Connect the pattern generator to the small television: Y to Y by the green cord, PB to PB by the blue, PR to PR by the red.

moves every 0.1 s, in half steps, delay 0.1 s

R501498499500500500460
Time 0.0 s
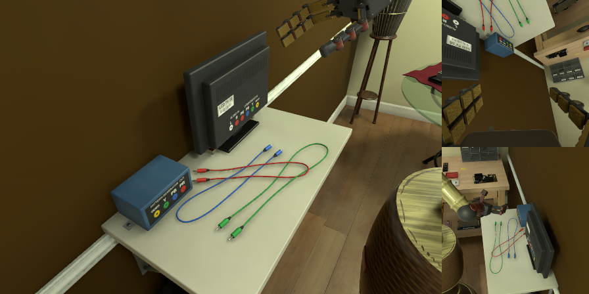C536 R534544392417545467534493406132e614454332

R500502497500500500460
R497508494499500499460
R493520490504494499500
R486532486514486500500
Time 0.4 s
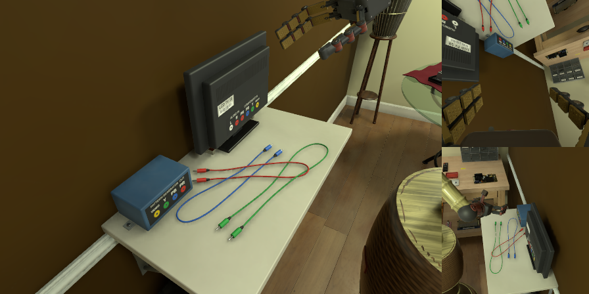C536 R534545392417546467534493406131e614454332

R479544481531476503460
R478550480549466505460
R478554477561456505460
R478554477565450506460
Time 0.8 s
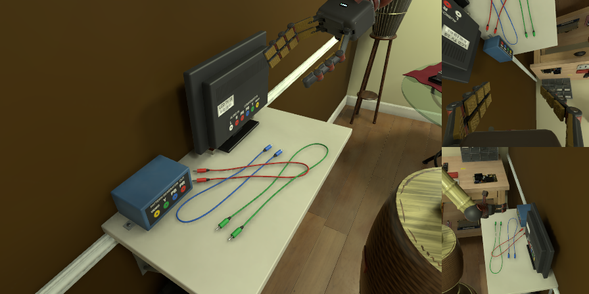C536 R529555388423553464551517416099e612455336

R476554479564448508460
R478554480562448506460
R479554479559446506460
R479554479558442508460
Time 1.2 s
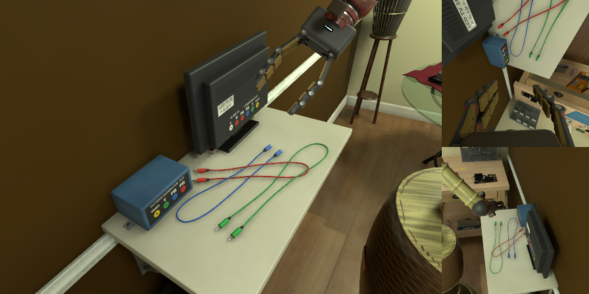C536 R523567384434566464575549455072e610456339

R478554480555440508460
R478554480554438506464
R478554480551438506500
R478552480549436507500
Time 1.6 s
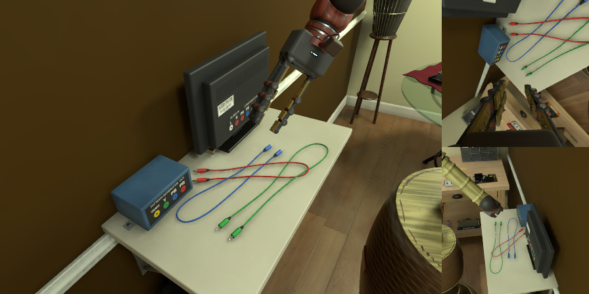C536 R518579380447577466580559511036e606458342

R479554479548434506500
R478552480545432506500
R478554480542432503500
R476552481540430503500
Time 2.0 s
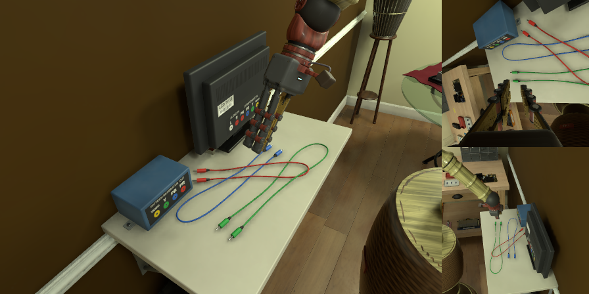C536 R513590376459586470559550563022e600460345

R478554480538428502500
R479552481537428503500
R480554480535426502500
R480554480533426499500
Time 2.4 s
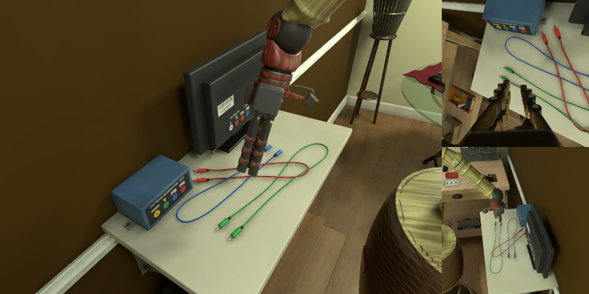C536 R508602373472593477518529594022e591463348

R478554480530424499500
R476554481528424497500
R478552483527424496500
R480550483524424493500
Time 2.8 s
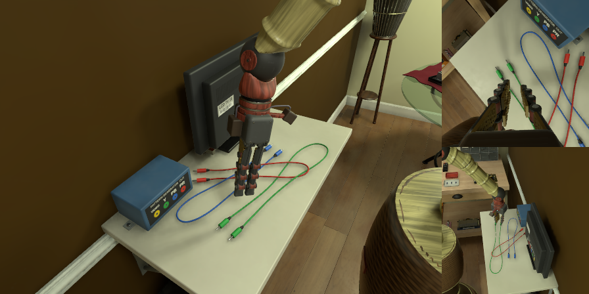C536 R502613369485598486466508594022e579468349

R485546484518434493500
R486538486513452496500
R490528490507472499500
R496516496503488500500
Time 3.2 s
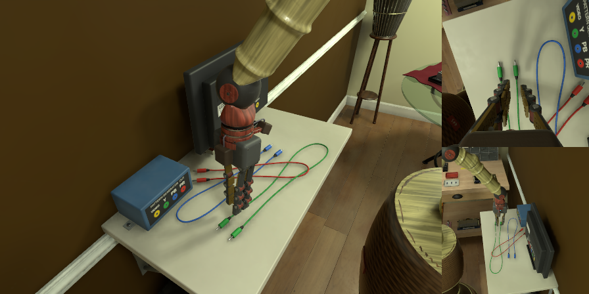C536 R498623366494600493431501573022e567473348

R500506500
R501500501
hold
hold
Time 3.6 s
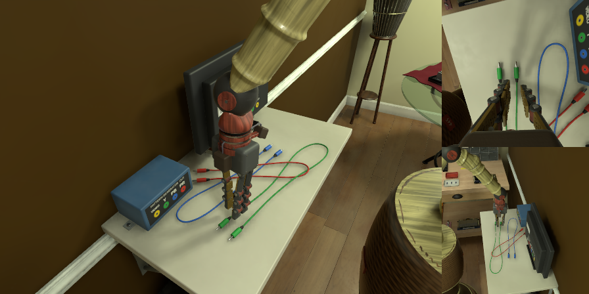C536 R498625365494600494429500570022e565475348

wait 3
R506494503
hold
hold
R501496501
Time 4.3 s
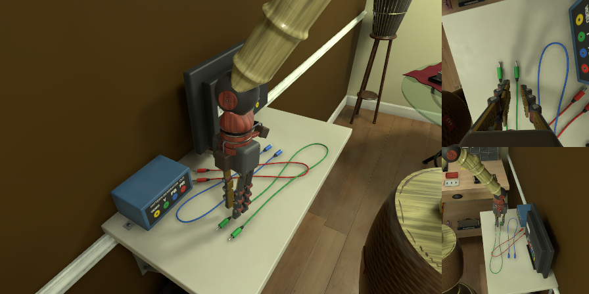C536 R498624365494600494429500571022e565475348

hold
hold
R500498500
R499502499
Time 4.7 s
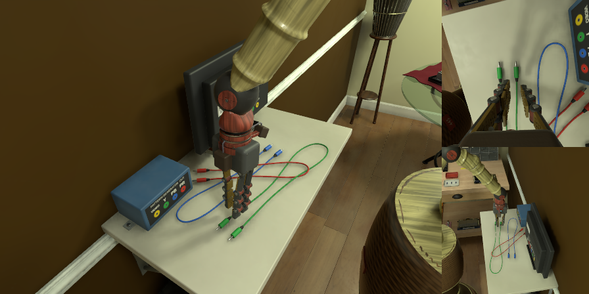C536 R498624365494600494429500571022e565475348

R496504499
R496506499
R494506497
R496508496
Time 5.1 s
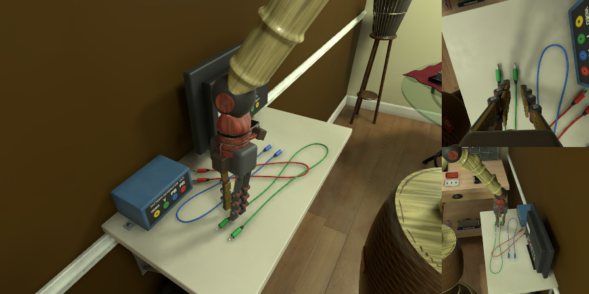C536 R497626365494600494429500571022e564476349

R496506496
R497506497
R497506497500498503500
R497506497
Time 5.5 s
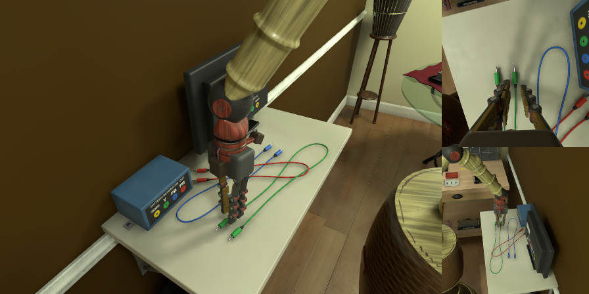C536 R495628364494600494429500571022e562477349

R497506494
R496506496500500500500
R496508496
R497506497
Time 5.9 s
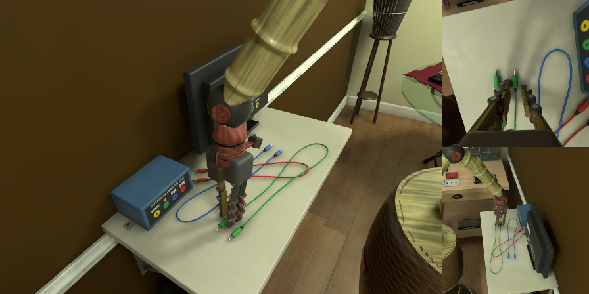C536 R494630363494600494429500570022e560478348

R499506496
R503496500
hold
hold
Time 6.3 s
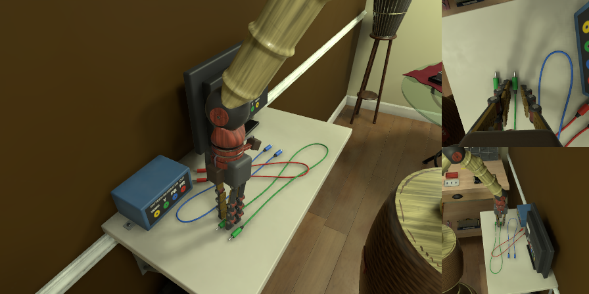C536 R494630362494600494429500570022e559479348

hold
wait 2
R503500503
hold
R501502501
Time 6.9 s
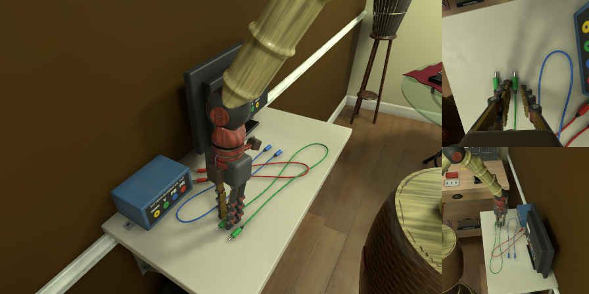C536 R494630362494600494429500570022e559479348

hold
hold
R503502500500500500478
hold
hold
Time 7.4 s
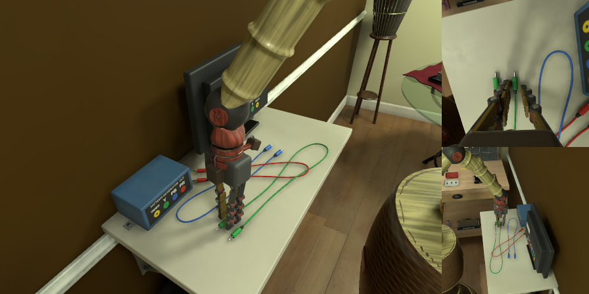C536 R494630362494600494429500570022e559479349

hold
hold
R501500504
hold
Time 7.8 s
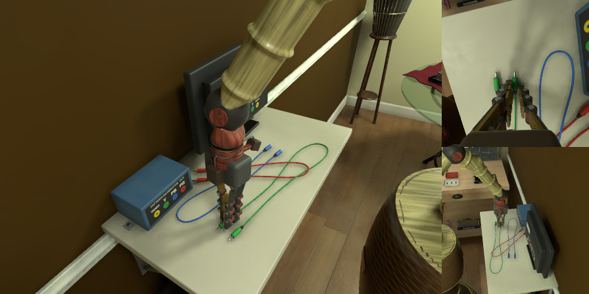C536 R494631362494600494429501570011e559479349

hold
hold
hold
R503496500
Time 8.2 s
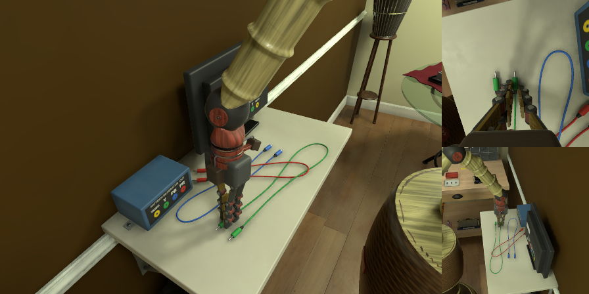C536 R494631362494600494429500570010e559479349

R503488500
R501476501500504500500
R499464501500512500500
R492458500500528500500
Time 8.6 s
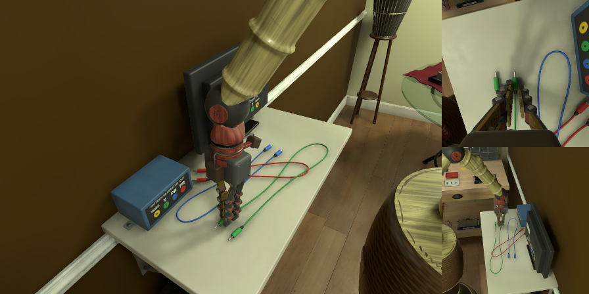C536 R493628362494600494430500572010e560478348

R480456497501548499500
R469462497500562497500
R460474494500570497500
R455486494501572499500
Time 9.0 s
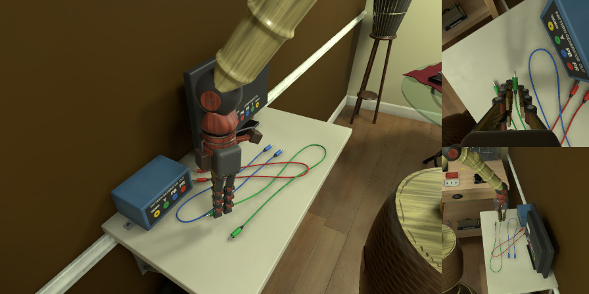C536 R489621362493600496459501591010e562475346

R452492494501574499500
R452498494501574501500
R453500495500574503500
R456506498501572504500
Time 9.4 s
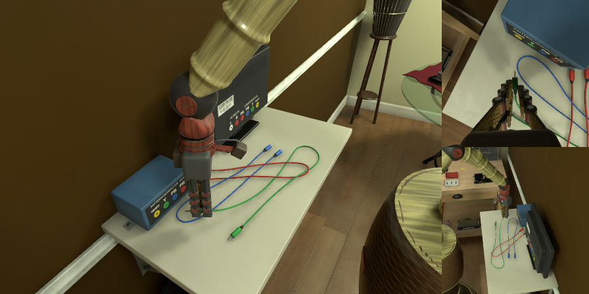C536 R478620360493600501509500600010e557477344

R459512504501570504500
R465516510500560503500
R473516513500542503500
R483512511500524503500
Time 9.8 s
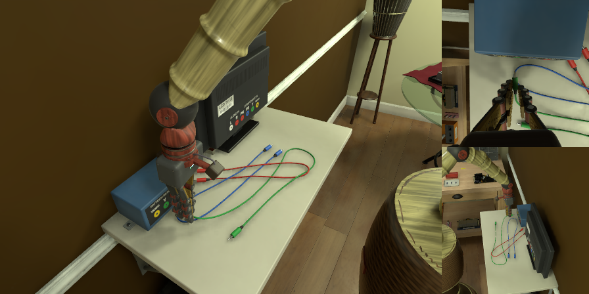C536 R470623361493600504552500586010e550481344

R490506510
hold
R500498503
R501496501
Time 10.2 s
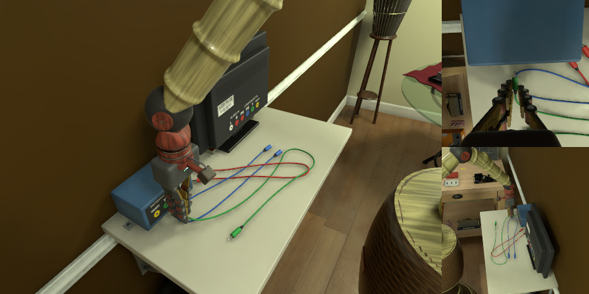C536 R468625363493600505557500582010e548483345

hold
R501496501500502500500
hold
R503496500500500500500
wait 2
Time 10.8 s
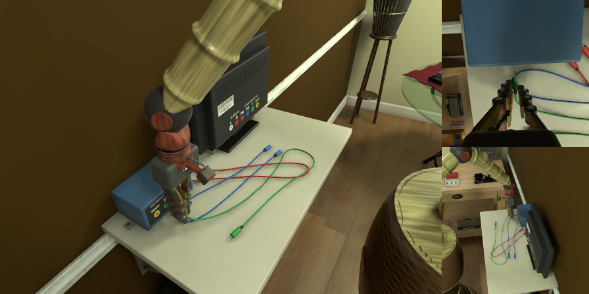C536 R468625363493600505558500582010e548484345

R500496503
R497496506500498500500
R494496508
R493496510500498500500
R494496508
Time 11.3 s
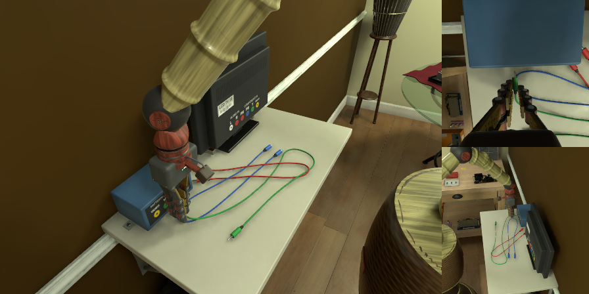C536 R467625363493600505557500582010e547484345

R493496507
R494496506
R494496506
R496496507
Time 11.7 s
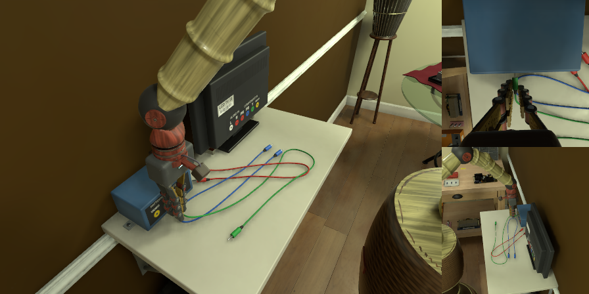C536 R465625365493600505557500583010e546485346

R496496507
R491496508
R490496510
R489496511
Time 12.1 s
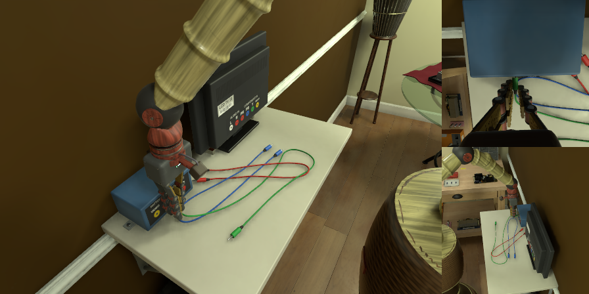C536 R464625365493600505556500583010e545486346

R489494511
R486494511
R484494513
hold
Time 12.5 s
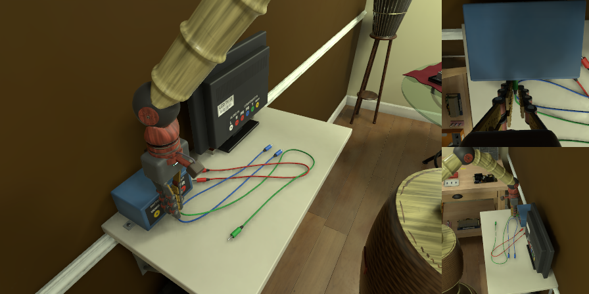C536 R463624366494600504556500583010e544487347

R494494506
R500496503
R503496500
R507496499
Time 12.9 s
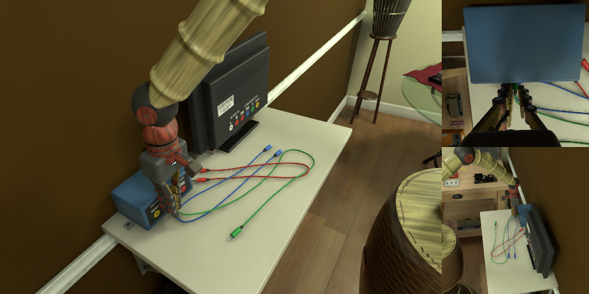C536 R462625367494600504556500583010e543487347

R507496499
R507496499
hold
R507496499
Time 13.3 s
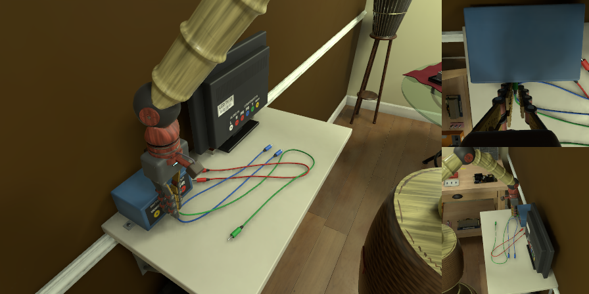C536 R462625367493600505556500583010e544486347

hold
R504496501
hold
hold
hold
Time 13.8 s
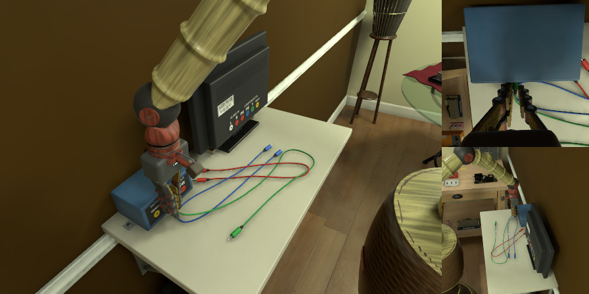C536 R462625367493600505556500583010e544486347

R504496499500500500511
hold
hold
hold
hold
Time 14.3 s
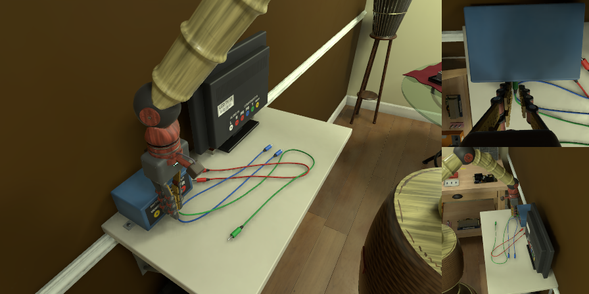C536 R462624366493600505556500583018e544486347

hold
R503496503
R507484501
R514470500
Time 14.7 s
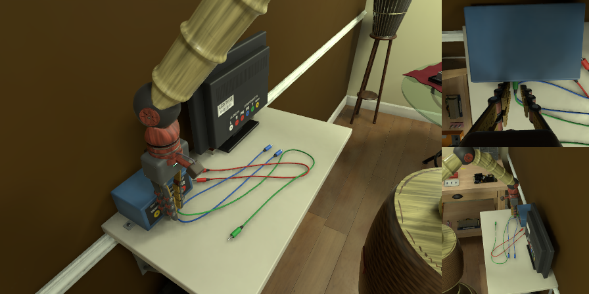C536 R462624366493600505556500583022e544486347

R530458516500494500500
R548458540499486499500
R562472574499468499500
R567492597499452499500
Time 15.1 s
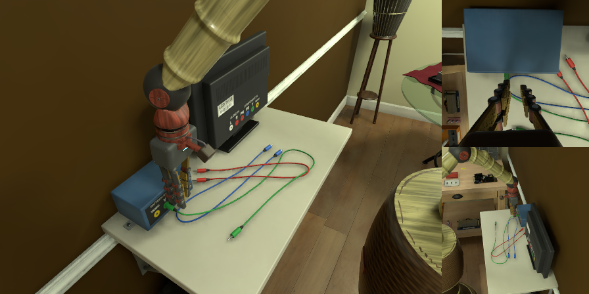C536 R469617371493600504551500586022e550481348

R570508605499442499500
R566516601500440500500
R550526582500446500500
R532536558501456501500
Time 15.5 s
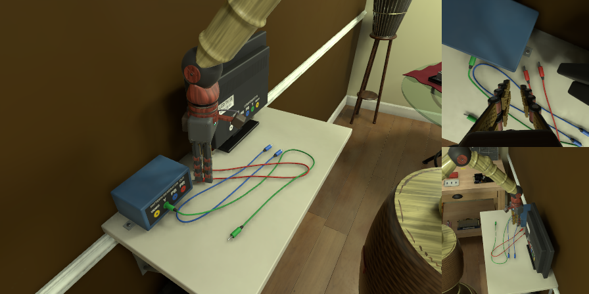C536 R482620392492600500513501599022e557479357

R514536531501472501500
R503528511503486500500
R497512500
hold
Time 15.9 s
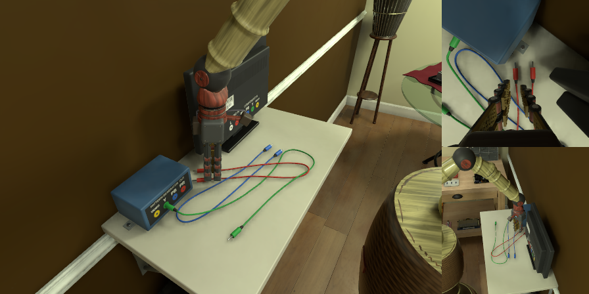C536 R484626398491600499496501600022e556483363

hold
R503496500
hold
R500498503
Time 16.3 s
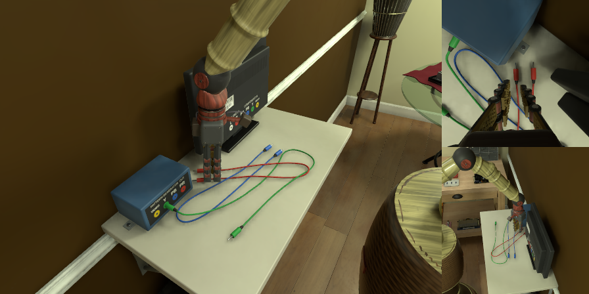C536 R484627397491600500496500600022e555483363

R496498504
R493500504
R493502501
R494506500
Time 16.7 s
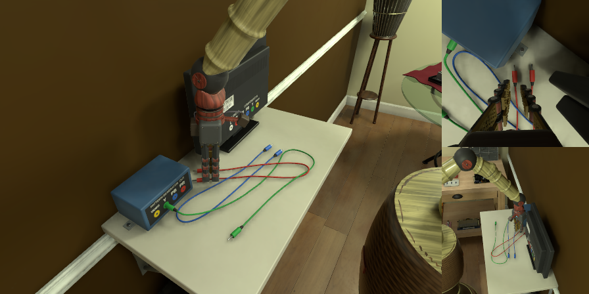C536 R483627398491600500496500600022e555484364

R494506500499498501500
R494506500
R494506500500500500500
R494506500
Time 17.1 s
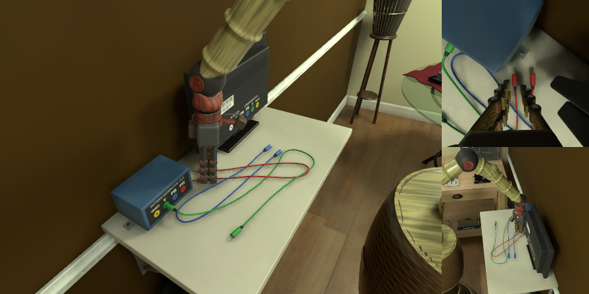C536 R481629398491600499495501600022e553485364

R496506499
R496506499
R496506499
R503496500
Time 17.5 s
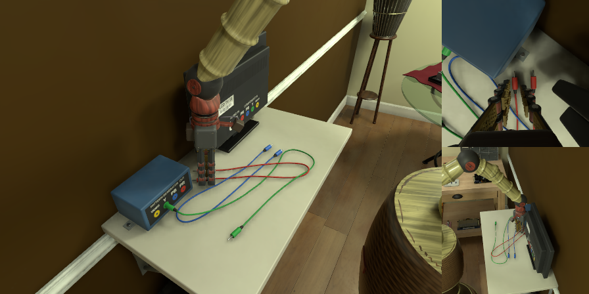C536 R480630398492600499496500600021e551487365

hold
hold
hold
hold
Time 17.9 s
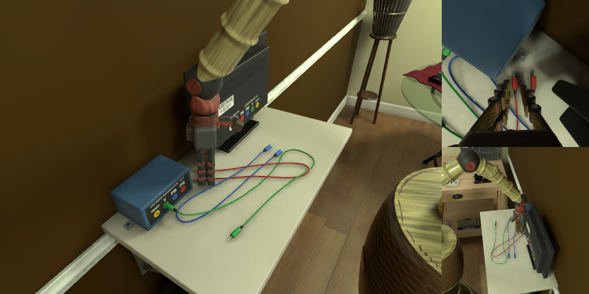C536 R480630398492600499496500600022e551487365

hold
R503498500
R503500500
hold
hold
R503502500500500500478
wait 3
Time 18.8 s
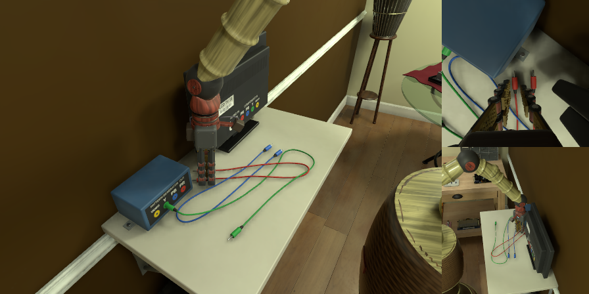C536 R480630398492600499496501600021e551487365

hold
hold
hold
hold
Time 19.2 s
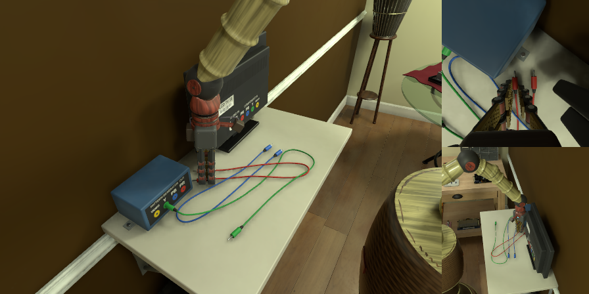C536 R480631398492600499496501600011e551487365

hold
hold
hold
hold
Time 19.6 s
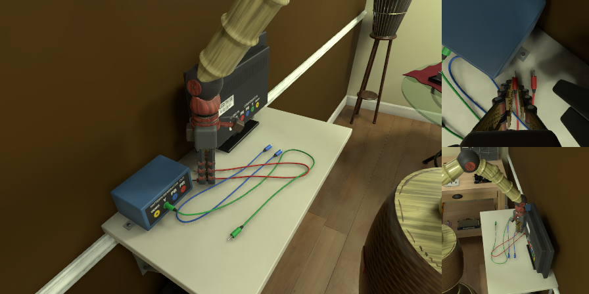C536 R480631398492600499496501600010e551487365

R503494500
R503486500
R506468494500508500500
R509450483500520500500
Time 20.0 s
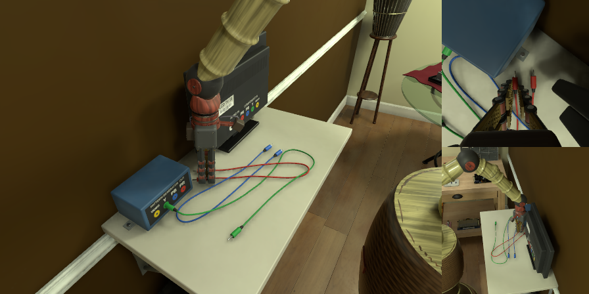C536 R480629398492600499496500600010e552486365

R513444468500538500500
R519452448501556499500
R518468432501566499500
R512482424500568500500
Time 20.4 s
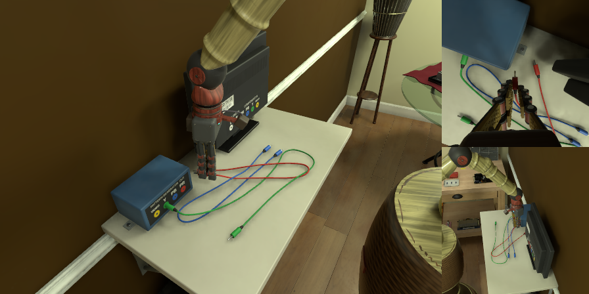C536 R483620390492600503526500597010e557480359

R502496425500556500500
R491508431499536501500
R482520450497518500500
R473524481
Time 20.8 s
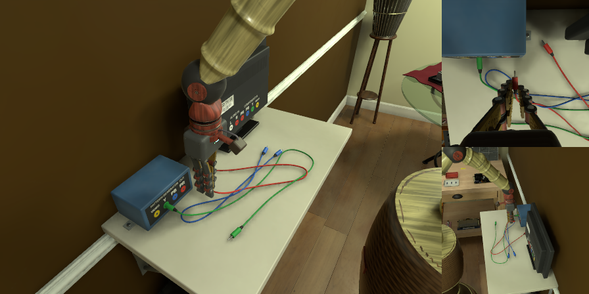C536 R482620375493600506556499583010e559477350

R473522504
R482512513
R493504510
R500498503
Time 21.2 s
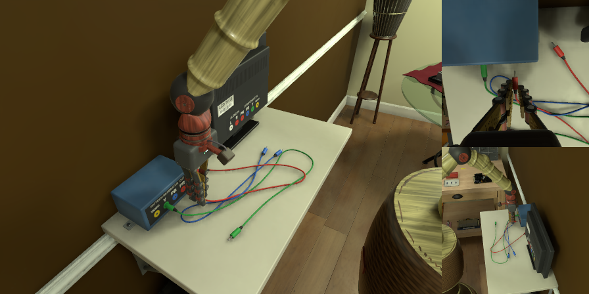C536 R477625375493600505558500582010e553481351

hold
hold
hold
hold
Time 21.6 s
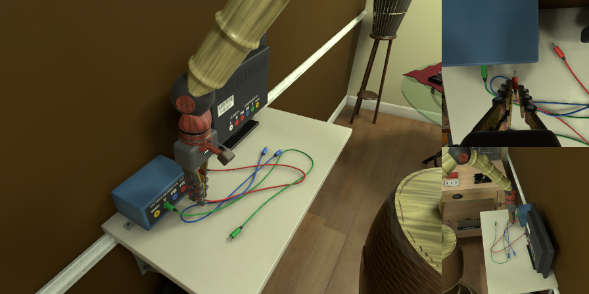C536 R477625375493600505558500582010e553481351

hold
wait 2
R501496501
R499496504
R497494508500498500500
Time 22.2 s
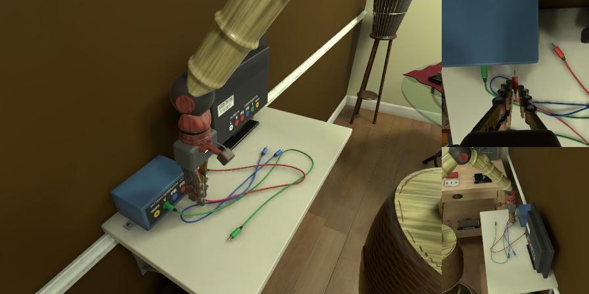C536 R477625375493600505558500582010e553481351

R496494510500496500500
R494496508
R493498507
R493496507
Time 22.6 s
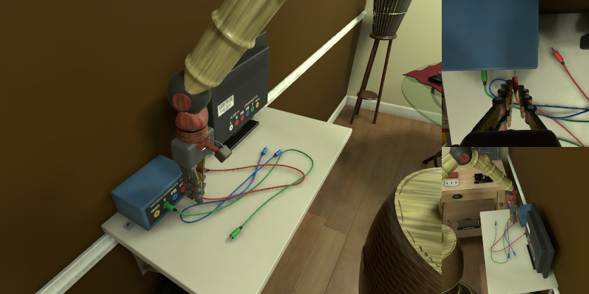C536 R475625377493600505556500583010e552482351

R494496506
R497496506
R497498506
R494496508
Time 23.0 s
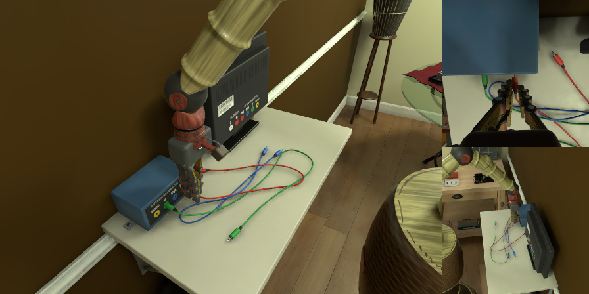C536 R474625378493600505556500583010e551483352

R491496508
R489496511
R487494513
R487494513
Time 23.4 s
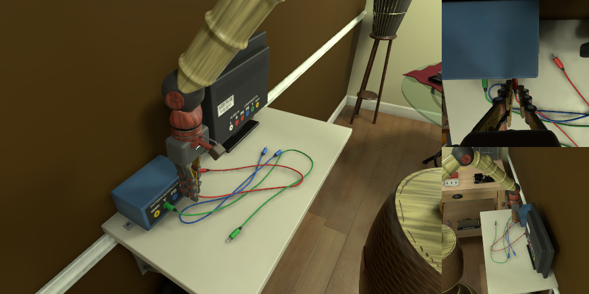C536 R473625379493600504556500583010e550484353

R484494513
R484494513
hold
R496494507
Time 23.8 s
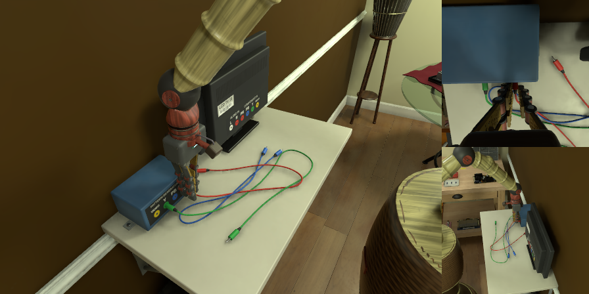C536 R471625380494600504556500583010e548485354

R500494503
R503496500
R507496499
R507496499
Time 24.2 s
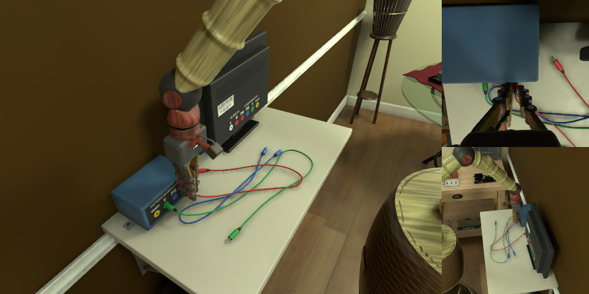C536 R471625380493600504556500583010e549484353

hold
hold
R507496499500500500511
hold
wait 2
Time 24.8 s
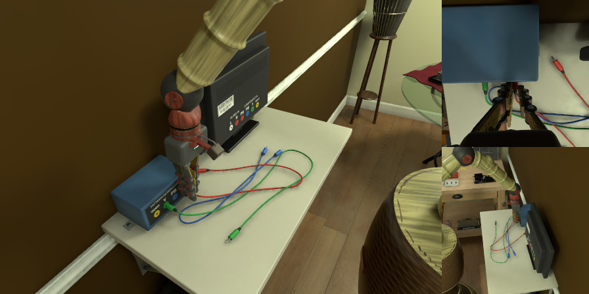C536 R471625380492600505556500583010e550483353

hold
hold
hold
hold
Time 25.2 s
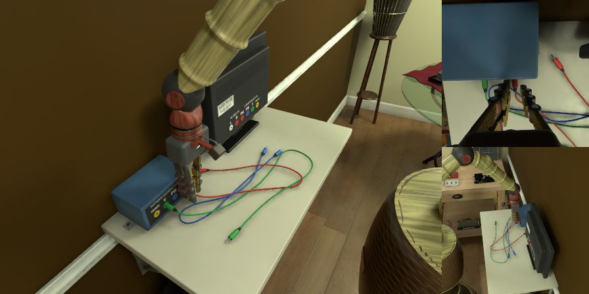C536 R472624379492600505556500583021e550483353

R501494501
R506484500
R513472502500502503500
R523456506501502504500
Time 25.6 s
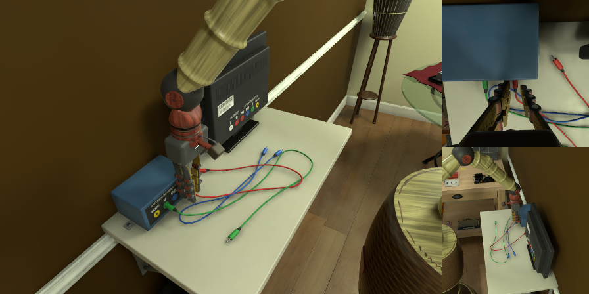C536 R472624379493600505556500583021e550483353

R537450514503508514500
R548458531507518533500
R558474544510526547500
R556486549511530554500
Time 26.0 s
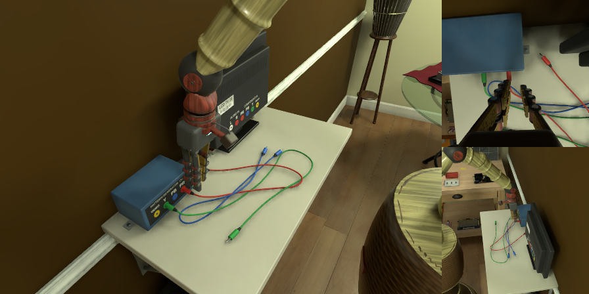C536 R478616382482598508561505579021e562475351

R551492548512534555500
R549496550509540555500e547498499
R555496553504548558500e532506507
R562496557490556549500
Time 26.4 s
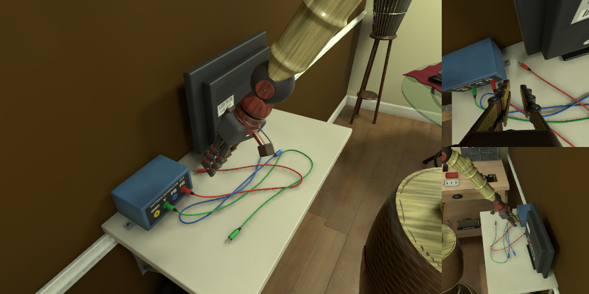C536 R488614391451584524572525564021e578472349

R566500559476564535500
R563498558463566517500
R565506554455564500500
R559508551455556483500
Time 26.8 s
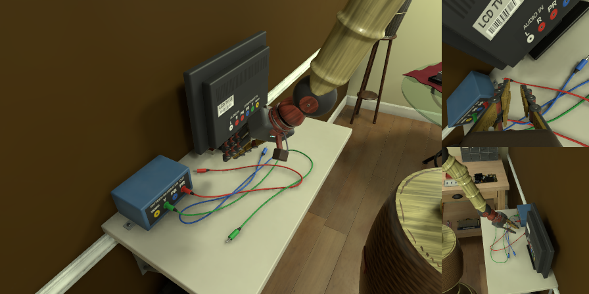C536 R501614402443574535582551526021e583472351

R555514544456544470500
R552518541458538460500
R555528544458538452500
R556536549462538447500
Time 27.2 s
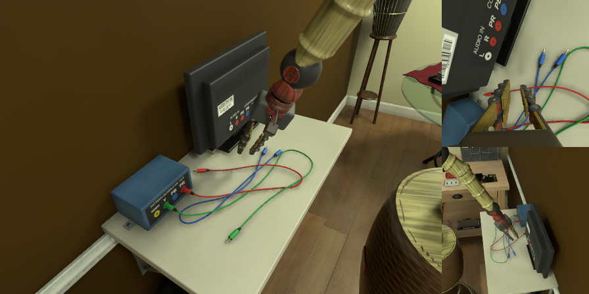C536 R511617411467591525591538483021e583470356

R542536537474532453500
R530532524485522465500
R517522511495512480500
R510514504
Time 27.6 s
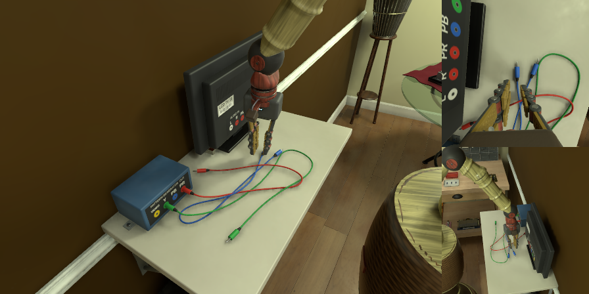C536 R520624419500600509591504458021e571475368

hold
hold
hold
hold
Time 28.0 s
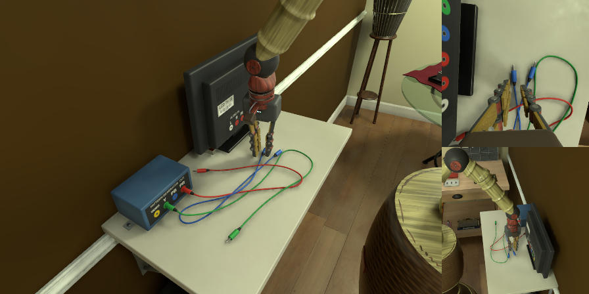C536 R521626420503600509590501457021e570477370

hold
hold
R501496496
hold
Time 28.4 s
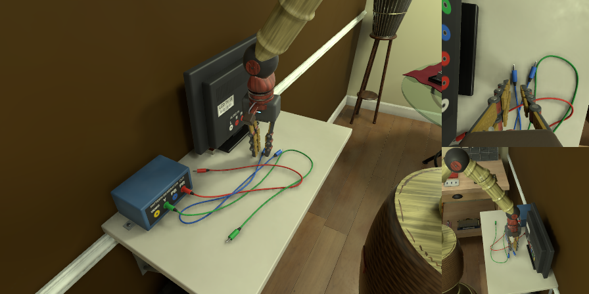C536 R521626420504600509590501457021e569477370

R501498496
hold
hold
R501496499
hold
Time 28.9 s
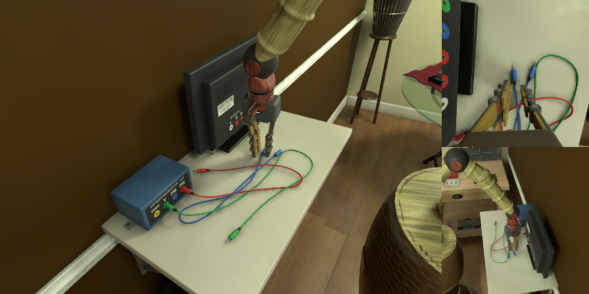C536 R521627419504600509590501457021e569477370

R503500503499500499500
R501504507497498500500
R501506510
R503504509
R506504506
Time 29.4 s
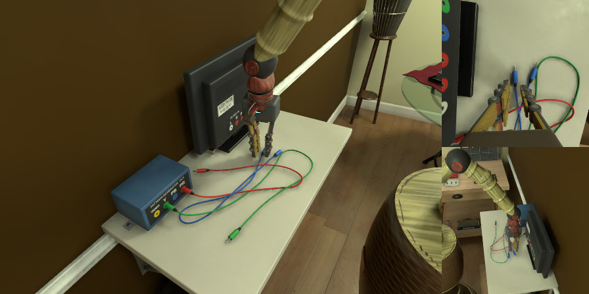C536 R521628421504600507590500457021e569478372

R507506504
R507508504
R506508506
R504506504
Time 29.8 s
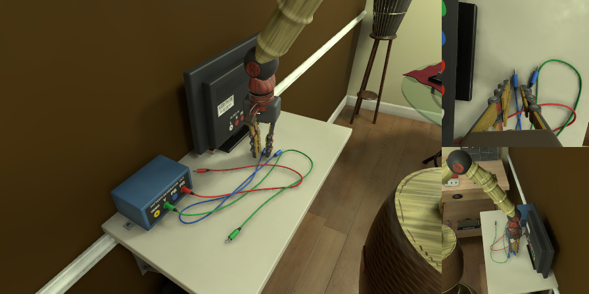C536 R522629422504600507590500457021e568479373

R504506504
R501496499
hold
hold
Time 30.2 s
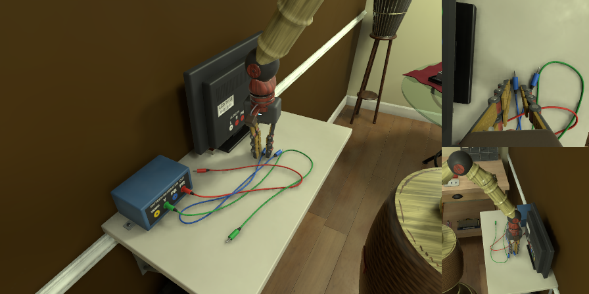C536 R522630423503600507590500457021e568480374

hold
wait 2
R501498499
R501500499
R501502499
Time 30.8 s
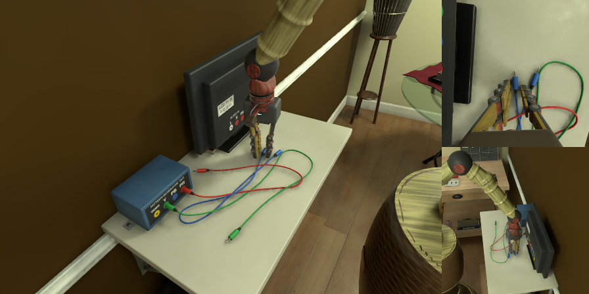C536 R522630423504600507591500457021e568480374

hold
hold
R503500497500500500479
hold
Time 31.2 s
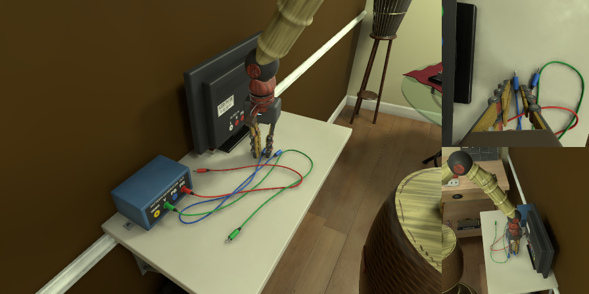C536 R522630423503600507591500457021e568480374

hold
hold
hold
hold
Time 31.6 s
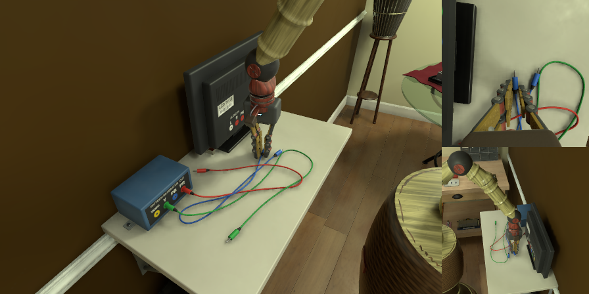C536 R522631423503600507590500457011e568480374

hold
hold
hold
hold
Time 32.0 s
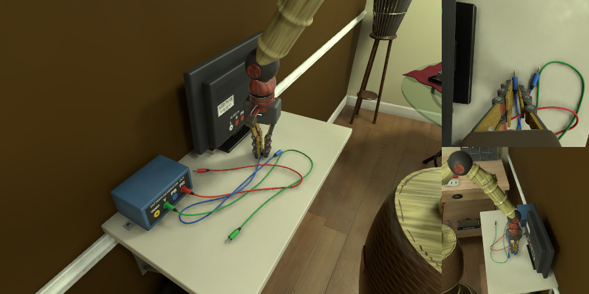C536 R522631423503600507590500457011e568480374

R501492499
R499478496
R487460484500492500500
R472444463500478500500
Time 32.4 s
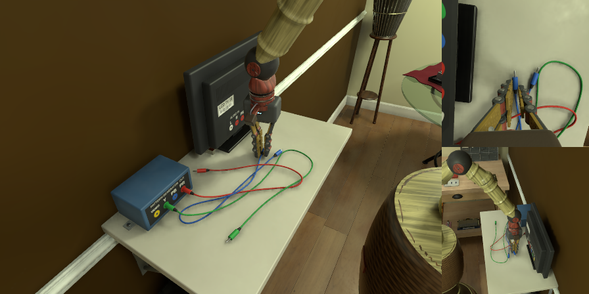C536 R521628422503600507591500458010e568479373

R457446439500460500500
R440458419500446500500
R433476409497440500500
R427486406497438500500
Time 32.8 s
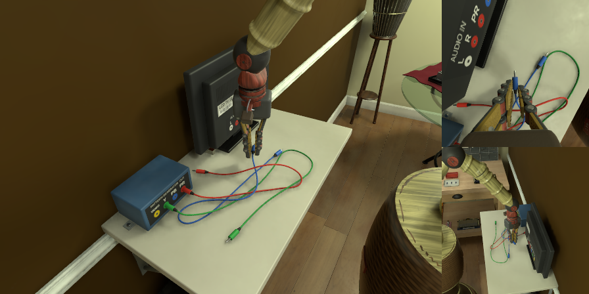C536 R512619410501600509599500486010e570474364

R427492406499436501500
R429496405499436501500
R430498406497436503500
R430500406497436503500
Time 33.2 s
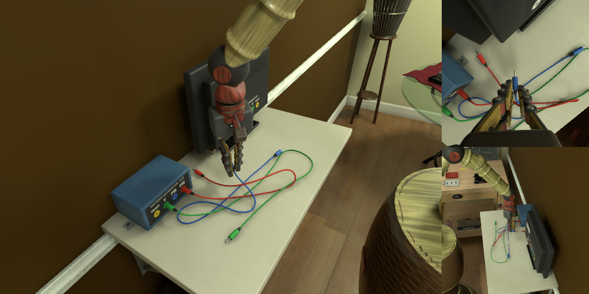C536 R497618391498600509595499530010e565474356

R430504409497436503500
R430508412499436501500
R434514427499442501500
R440522453499450501500
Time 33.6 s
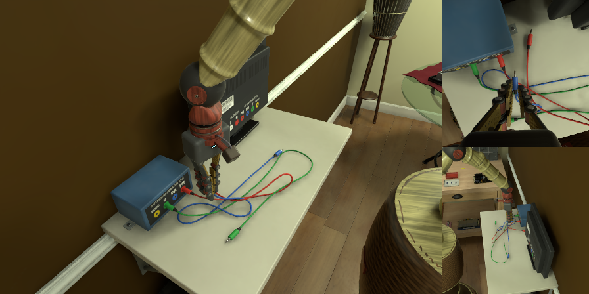C536 R482620372495600507573499568010e558476349

R452524480499466501500
R466518500499482501500
R483508508
hold
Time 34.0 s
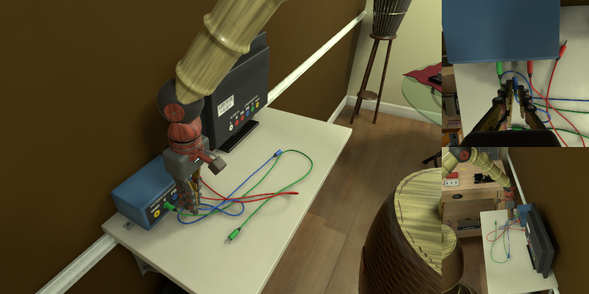C536 R473624368494600505557499582010e550481347

R501498501500500503500
hold
R503498500
hold
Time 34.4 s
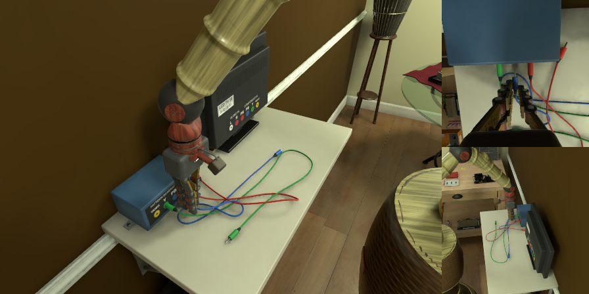C536 R472625369493600505557500582010e550481348

hold
R504496504
R504496504
hold
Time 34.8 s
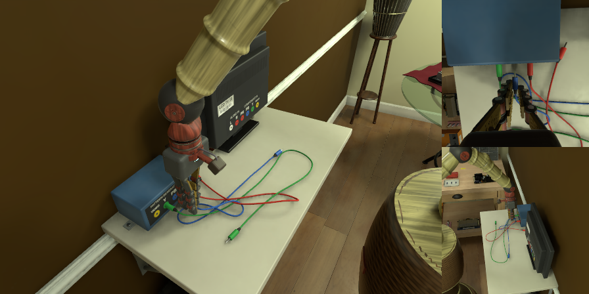C536 R473625369493600505557500582010e550481348

hold
hold
R500498503
R496498504500498500500
R493498507500496500500
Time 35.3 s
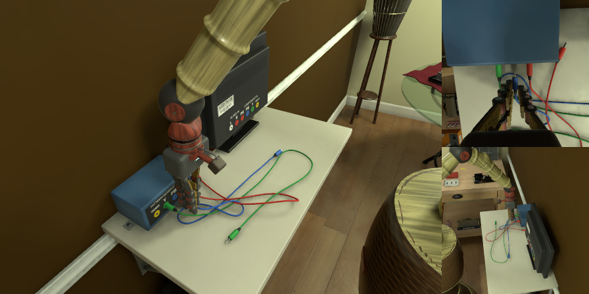C536 R472625369493600505557500582010e550481348

R493496507
R493496507
R493496507
R493496507
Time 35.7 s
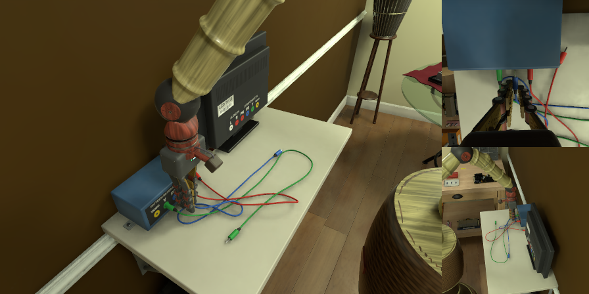C536 R471625370493600505556500583010e548482349

R496496507
R496496507
R496496507
R491496508
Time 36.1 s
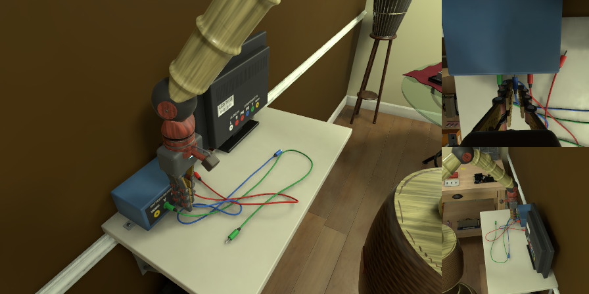C536 R469625371493600505556500583010e547483349

R490496510
R489496511
R489496511
R487494513
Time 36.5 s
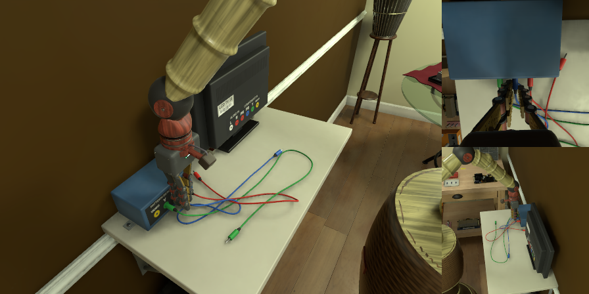C536 R468625372493600505556500583010e546484350

R484494513
hold
R491496508
R499496504
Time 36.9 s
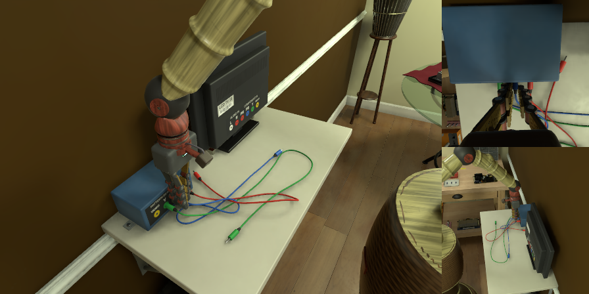C536 R467625373494600504556499583010e545485351

R501496501
R506498500
R507498499
hold
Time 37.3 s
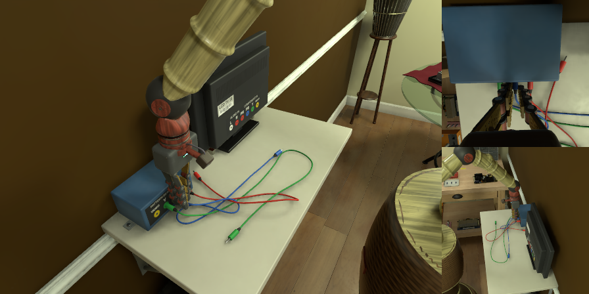C536 R467625373493600505556500583010e546484350

hold
R507496499499500499511
hold
hold
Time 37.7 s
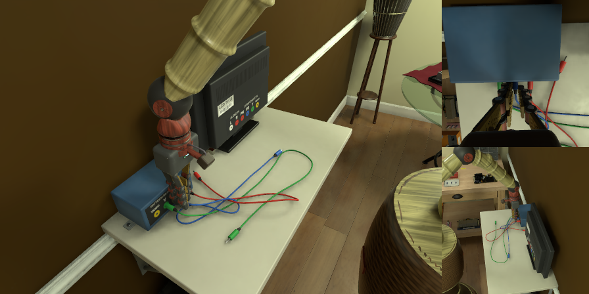C536 R467625373493600505556500583010e546484350

hold
hold
hold
hold
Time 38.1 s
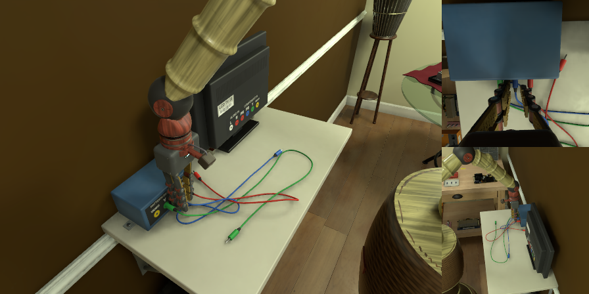C536 R468625372493600505556500583022e546484350

hold
hold
hold
hold
hold
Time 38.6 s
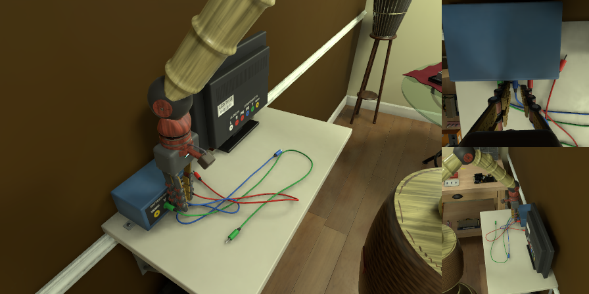C536 R467625373493600505556500583021e546484350

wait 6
R506488500
R508476500
R518460502501502504500
R531452509501506510500
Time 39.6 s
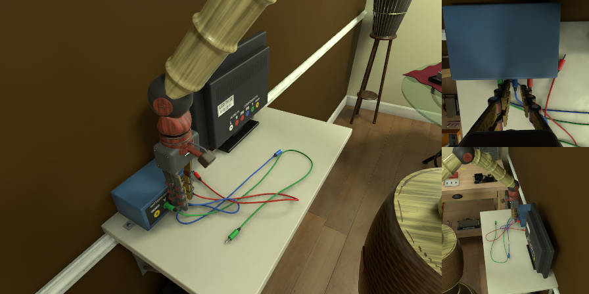C536 R468623373493600505556500583021e548483350

R542456523501518527500
R549468533501526538500
R541484530503524534500
R524492519503516523500
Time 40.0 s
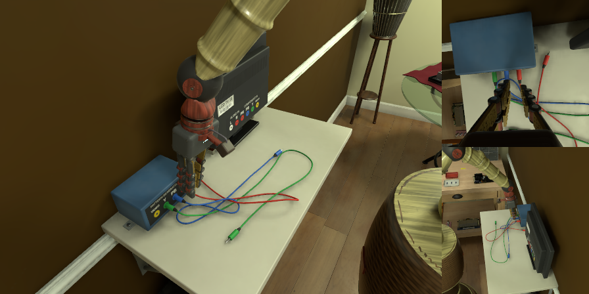C536 R475615376478597507564509577022e562474349

R511498511501512516500
R511500511501510516500
R514496511501510516500
R517494511501510516500
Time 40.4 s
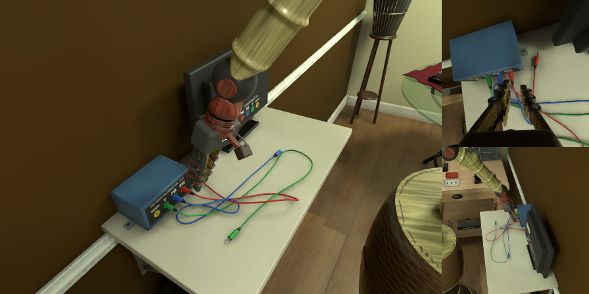C536 R478615379465593512569517570022e568472348

R520494514503512514500
R517494517504512516500
R525496523501522527500
R541496536497538545500
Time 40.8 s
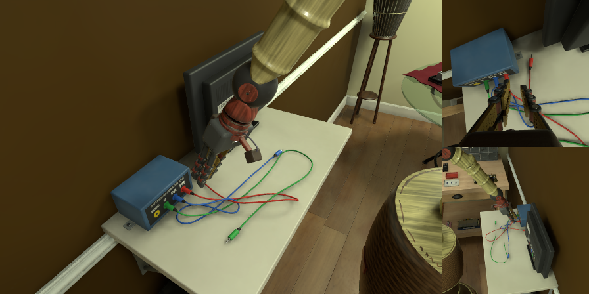C536 R481614382456588516572524565022e572471348

R558494544488552551500
R565494549477560545500
R562496551467566532500
R560502550460568522500
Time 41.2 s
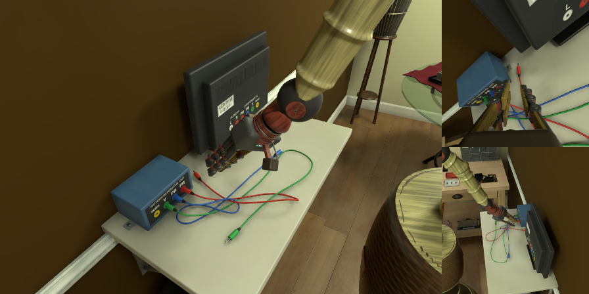C536 R491613389438574528578551537022e580472348

R559504549456566507500
R563508547452562491500
R559508543455554477500
R553512540459546470500
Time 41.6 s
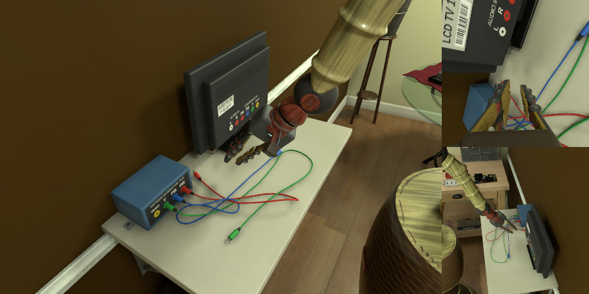C536 R503615399447579531578560484022e584470351

R548514534461538466500
R548522534461538460500
R553530537459540453500
R546536533465536456500
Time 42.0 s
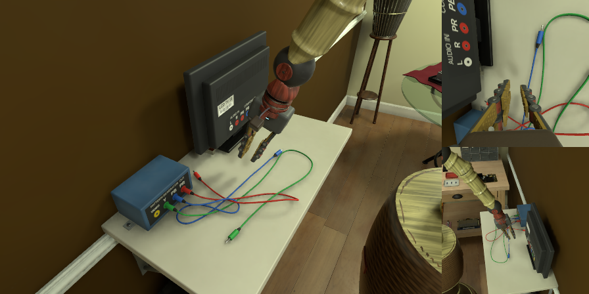C536 R512618406473595518578532447022e581469357

R534534523473528464500
R523526511485516479500
R513514504494506489500
R508506500
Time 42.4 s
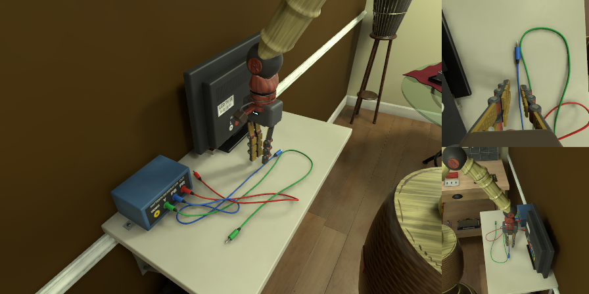C536 R519626411500600501570501428022e570475368

hold
hold
hold
hold
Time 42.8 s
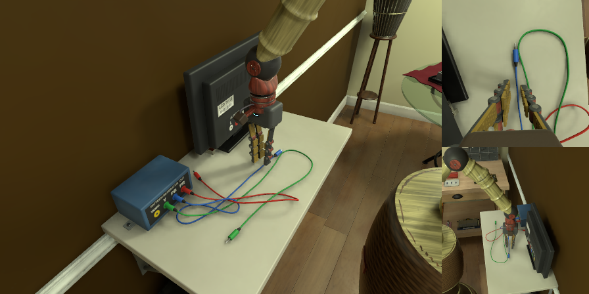C536 R520627411501600501570500428022e569476369

hold
R500496494
hold
hold
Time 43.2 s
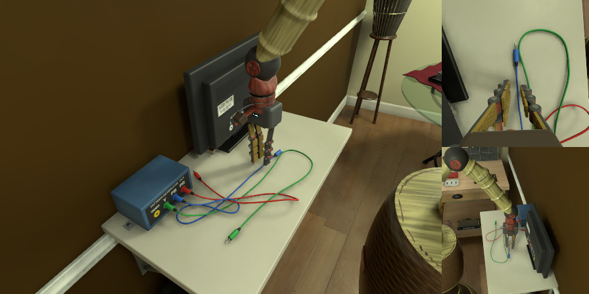C536 R520627411501600501570500428022e569476369

hold
R503498500
R503502503
R503506506
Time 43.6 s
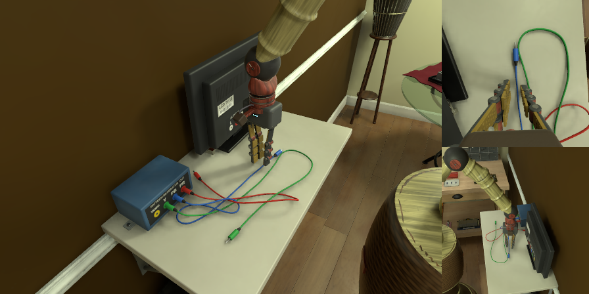C536 R520627411501600501570500428022e569476369

R504506507
R506506506
R507506504
R507506501
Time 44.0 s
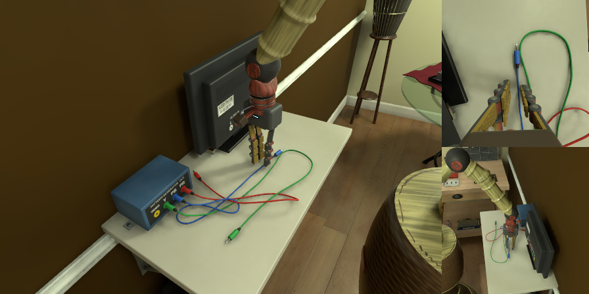C536 R521629413501600501570500428022e569477370

R506506503
R506508503
R506508503
R501496499
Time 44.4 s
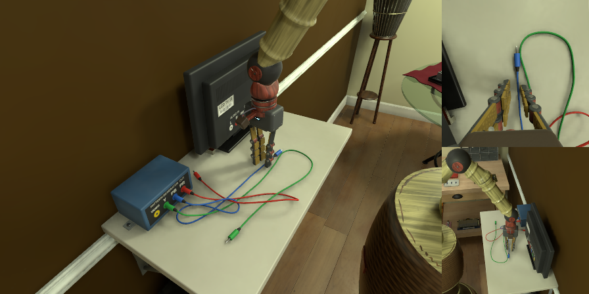C536 R521631413501600501570500428021e568478372

R503496497
hold
hold
hold
hold
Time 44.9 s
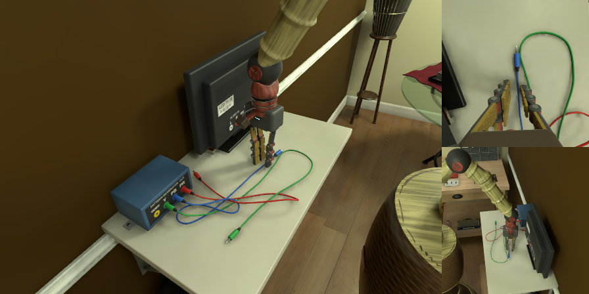C536 R521631413501600501570500428022e568478371

R510498504
R521498510
R528498514
R530498516
R527498519500500500500
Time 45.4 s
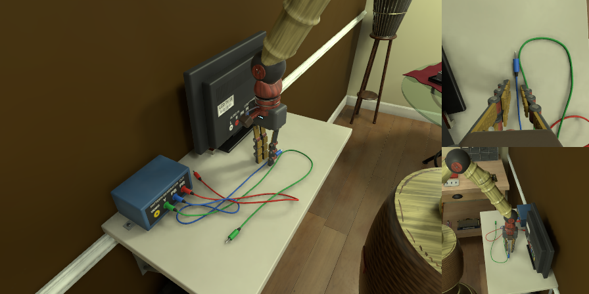C536 R524631415501600501570500428021e570478372

R524498519
R522498520
R521498519501500499500
R514498509511500489500
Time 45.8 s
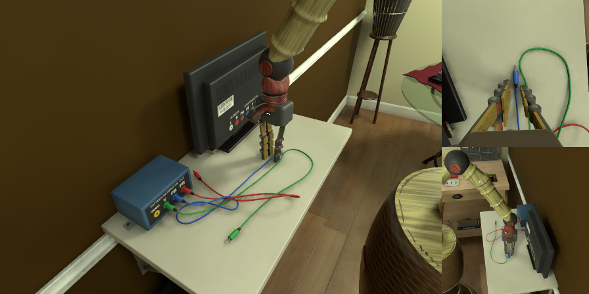C536 R529631419501600501570500428022e572478374

R504498499519498482500
R499498493517498483500
hold
hold
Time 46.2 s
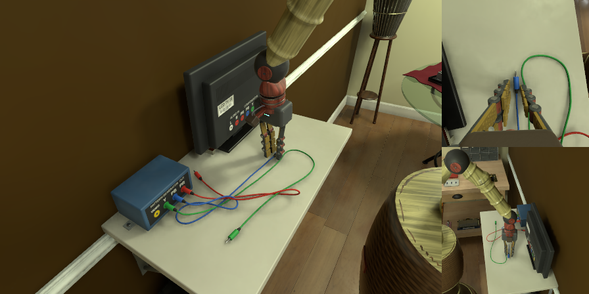C536 R530630421509599510570501429022e570478372

hold
hold
R500502497500500500479
hold
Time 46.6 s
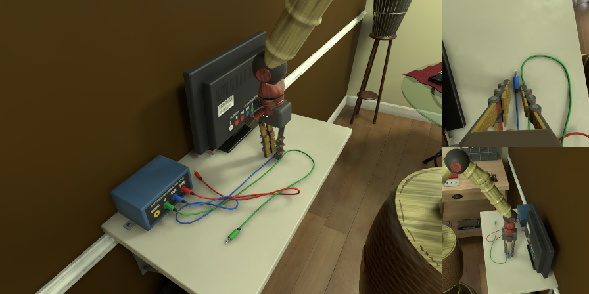C536 R530630421510599511570501429021e570478372

hold
hold
R503502494499500499500
R504500496
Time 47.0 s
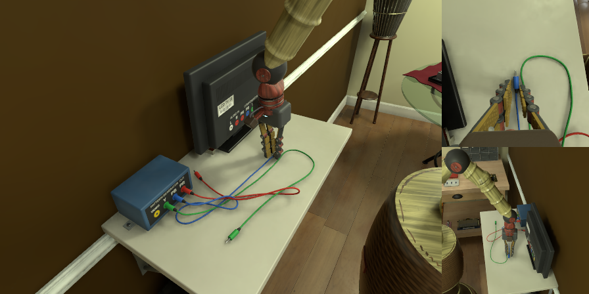C536 R530630421510599511570501429013e570478372

hold
hold
hold
hold
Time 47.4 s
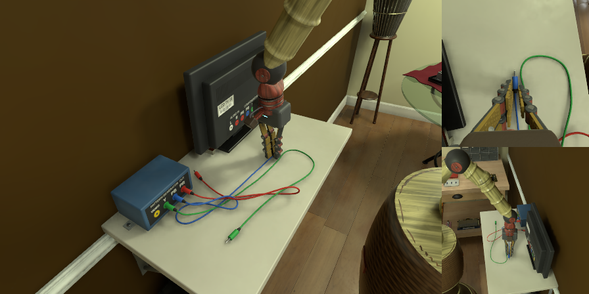C536 R530630421510599511570501429011e570478372

R503496497
R503490497
R500482500500498500500
R499470504499490501500
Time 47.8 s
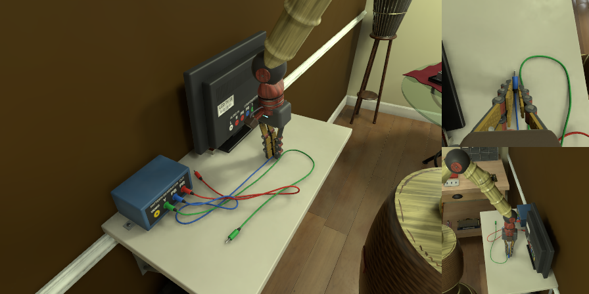C536 R530630420510599510570500429010e570478372

R501464510497474500500
R501460516496452501500
R500460520493434501500
R498462524493426501500
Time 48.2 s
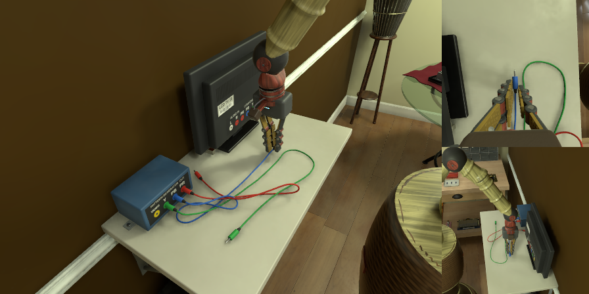C536 R530624422508599510582499442010e573475370

R498464527494422503500
R500466528497420503500
R500466528500420503500
R498468530500420503500
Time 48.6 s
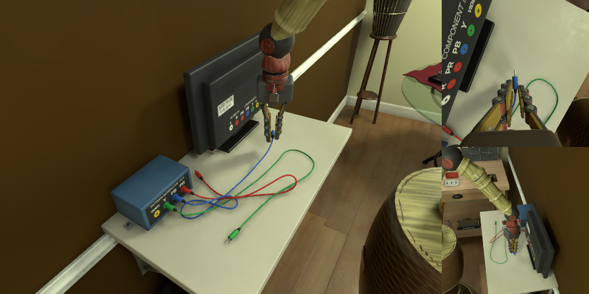C536 R530617428501600509600499492010e578471370

R497470531501420501500
R495472532503420503500
R493474532506422503500
R487480532506424503500
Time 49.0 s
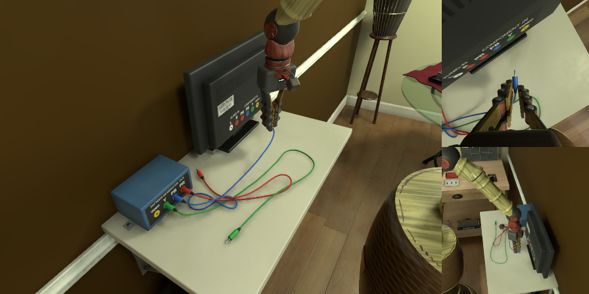C536 R529612435495599509589501546010e581470371

R484488530506438503500
R484496524506458503500
R487500515503478503500
R491500506501490501500
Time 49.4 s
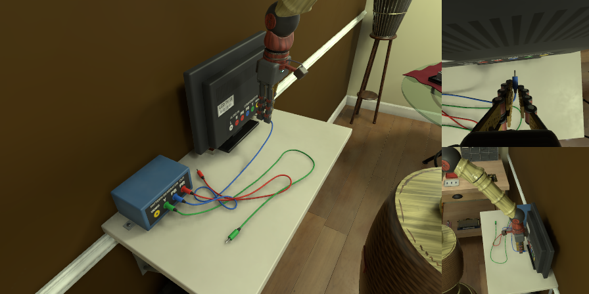C536 R526609441489599508561500579010e581471374

R497500500
hold
hold
hold
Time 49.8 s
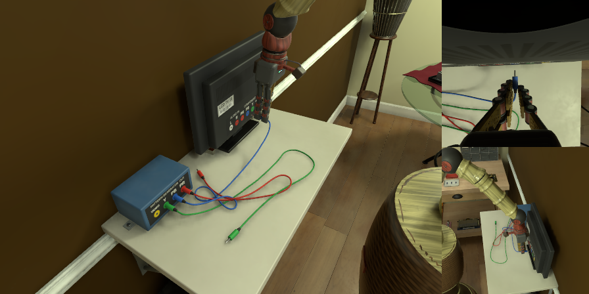C536 R525610442488599509558500582010e581472375

hold
R500496500
R496496504500498500500
R494496506
R493496507
R493496504
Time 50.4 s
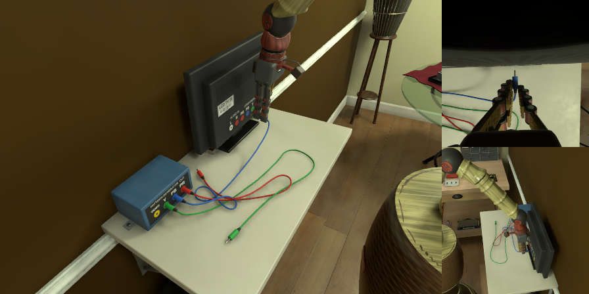C536 R524610443488599508557500582010e580472376

R493496504
R493496501
R494496503
R494496503
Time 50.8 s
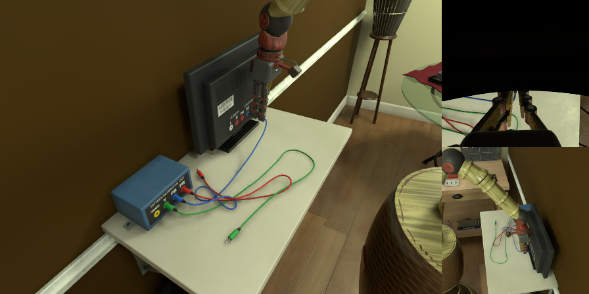C536 R522610445488599508557500582010e579473377

R493496504
R487496507
R484496510
R486496508
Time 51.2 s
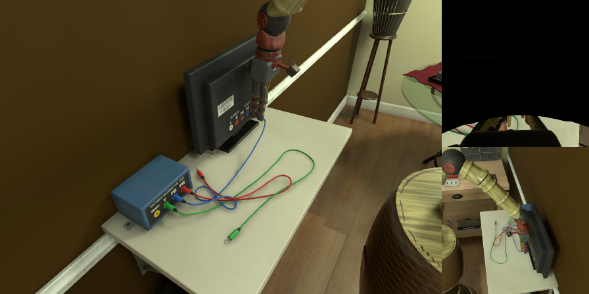C536 R521610445489599508557500582010e578474378

R487494507
R484492510
R484492510
hold
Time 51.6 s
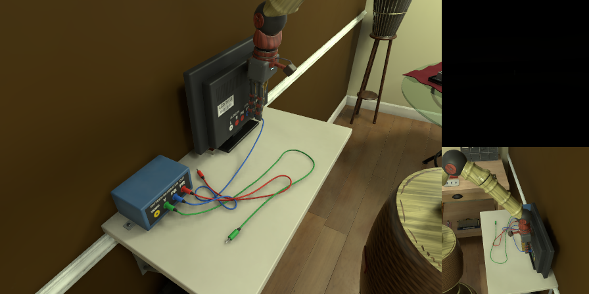C536 R520610446490599507557500582010e577475379

R493492504
R499496501
R501496499501498501500
R504496496
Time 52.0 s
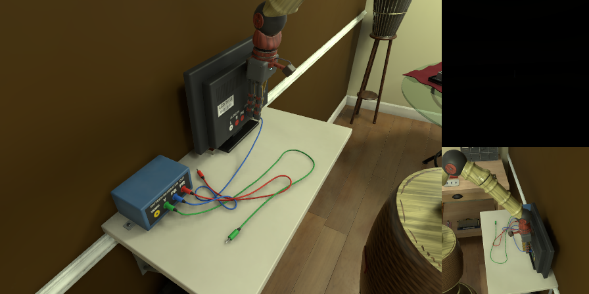C536 R519610447488599509557499582010e577474378

R506498494
hold
hold
R506496494500500500511
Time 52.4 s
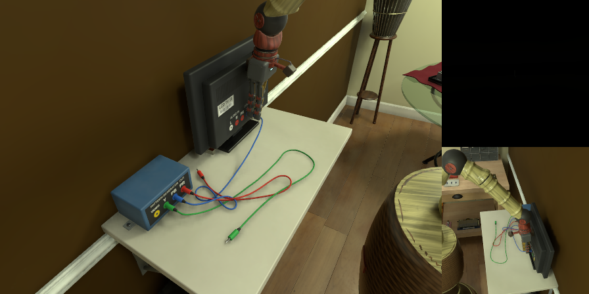C536 R519610447488599509556499583010e578474378

hold
hold
R506496494499500499500
hold
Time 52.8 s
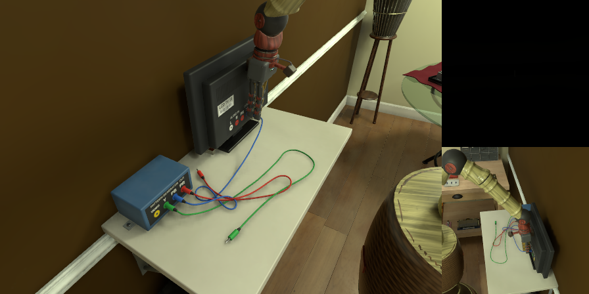C536 R519610447488599509556499583010e578474377

hold
hold
hold
hold
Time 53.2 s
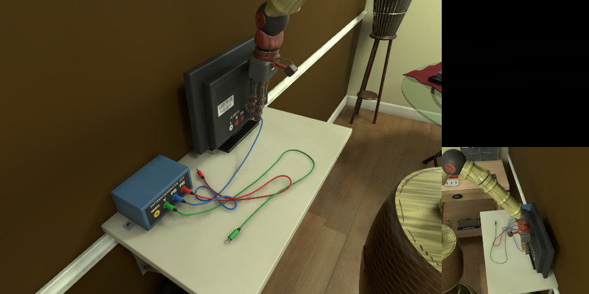C536 R520610446488599508556500583022e578474378

hold
hold
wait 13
R503490494
R506476492
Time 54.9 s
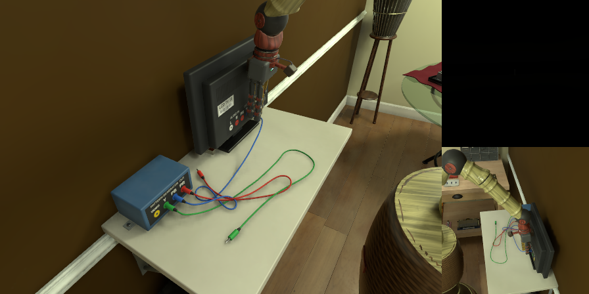C536 R520610446488599508556500583022e578474378

R504458473504502504500
R503446446510502507500
R488452419521504519500
R468470405531508534500
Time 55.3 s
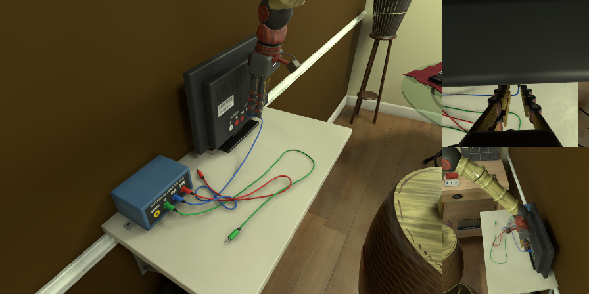C536 R520604441486598511557499582022e582469371

R450488398534512548500
R437494399532512558500
R426498405519514560500
R422506406500518554500
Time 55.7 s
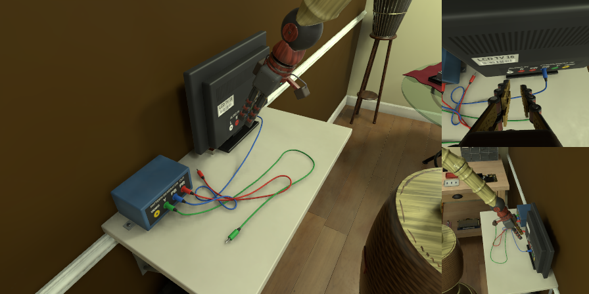C536 R511600422460585534563499577022e592464352

R413514406481520541500
R421528415469516517500
R434534439465512490500
R442542456465510476500
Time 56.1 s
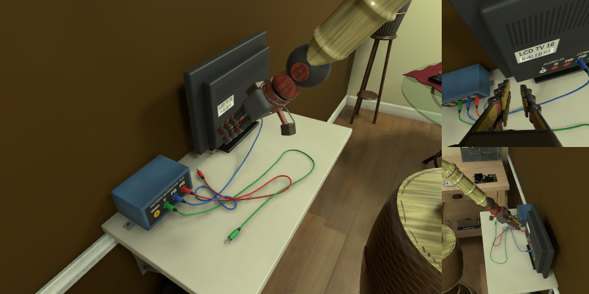C536 R497603406445576535571519568022e596475344

R448550461468508467500
R456556467471508462500
R462560473473510459500
R468560484482510459500
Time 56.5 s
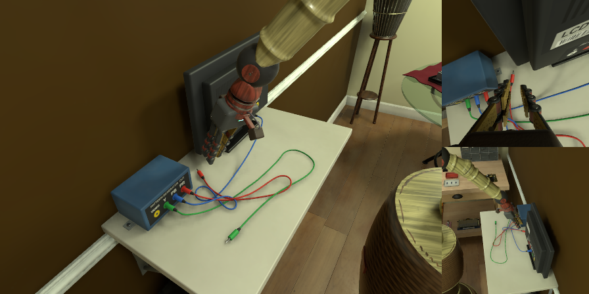C536 R486613399465592520579517559022e578478350

R473556493490508462500
R484542501496504476500
R494526503499502490500
R503510503
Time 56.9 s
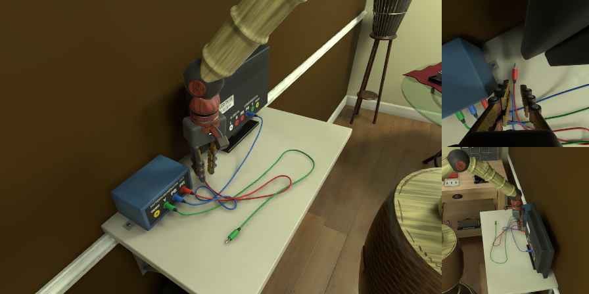C536 R479625397491599512585501553022e559488356

R504500501
hold
hold
Re526556489
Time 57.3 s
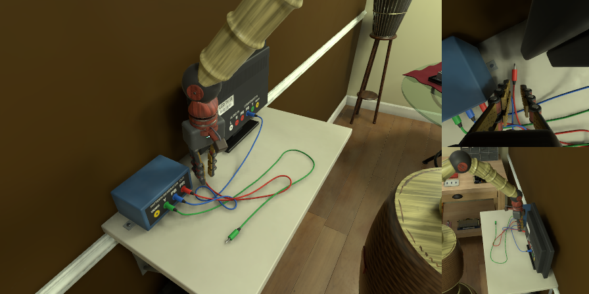C536 R480626397492599512585501553022e557489357

hold
hold
hold
hold
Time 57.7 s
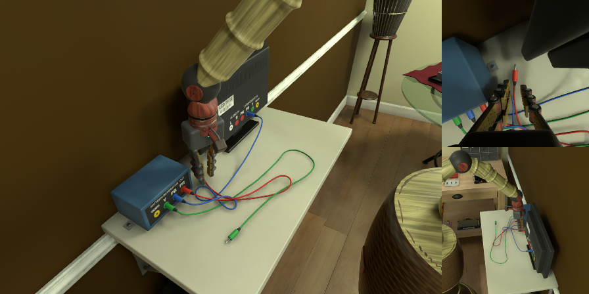C536 R479626397492599512585501553022e557489357

hold
hold
R503496503
hold
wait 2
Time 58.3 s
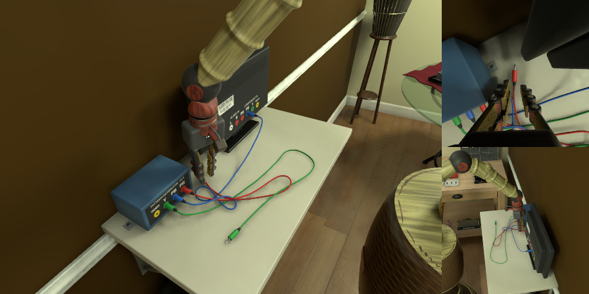C536 R479626397492599512585501553022e557489357

R501498501
R499500504
R496502507
R496502510
R497504508
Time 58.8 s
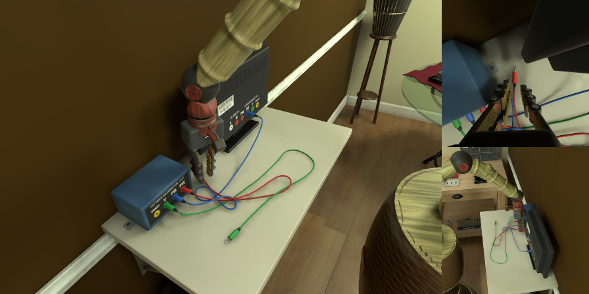C536 R479627398492599512585501553022e557489358

R499506507
R499506507
R499506507
R499506507
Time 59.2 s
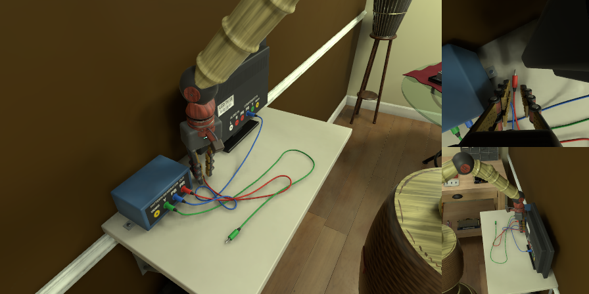C536 R478629400492599512585501552022e555491359

R499506507
R499506507
R499506507
R504496499
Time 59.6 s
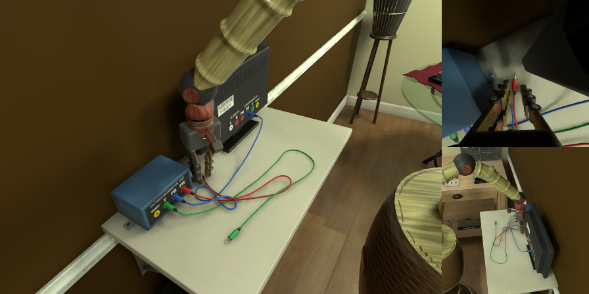C536 R477630401492599512585501553021e554492360

R504496499
hold
hold
hold
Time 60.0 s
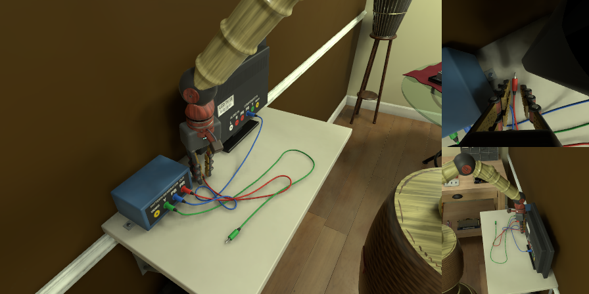C536 R477630401492599512585501553022e554492360

hold
R504496496
R506498494
hold
R503500497
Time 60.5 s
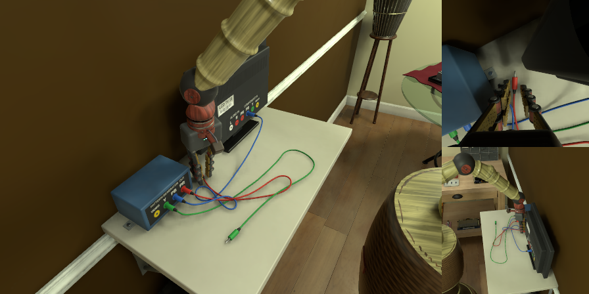C536 R478630400492599512585501552022e555492359

R501502499
R503502500501500499500
hold
hold
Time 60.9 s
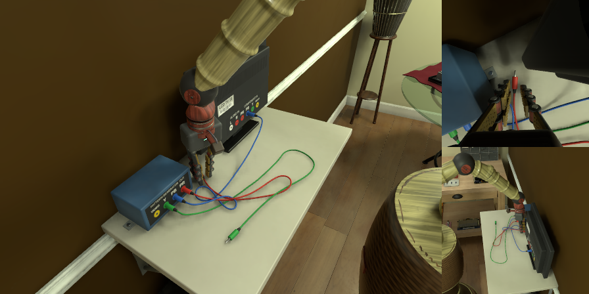C536 R478630400492599513585500552021e554492359

R503502500500500500479
hold
hold
hold
hold
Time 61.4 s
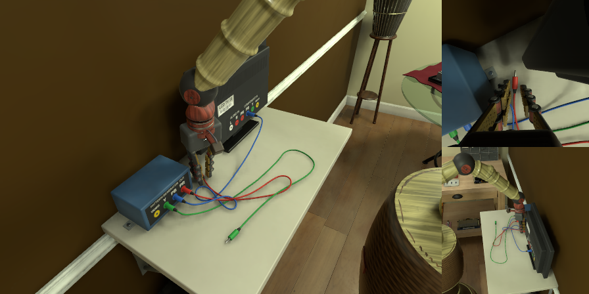C536 R478630400492599512585500552021e554492359

hold
hold
hold
hold
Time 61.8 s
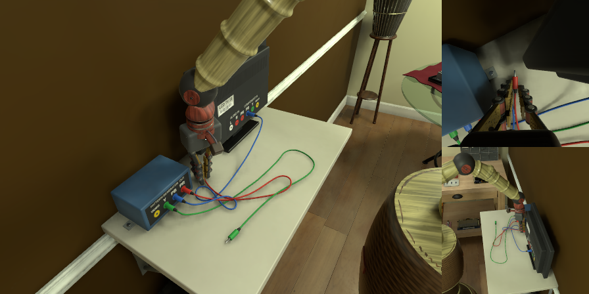C536 R477630400492599513585500552011e554492359

hold
R504498501
R507486501
R513470502
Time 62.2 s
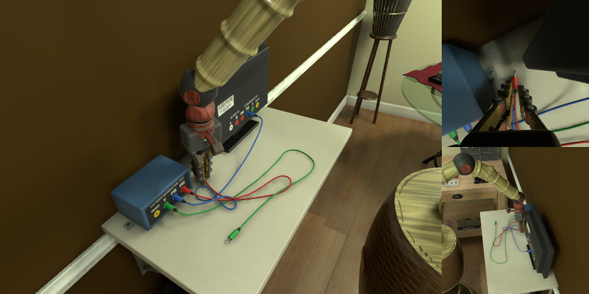C536 R477630400492599513585500552010e554492359

R525442503500496500500
R547424502499492499500
R568414503497486500500
R583418508497484500500
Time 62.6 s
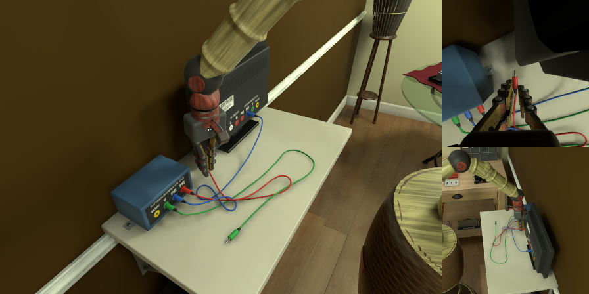C536 R482621400492599513584500555010e561485357

R592428519499482499500
R597442528499482496500
R599460543499482496500
R600474556500482497500
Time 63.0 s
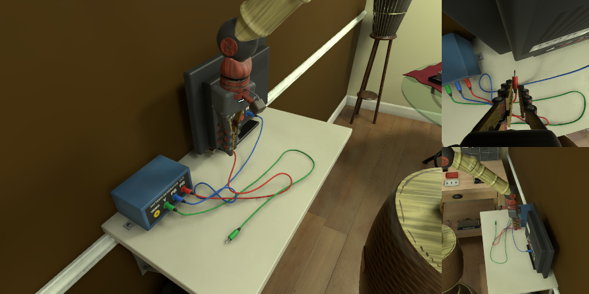C536 R500607403490599511576501565010e578475353

R596488569500482497500
R588498578501482499500
R566506590501482499500
R542512597501482499500
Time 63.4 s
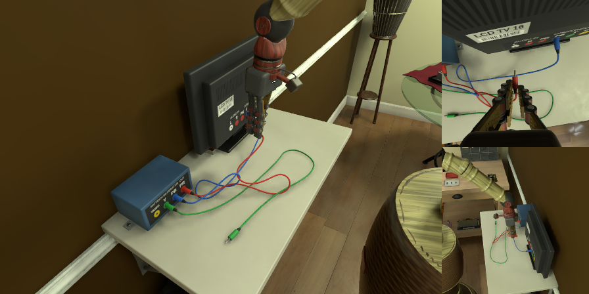C536 R519604416489599509567501574010e588472355

R511518588501484499500
R492524569503488500500
R483520542503492500500
R486512520
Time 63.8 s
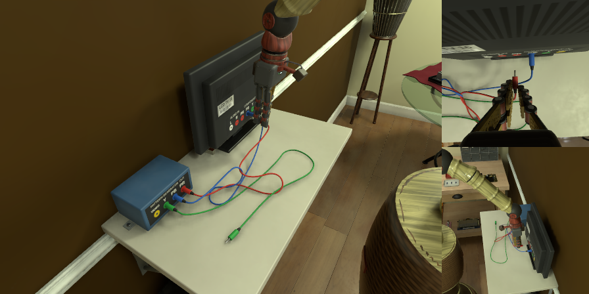C536 R523608433489599507559501581010e585476365

R493502504
hold
R501496499501500501500
hold
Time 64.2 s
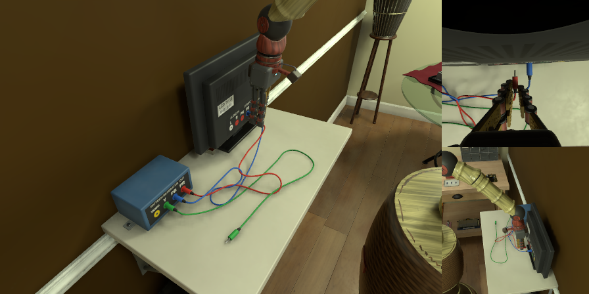C536 R520610436488599508557500582010e583477368

R501498499
R500498500
R496496501500498500500
R491494503501496501500
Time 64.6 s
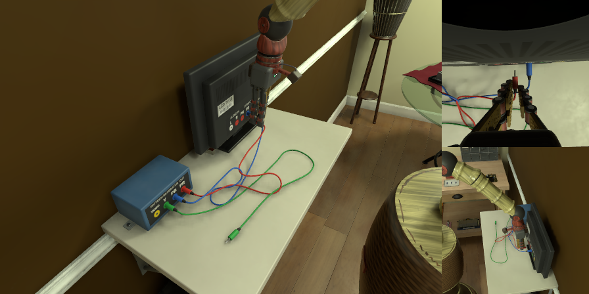C536 R520610436488599508557500582010e583478368

R490494504501496501500
R493496504
R493496504
R493496504
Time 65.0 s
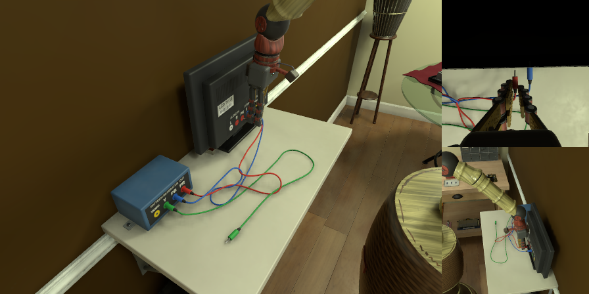C536 R518610437487599508556500583010e582478369

R494496503
R496498501
R494496503
R491496506
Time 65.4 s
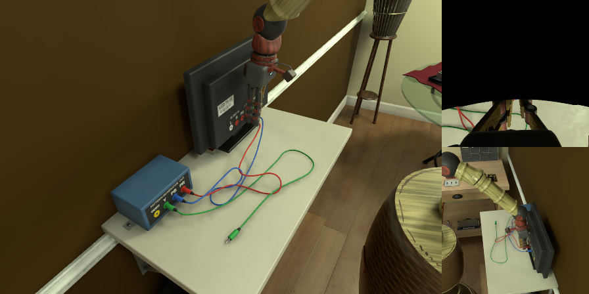C536 R517610438487599508556500583010e581479370

R489496508
R486496508
R487494507
R484494510
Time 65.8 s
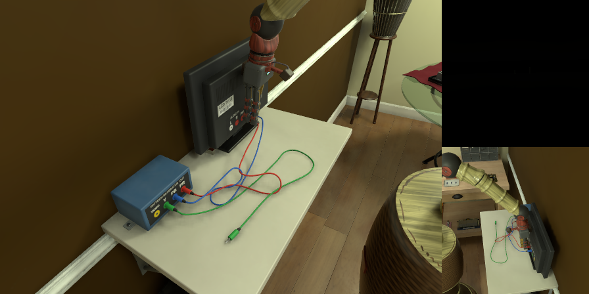C536 R516610439488599508556500583010e580479371

R484494510
hold
R493494504
R501496499500500500500
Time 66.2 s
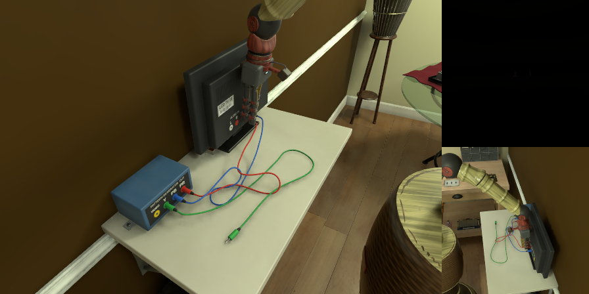C536 R515610440488599508556500583010e579480372

hold
hold
hold
hold
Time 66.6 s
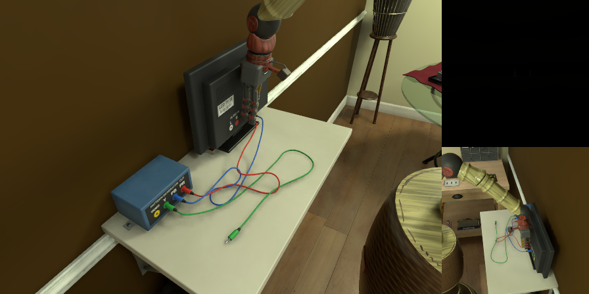C536 R515610440489599508556500583010e579480371

hold
R503496497501500501500
R504496496
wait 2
R504496496500500500511
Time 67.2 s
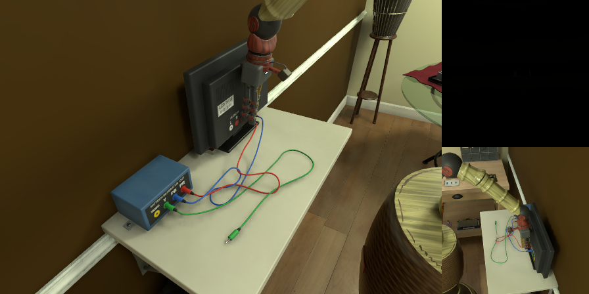C536 R515610440488599508556500583010e579479371

hold
hold
R504496496
hold
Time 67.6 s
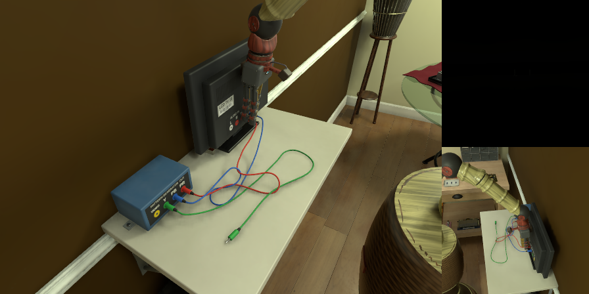C536 R515610440488599508556500583017e580479371

hold
R501490496
R504476493
R507458476504498504500
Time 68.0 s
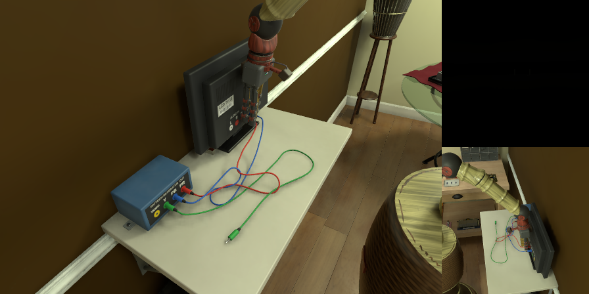C536 R515610440488599508556500583022e580479371

R505446448510492507500
R501450418521484516500
R491468400534476526500
R487488398538470530500e566478407
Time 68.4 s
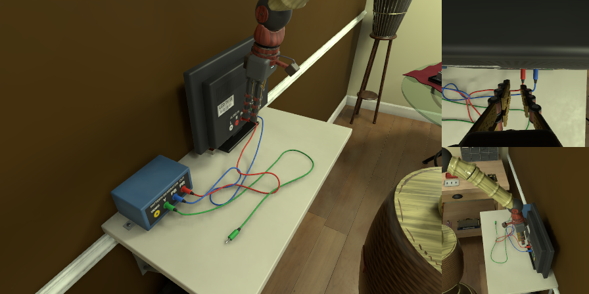C536 R516601431482597515552497586022e588473359

R485496416534472526500e551490433
R488498439525474520500e537496455
R488498450521476519500e531502466
R490496450520478517500
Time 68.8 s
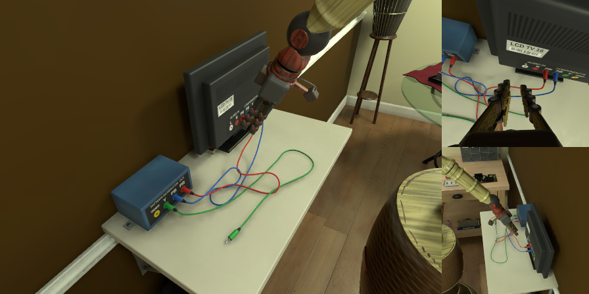C536 R513600413461586532536483592022e600470344

R492496443521474513500
R489496432523466509500
R488496425523462503500
R487498418524456499500
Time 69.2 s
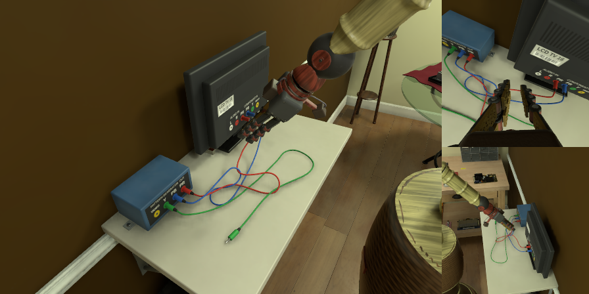C536 R510600403447577536521471593022e609474335

R484506401521444487500
R480518382519434473500
R478530375509434458500
R483548380496440445500
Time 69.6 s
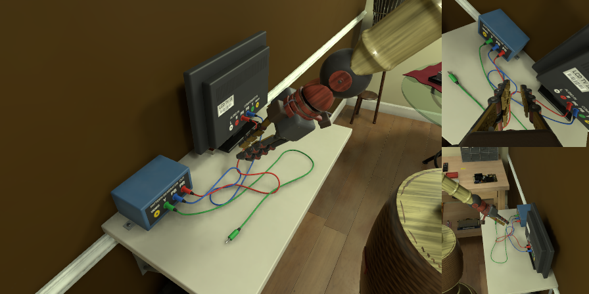C536 R507601384442577528484456588022e618480330

R487566401486448438500
R492580421479454439500
R495580441475462449500
R496570453469468460500
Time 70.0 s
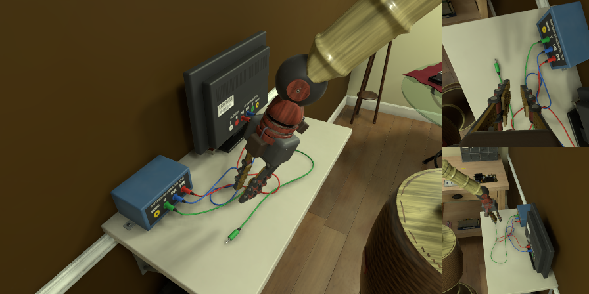C536 R504614363470595506439476576022e600480336

R497548472476480476500
R500530486
R501512496496498499500
hold
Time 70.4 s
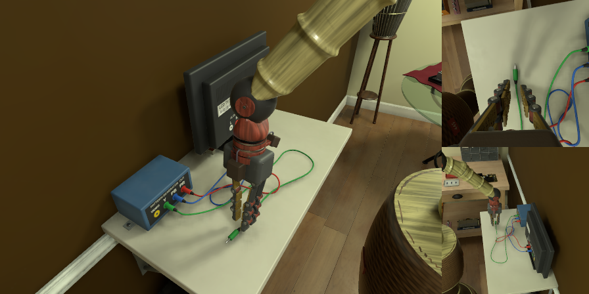C536 R502626357490599489426500567022e582485342

R501496501
hold
hold
hold
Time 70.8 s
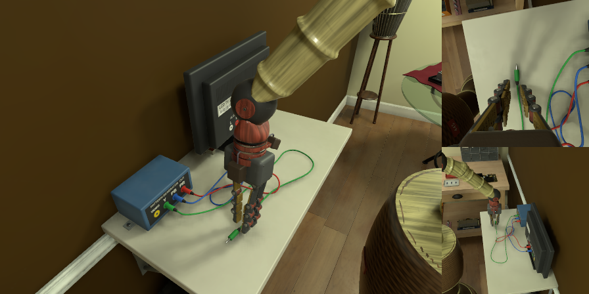C536 R503626356490599489426500567022e581485342

hold
R500500500
R496504499
R493506499
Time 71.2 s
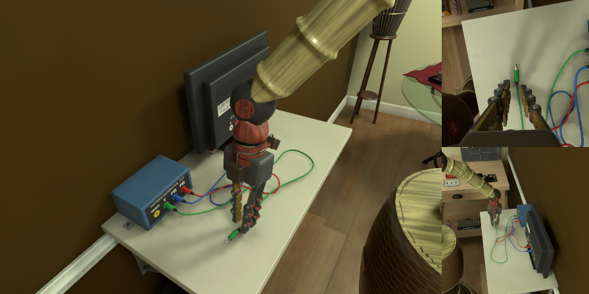C536 R502627356490599488426500567022e581486342

R493506499
R496506499
R497506497
R499506496
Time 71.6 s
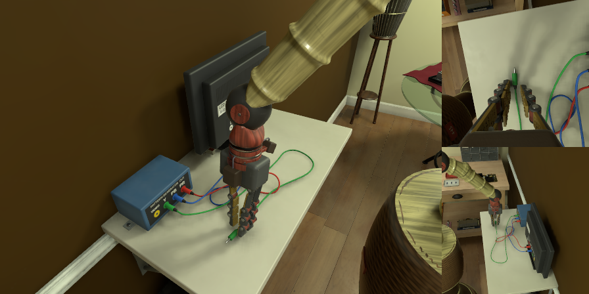C536 R500628356490599488426501567022e579487342

R497506494
R497506494
R497506494
R497506494
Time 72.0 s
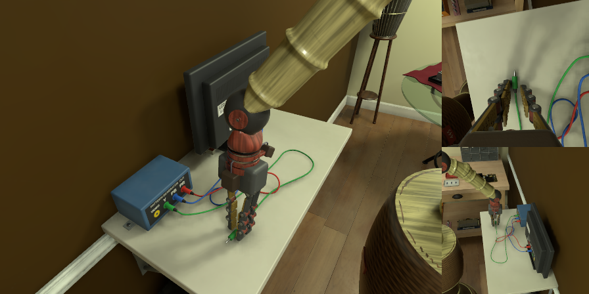C536 R499630354490599489426501567022e577488342

R504496501
R503496503
hold
hold
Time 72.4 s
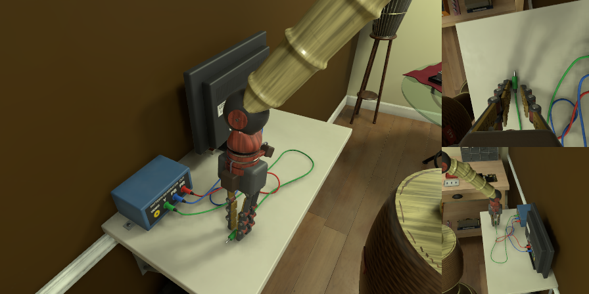C536 R499630354491599489426501567022e577488342

hold
hold
R504500501
R503502500
hold
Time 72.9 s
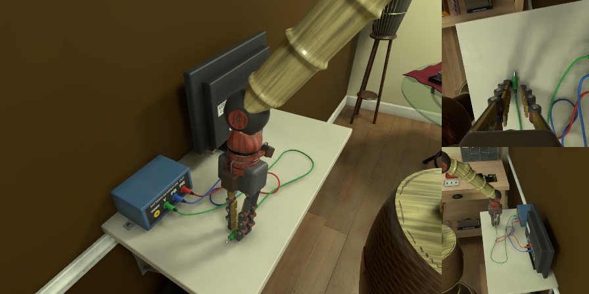C536 R499630354490599488426500567022e577488342

hold
R503502500500500500479
hold
hold
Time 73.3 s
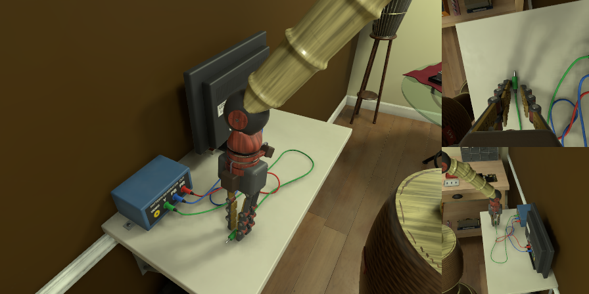C536 R499630354490599489426501567022e577488342

hold
R501500501500500503500
R501500504
hold
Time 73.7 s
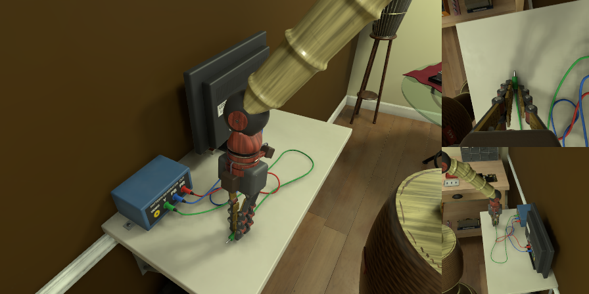C536 R500630354491599488426501567011e577488342

hold
hold
hold
R503492503
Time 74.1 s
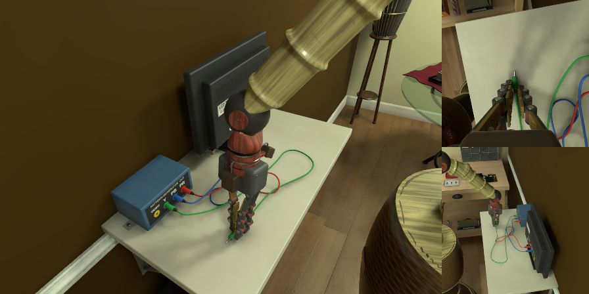C536 R499630354490599488426500567011e577488343

R504478504
R507450513500508500500
R513422527500520500500
R519406551501532499500
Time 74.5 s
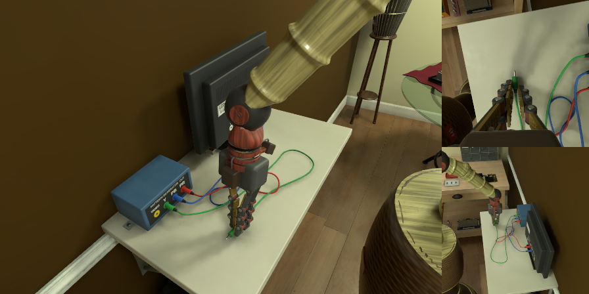C536 R500627355490599489427500569010e580486342

R529408572500540497500
R535422592500546497500
R539444608500550497500
R543464618501550499500
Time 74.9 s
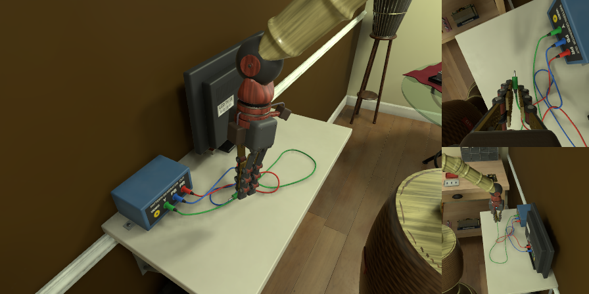C536 R505609368487599492447500585010e591478342

R546478623503550497500
R547486625504550499500
R549492623503552497500e498506530
R547496622503550497500e495508532
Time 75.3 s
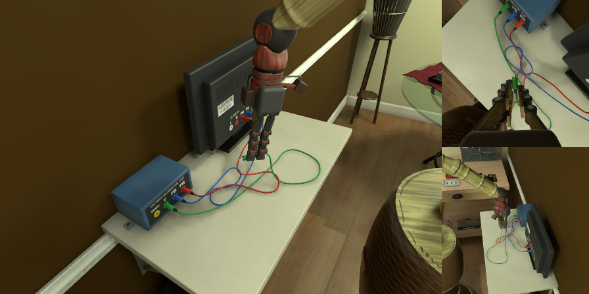C536 R513604392485599496479501598010e594476346

R547498622504550499500e491510540
R547498625504550499500e490508544
R549500623503550500500e487510549
R547502622503550500500e485514554
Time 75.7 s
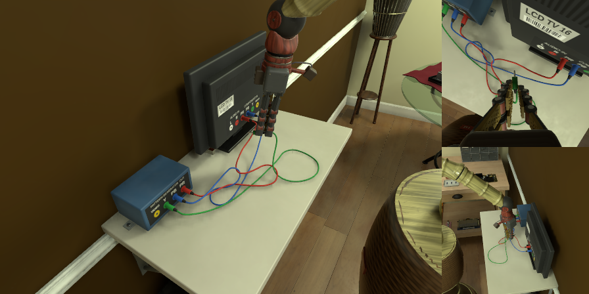C536 R523604416486599502514500599010e594478353

R546506618503552500500e487518555
R536514605501548499500
R516520588503540500500
R497522562503528500500
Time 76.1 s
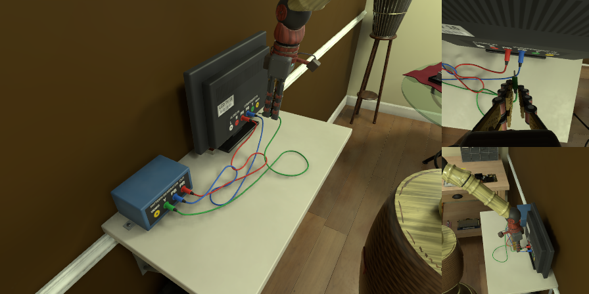C536 R531606440487599506546501589010e591481364

R487518535503516500500
R489510514
hold
R501498499
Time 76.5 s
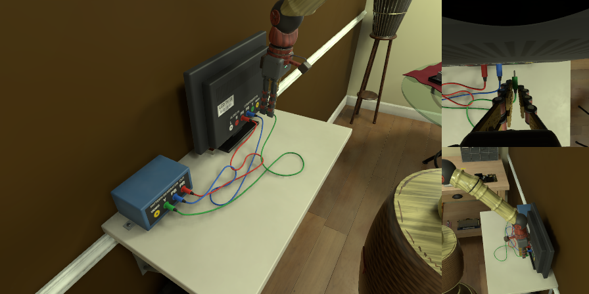C536 R530610449488599508558500582010e588485370

hold
hold
hold
hold
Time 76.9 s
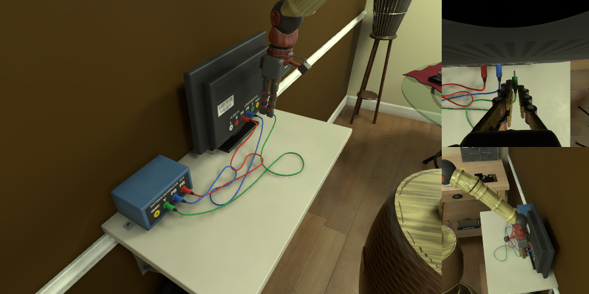C536 R530610449488599509558500582010e588485371

R501496496
R500496494
hold
hold
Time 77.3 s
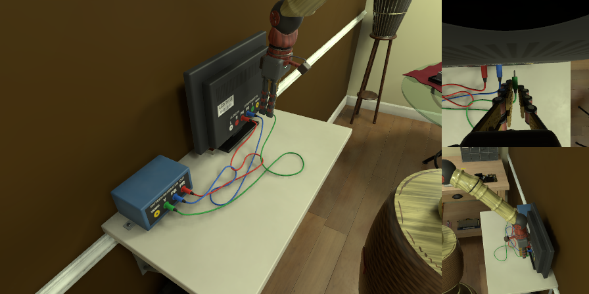C536 R529610449488599509558500582010e588485371

hold
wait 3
R497494500
R493494504500502500500
R491496506
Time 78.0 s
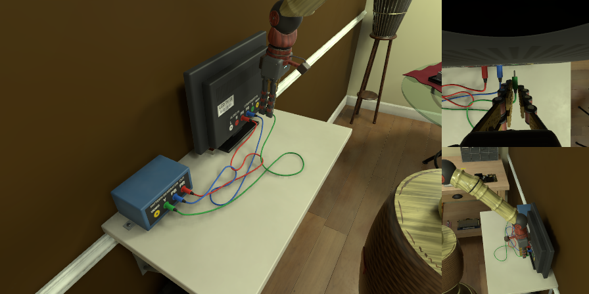C536 R529610449488599509558500582010e587485371

R493496504
R493496504
R493494501
R493496501
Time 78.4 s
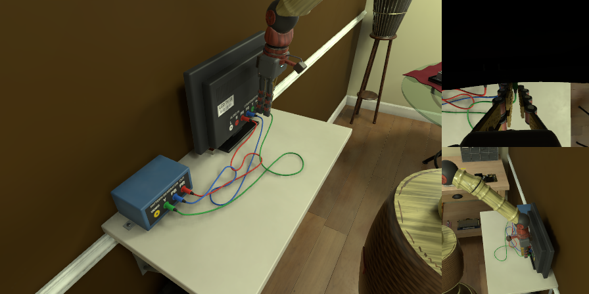C536 R527610451488599509558500581010e586485372

R494496503
R494496503
R490496504
R489496506
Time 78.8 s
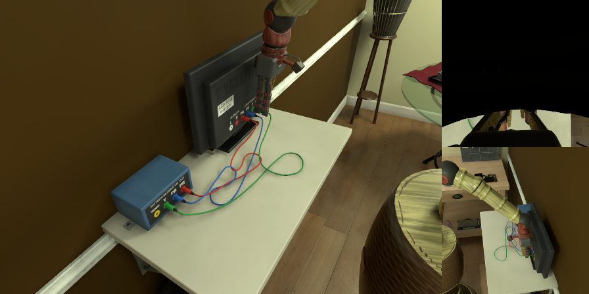C536 R526610452488599509558500581010e585486373

R487494507
R487494507
R486494508
R484494510
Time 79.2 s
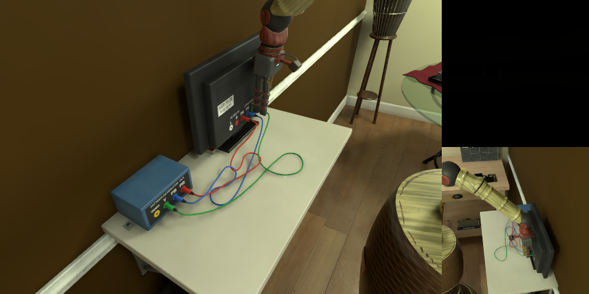C536 R525610452489599508558500581010e584487374

hold
R494494503
R497494500
R503494497
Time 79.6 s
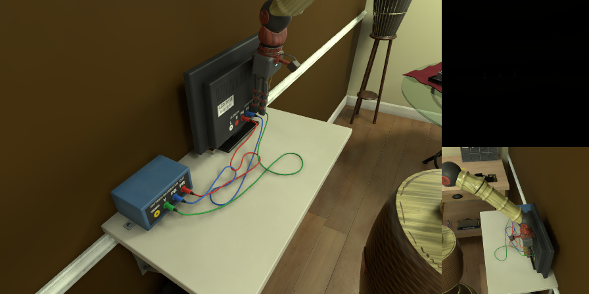C536 R524610453489599508558500581010e583487375

R506496494
R507496493
hold
hold
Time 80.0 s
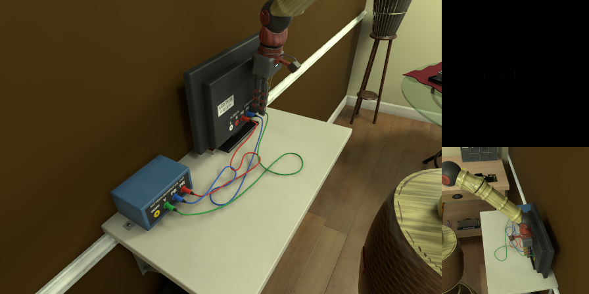C536 R524610453488599509558500581010e584486374

R504494496
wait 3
R504496496500500500511
hold
hold
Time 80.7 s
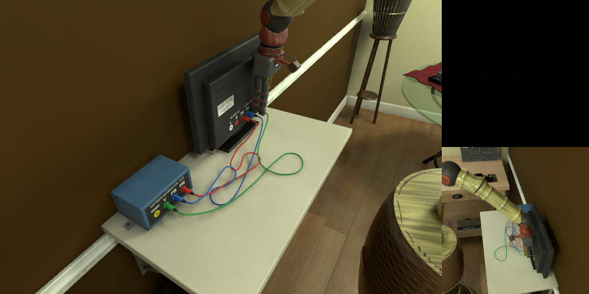C536 R524610453488599509558500581010e584486374

hold
hold
hold
R500494497
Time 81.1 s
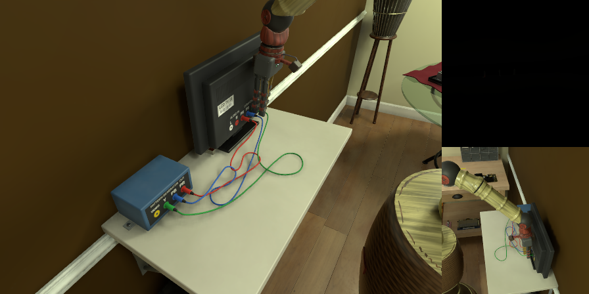C536 R524610453488599509558500581022e584486374

R506486494
R509476492
R514464489
R513460490
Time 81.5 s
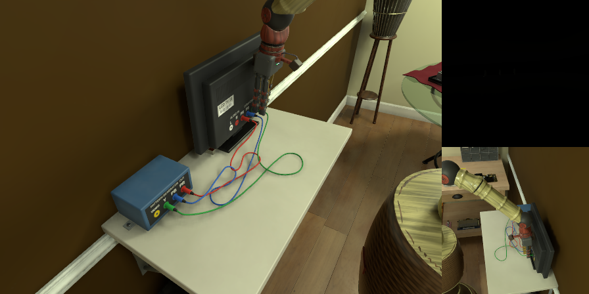C536 R525608452488599509558500581022e585485373

hold
R503490497
R500498497
hold
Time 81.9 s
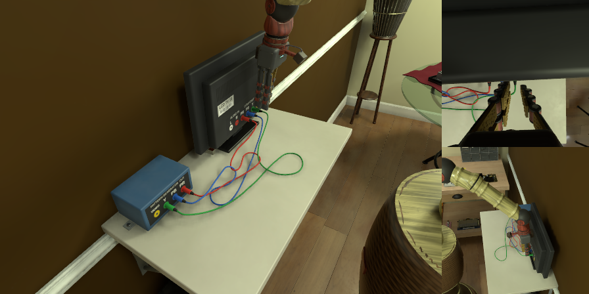C536 R527603451488599509558500581022e587483371

hold
hold
hold
R503494497
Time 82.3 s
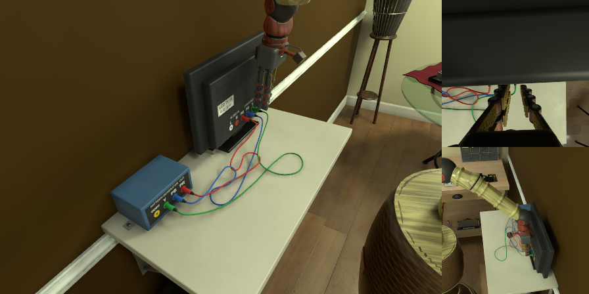C536 R526603451488599509558500581022e587483370

hold
hold
hold
R510486490503500500540
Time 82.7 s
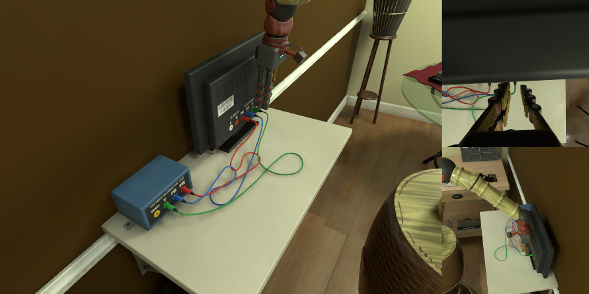C536 R527603451488599509558500581022e587483370

R520474483506500503540
R533460476521500510540
R541456471538502519540
R547456465548502523540
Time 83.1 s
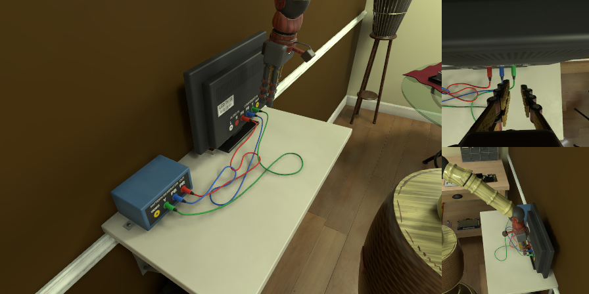C536 R531598449484597518558495581027e592480364

R546458466549502527540
R543464472549500530540
R538470476544500527540
R533478482530500516540
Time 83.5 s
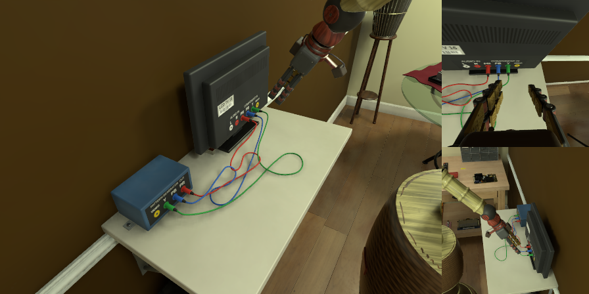C536 R540590442466580550562479576061e609476339

R523482489514502506540
R513492496503500500540
R506496500500500500540
R504498501500500500540
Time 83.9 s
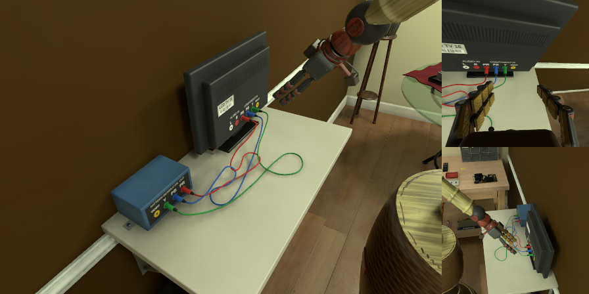C536 R543588440463573557563475573096e616478329

hold
hold
hold
hold
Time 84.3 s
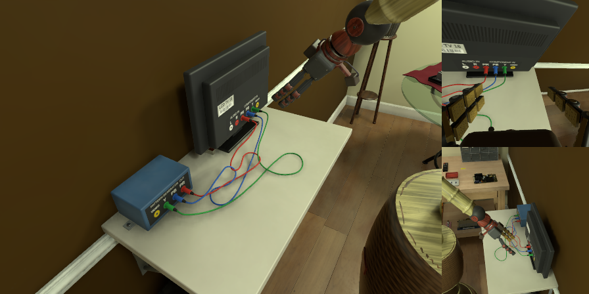C536 R543588440463573558563475573130e616477329

hold
hold
hold
hold
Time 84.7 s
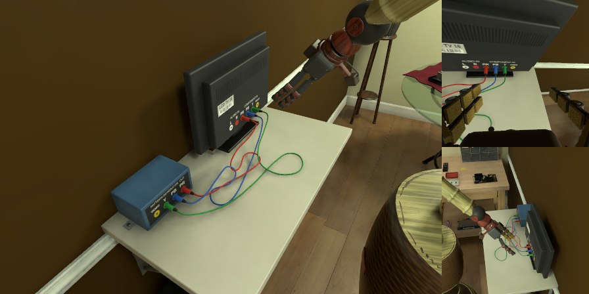C536 R543588440463573557563475573132e616477329

hold
hold
hold
hold
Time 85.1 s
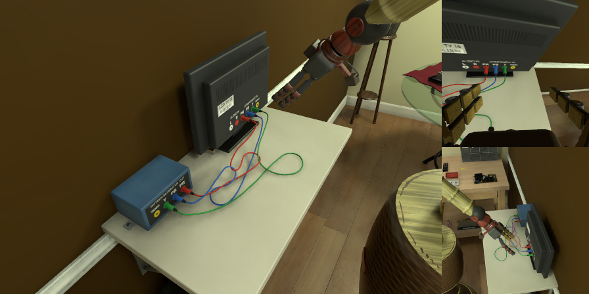C536 R543588440463573558563475573132e616477329

done
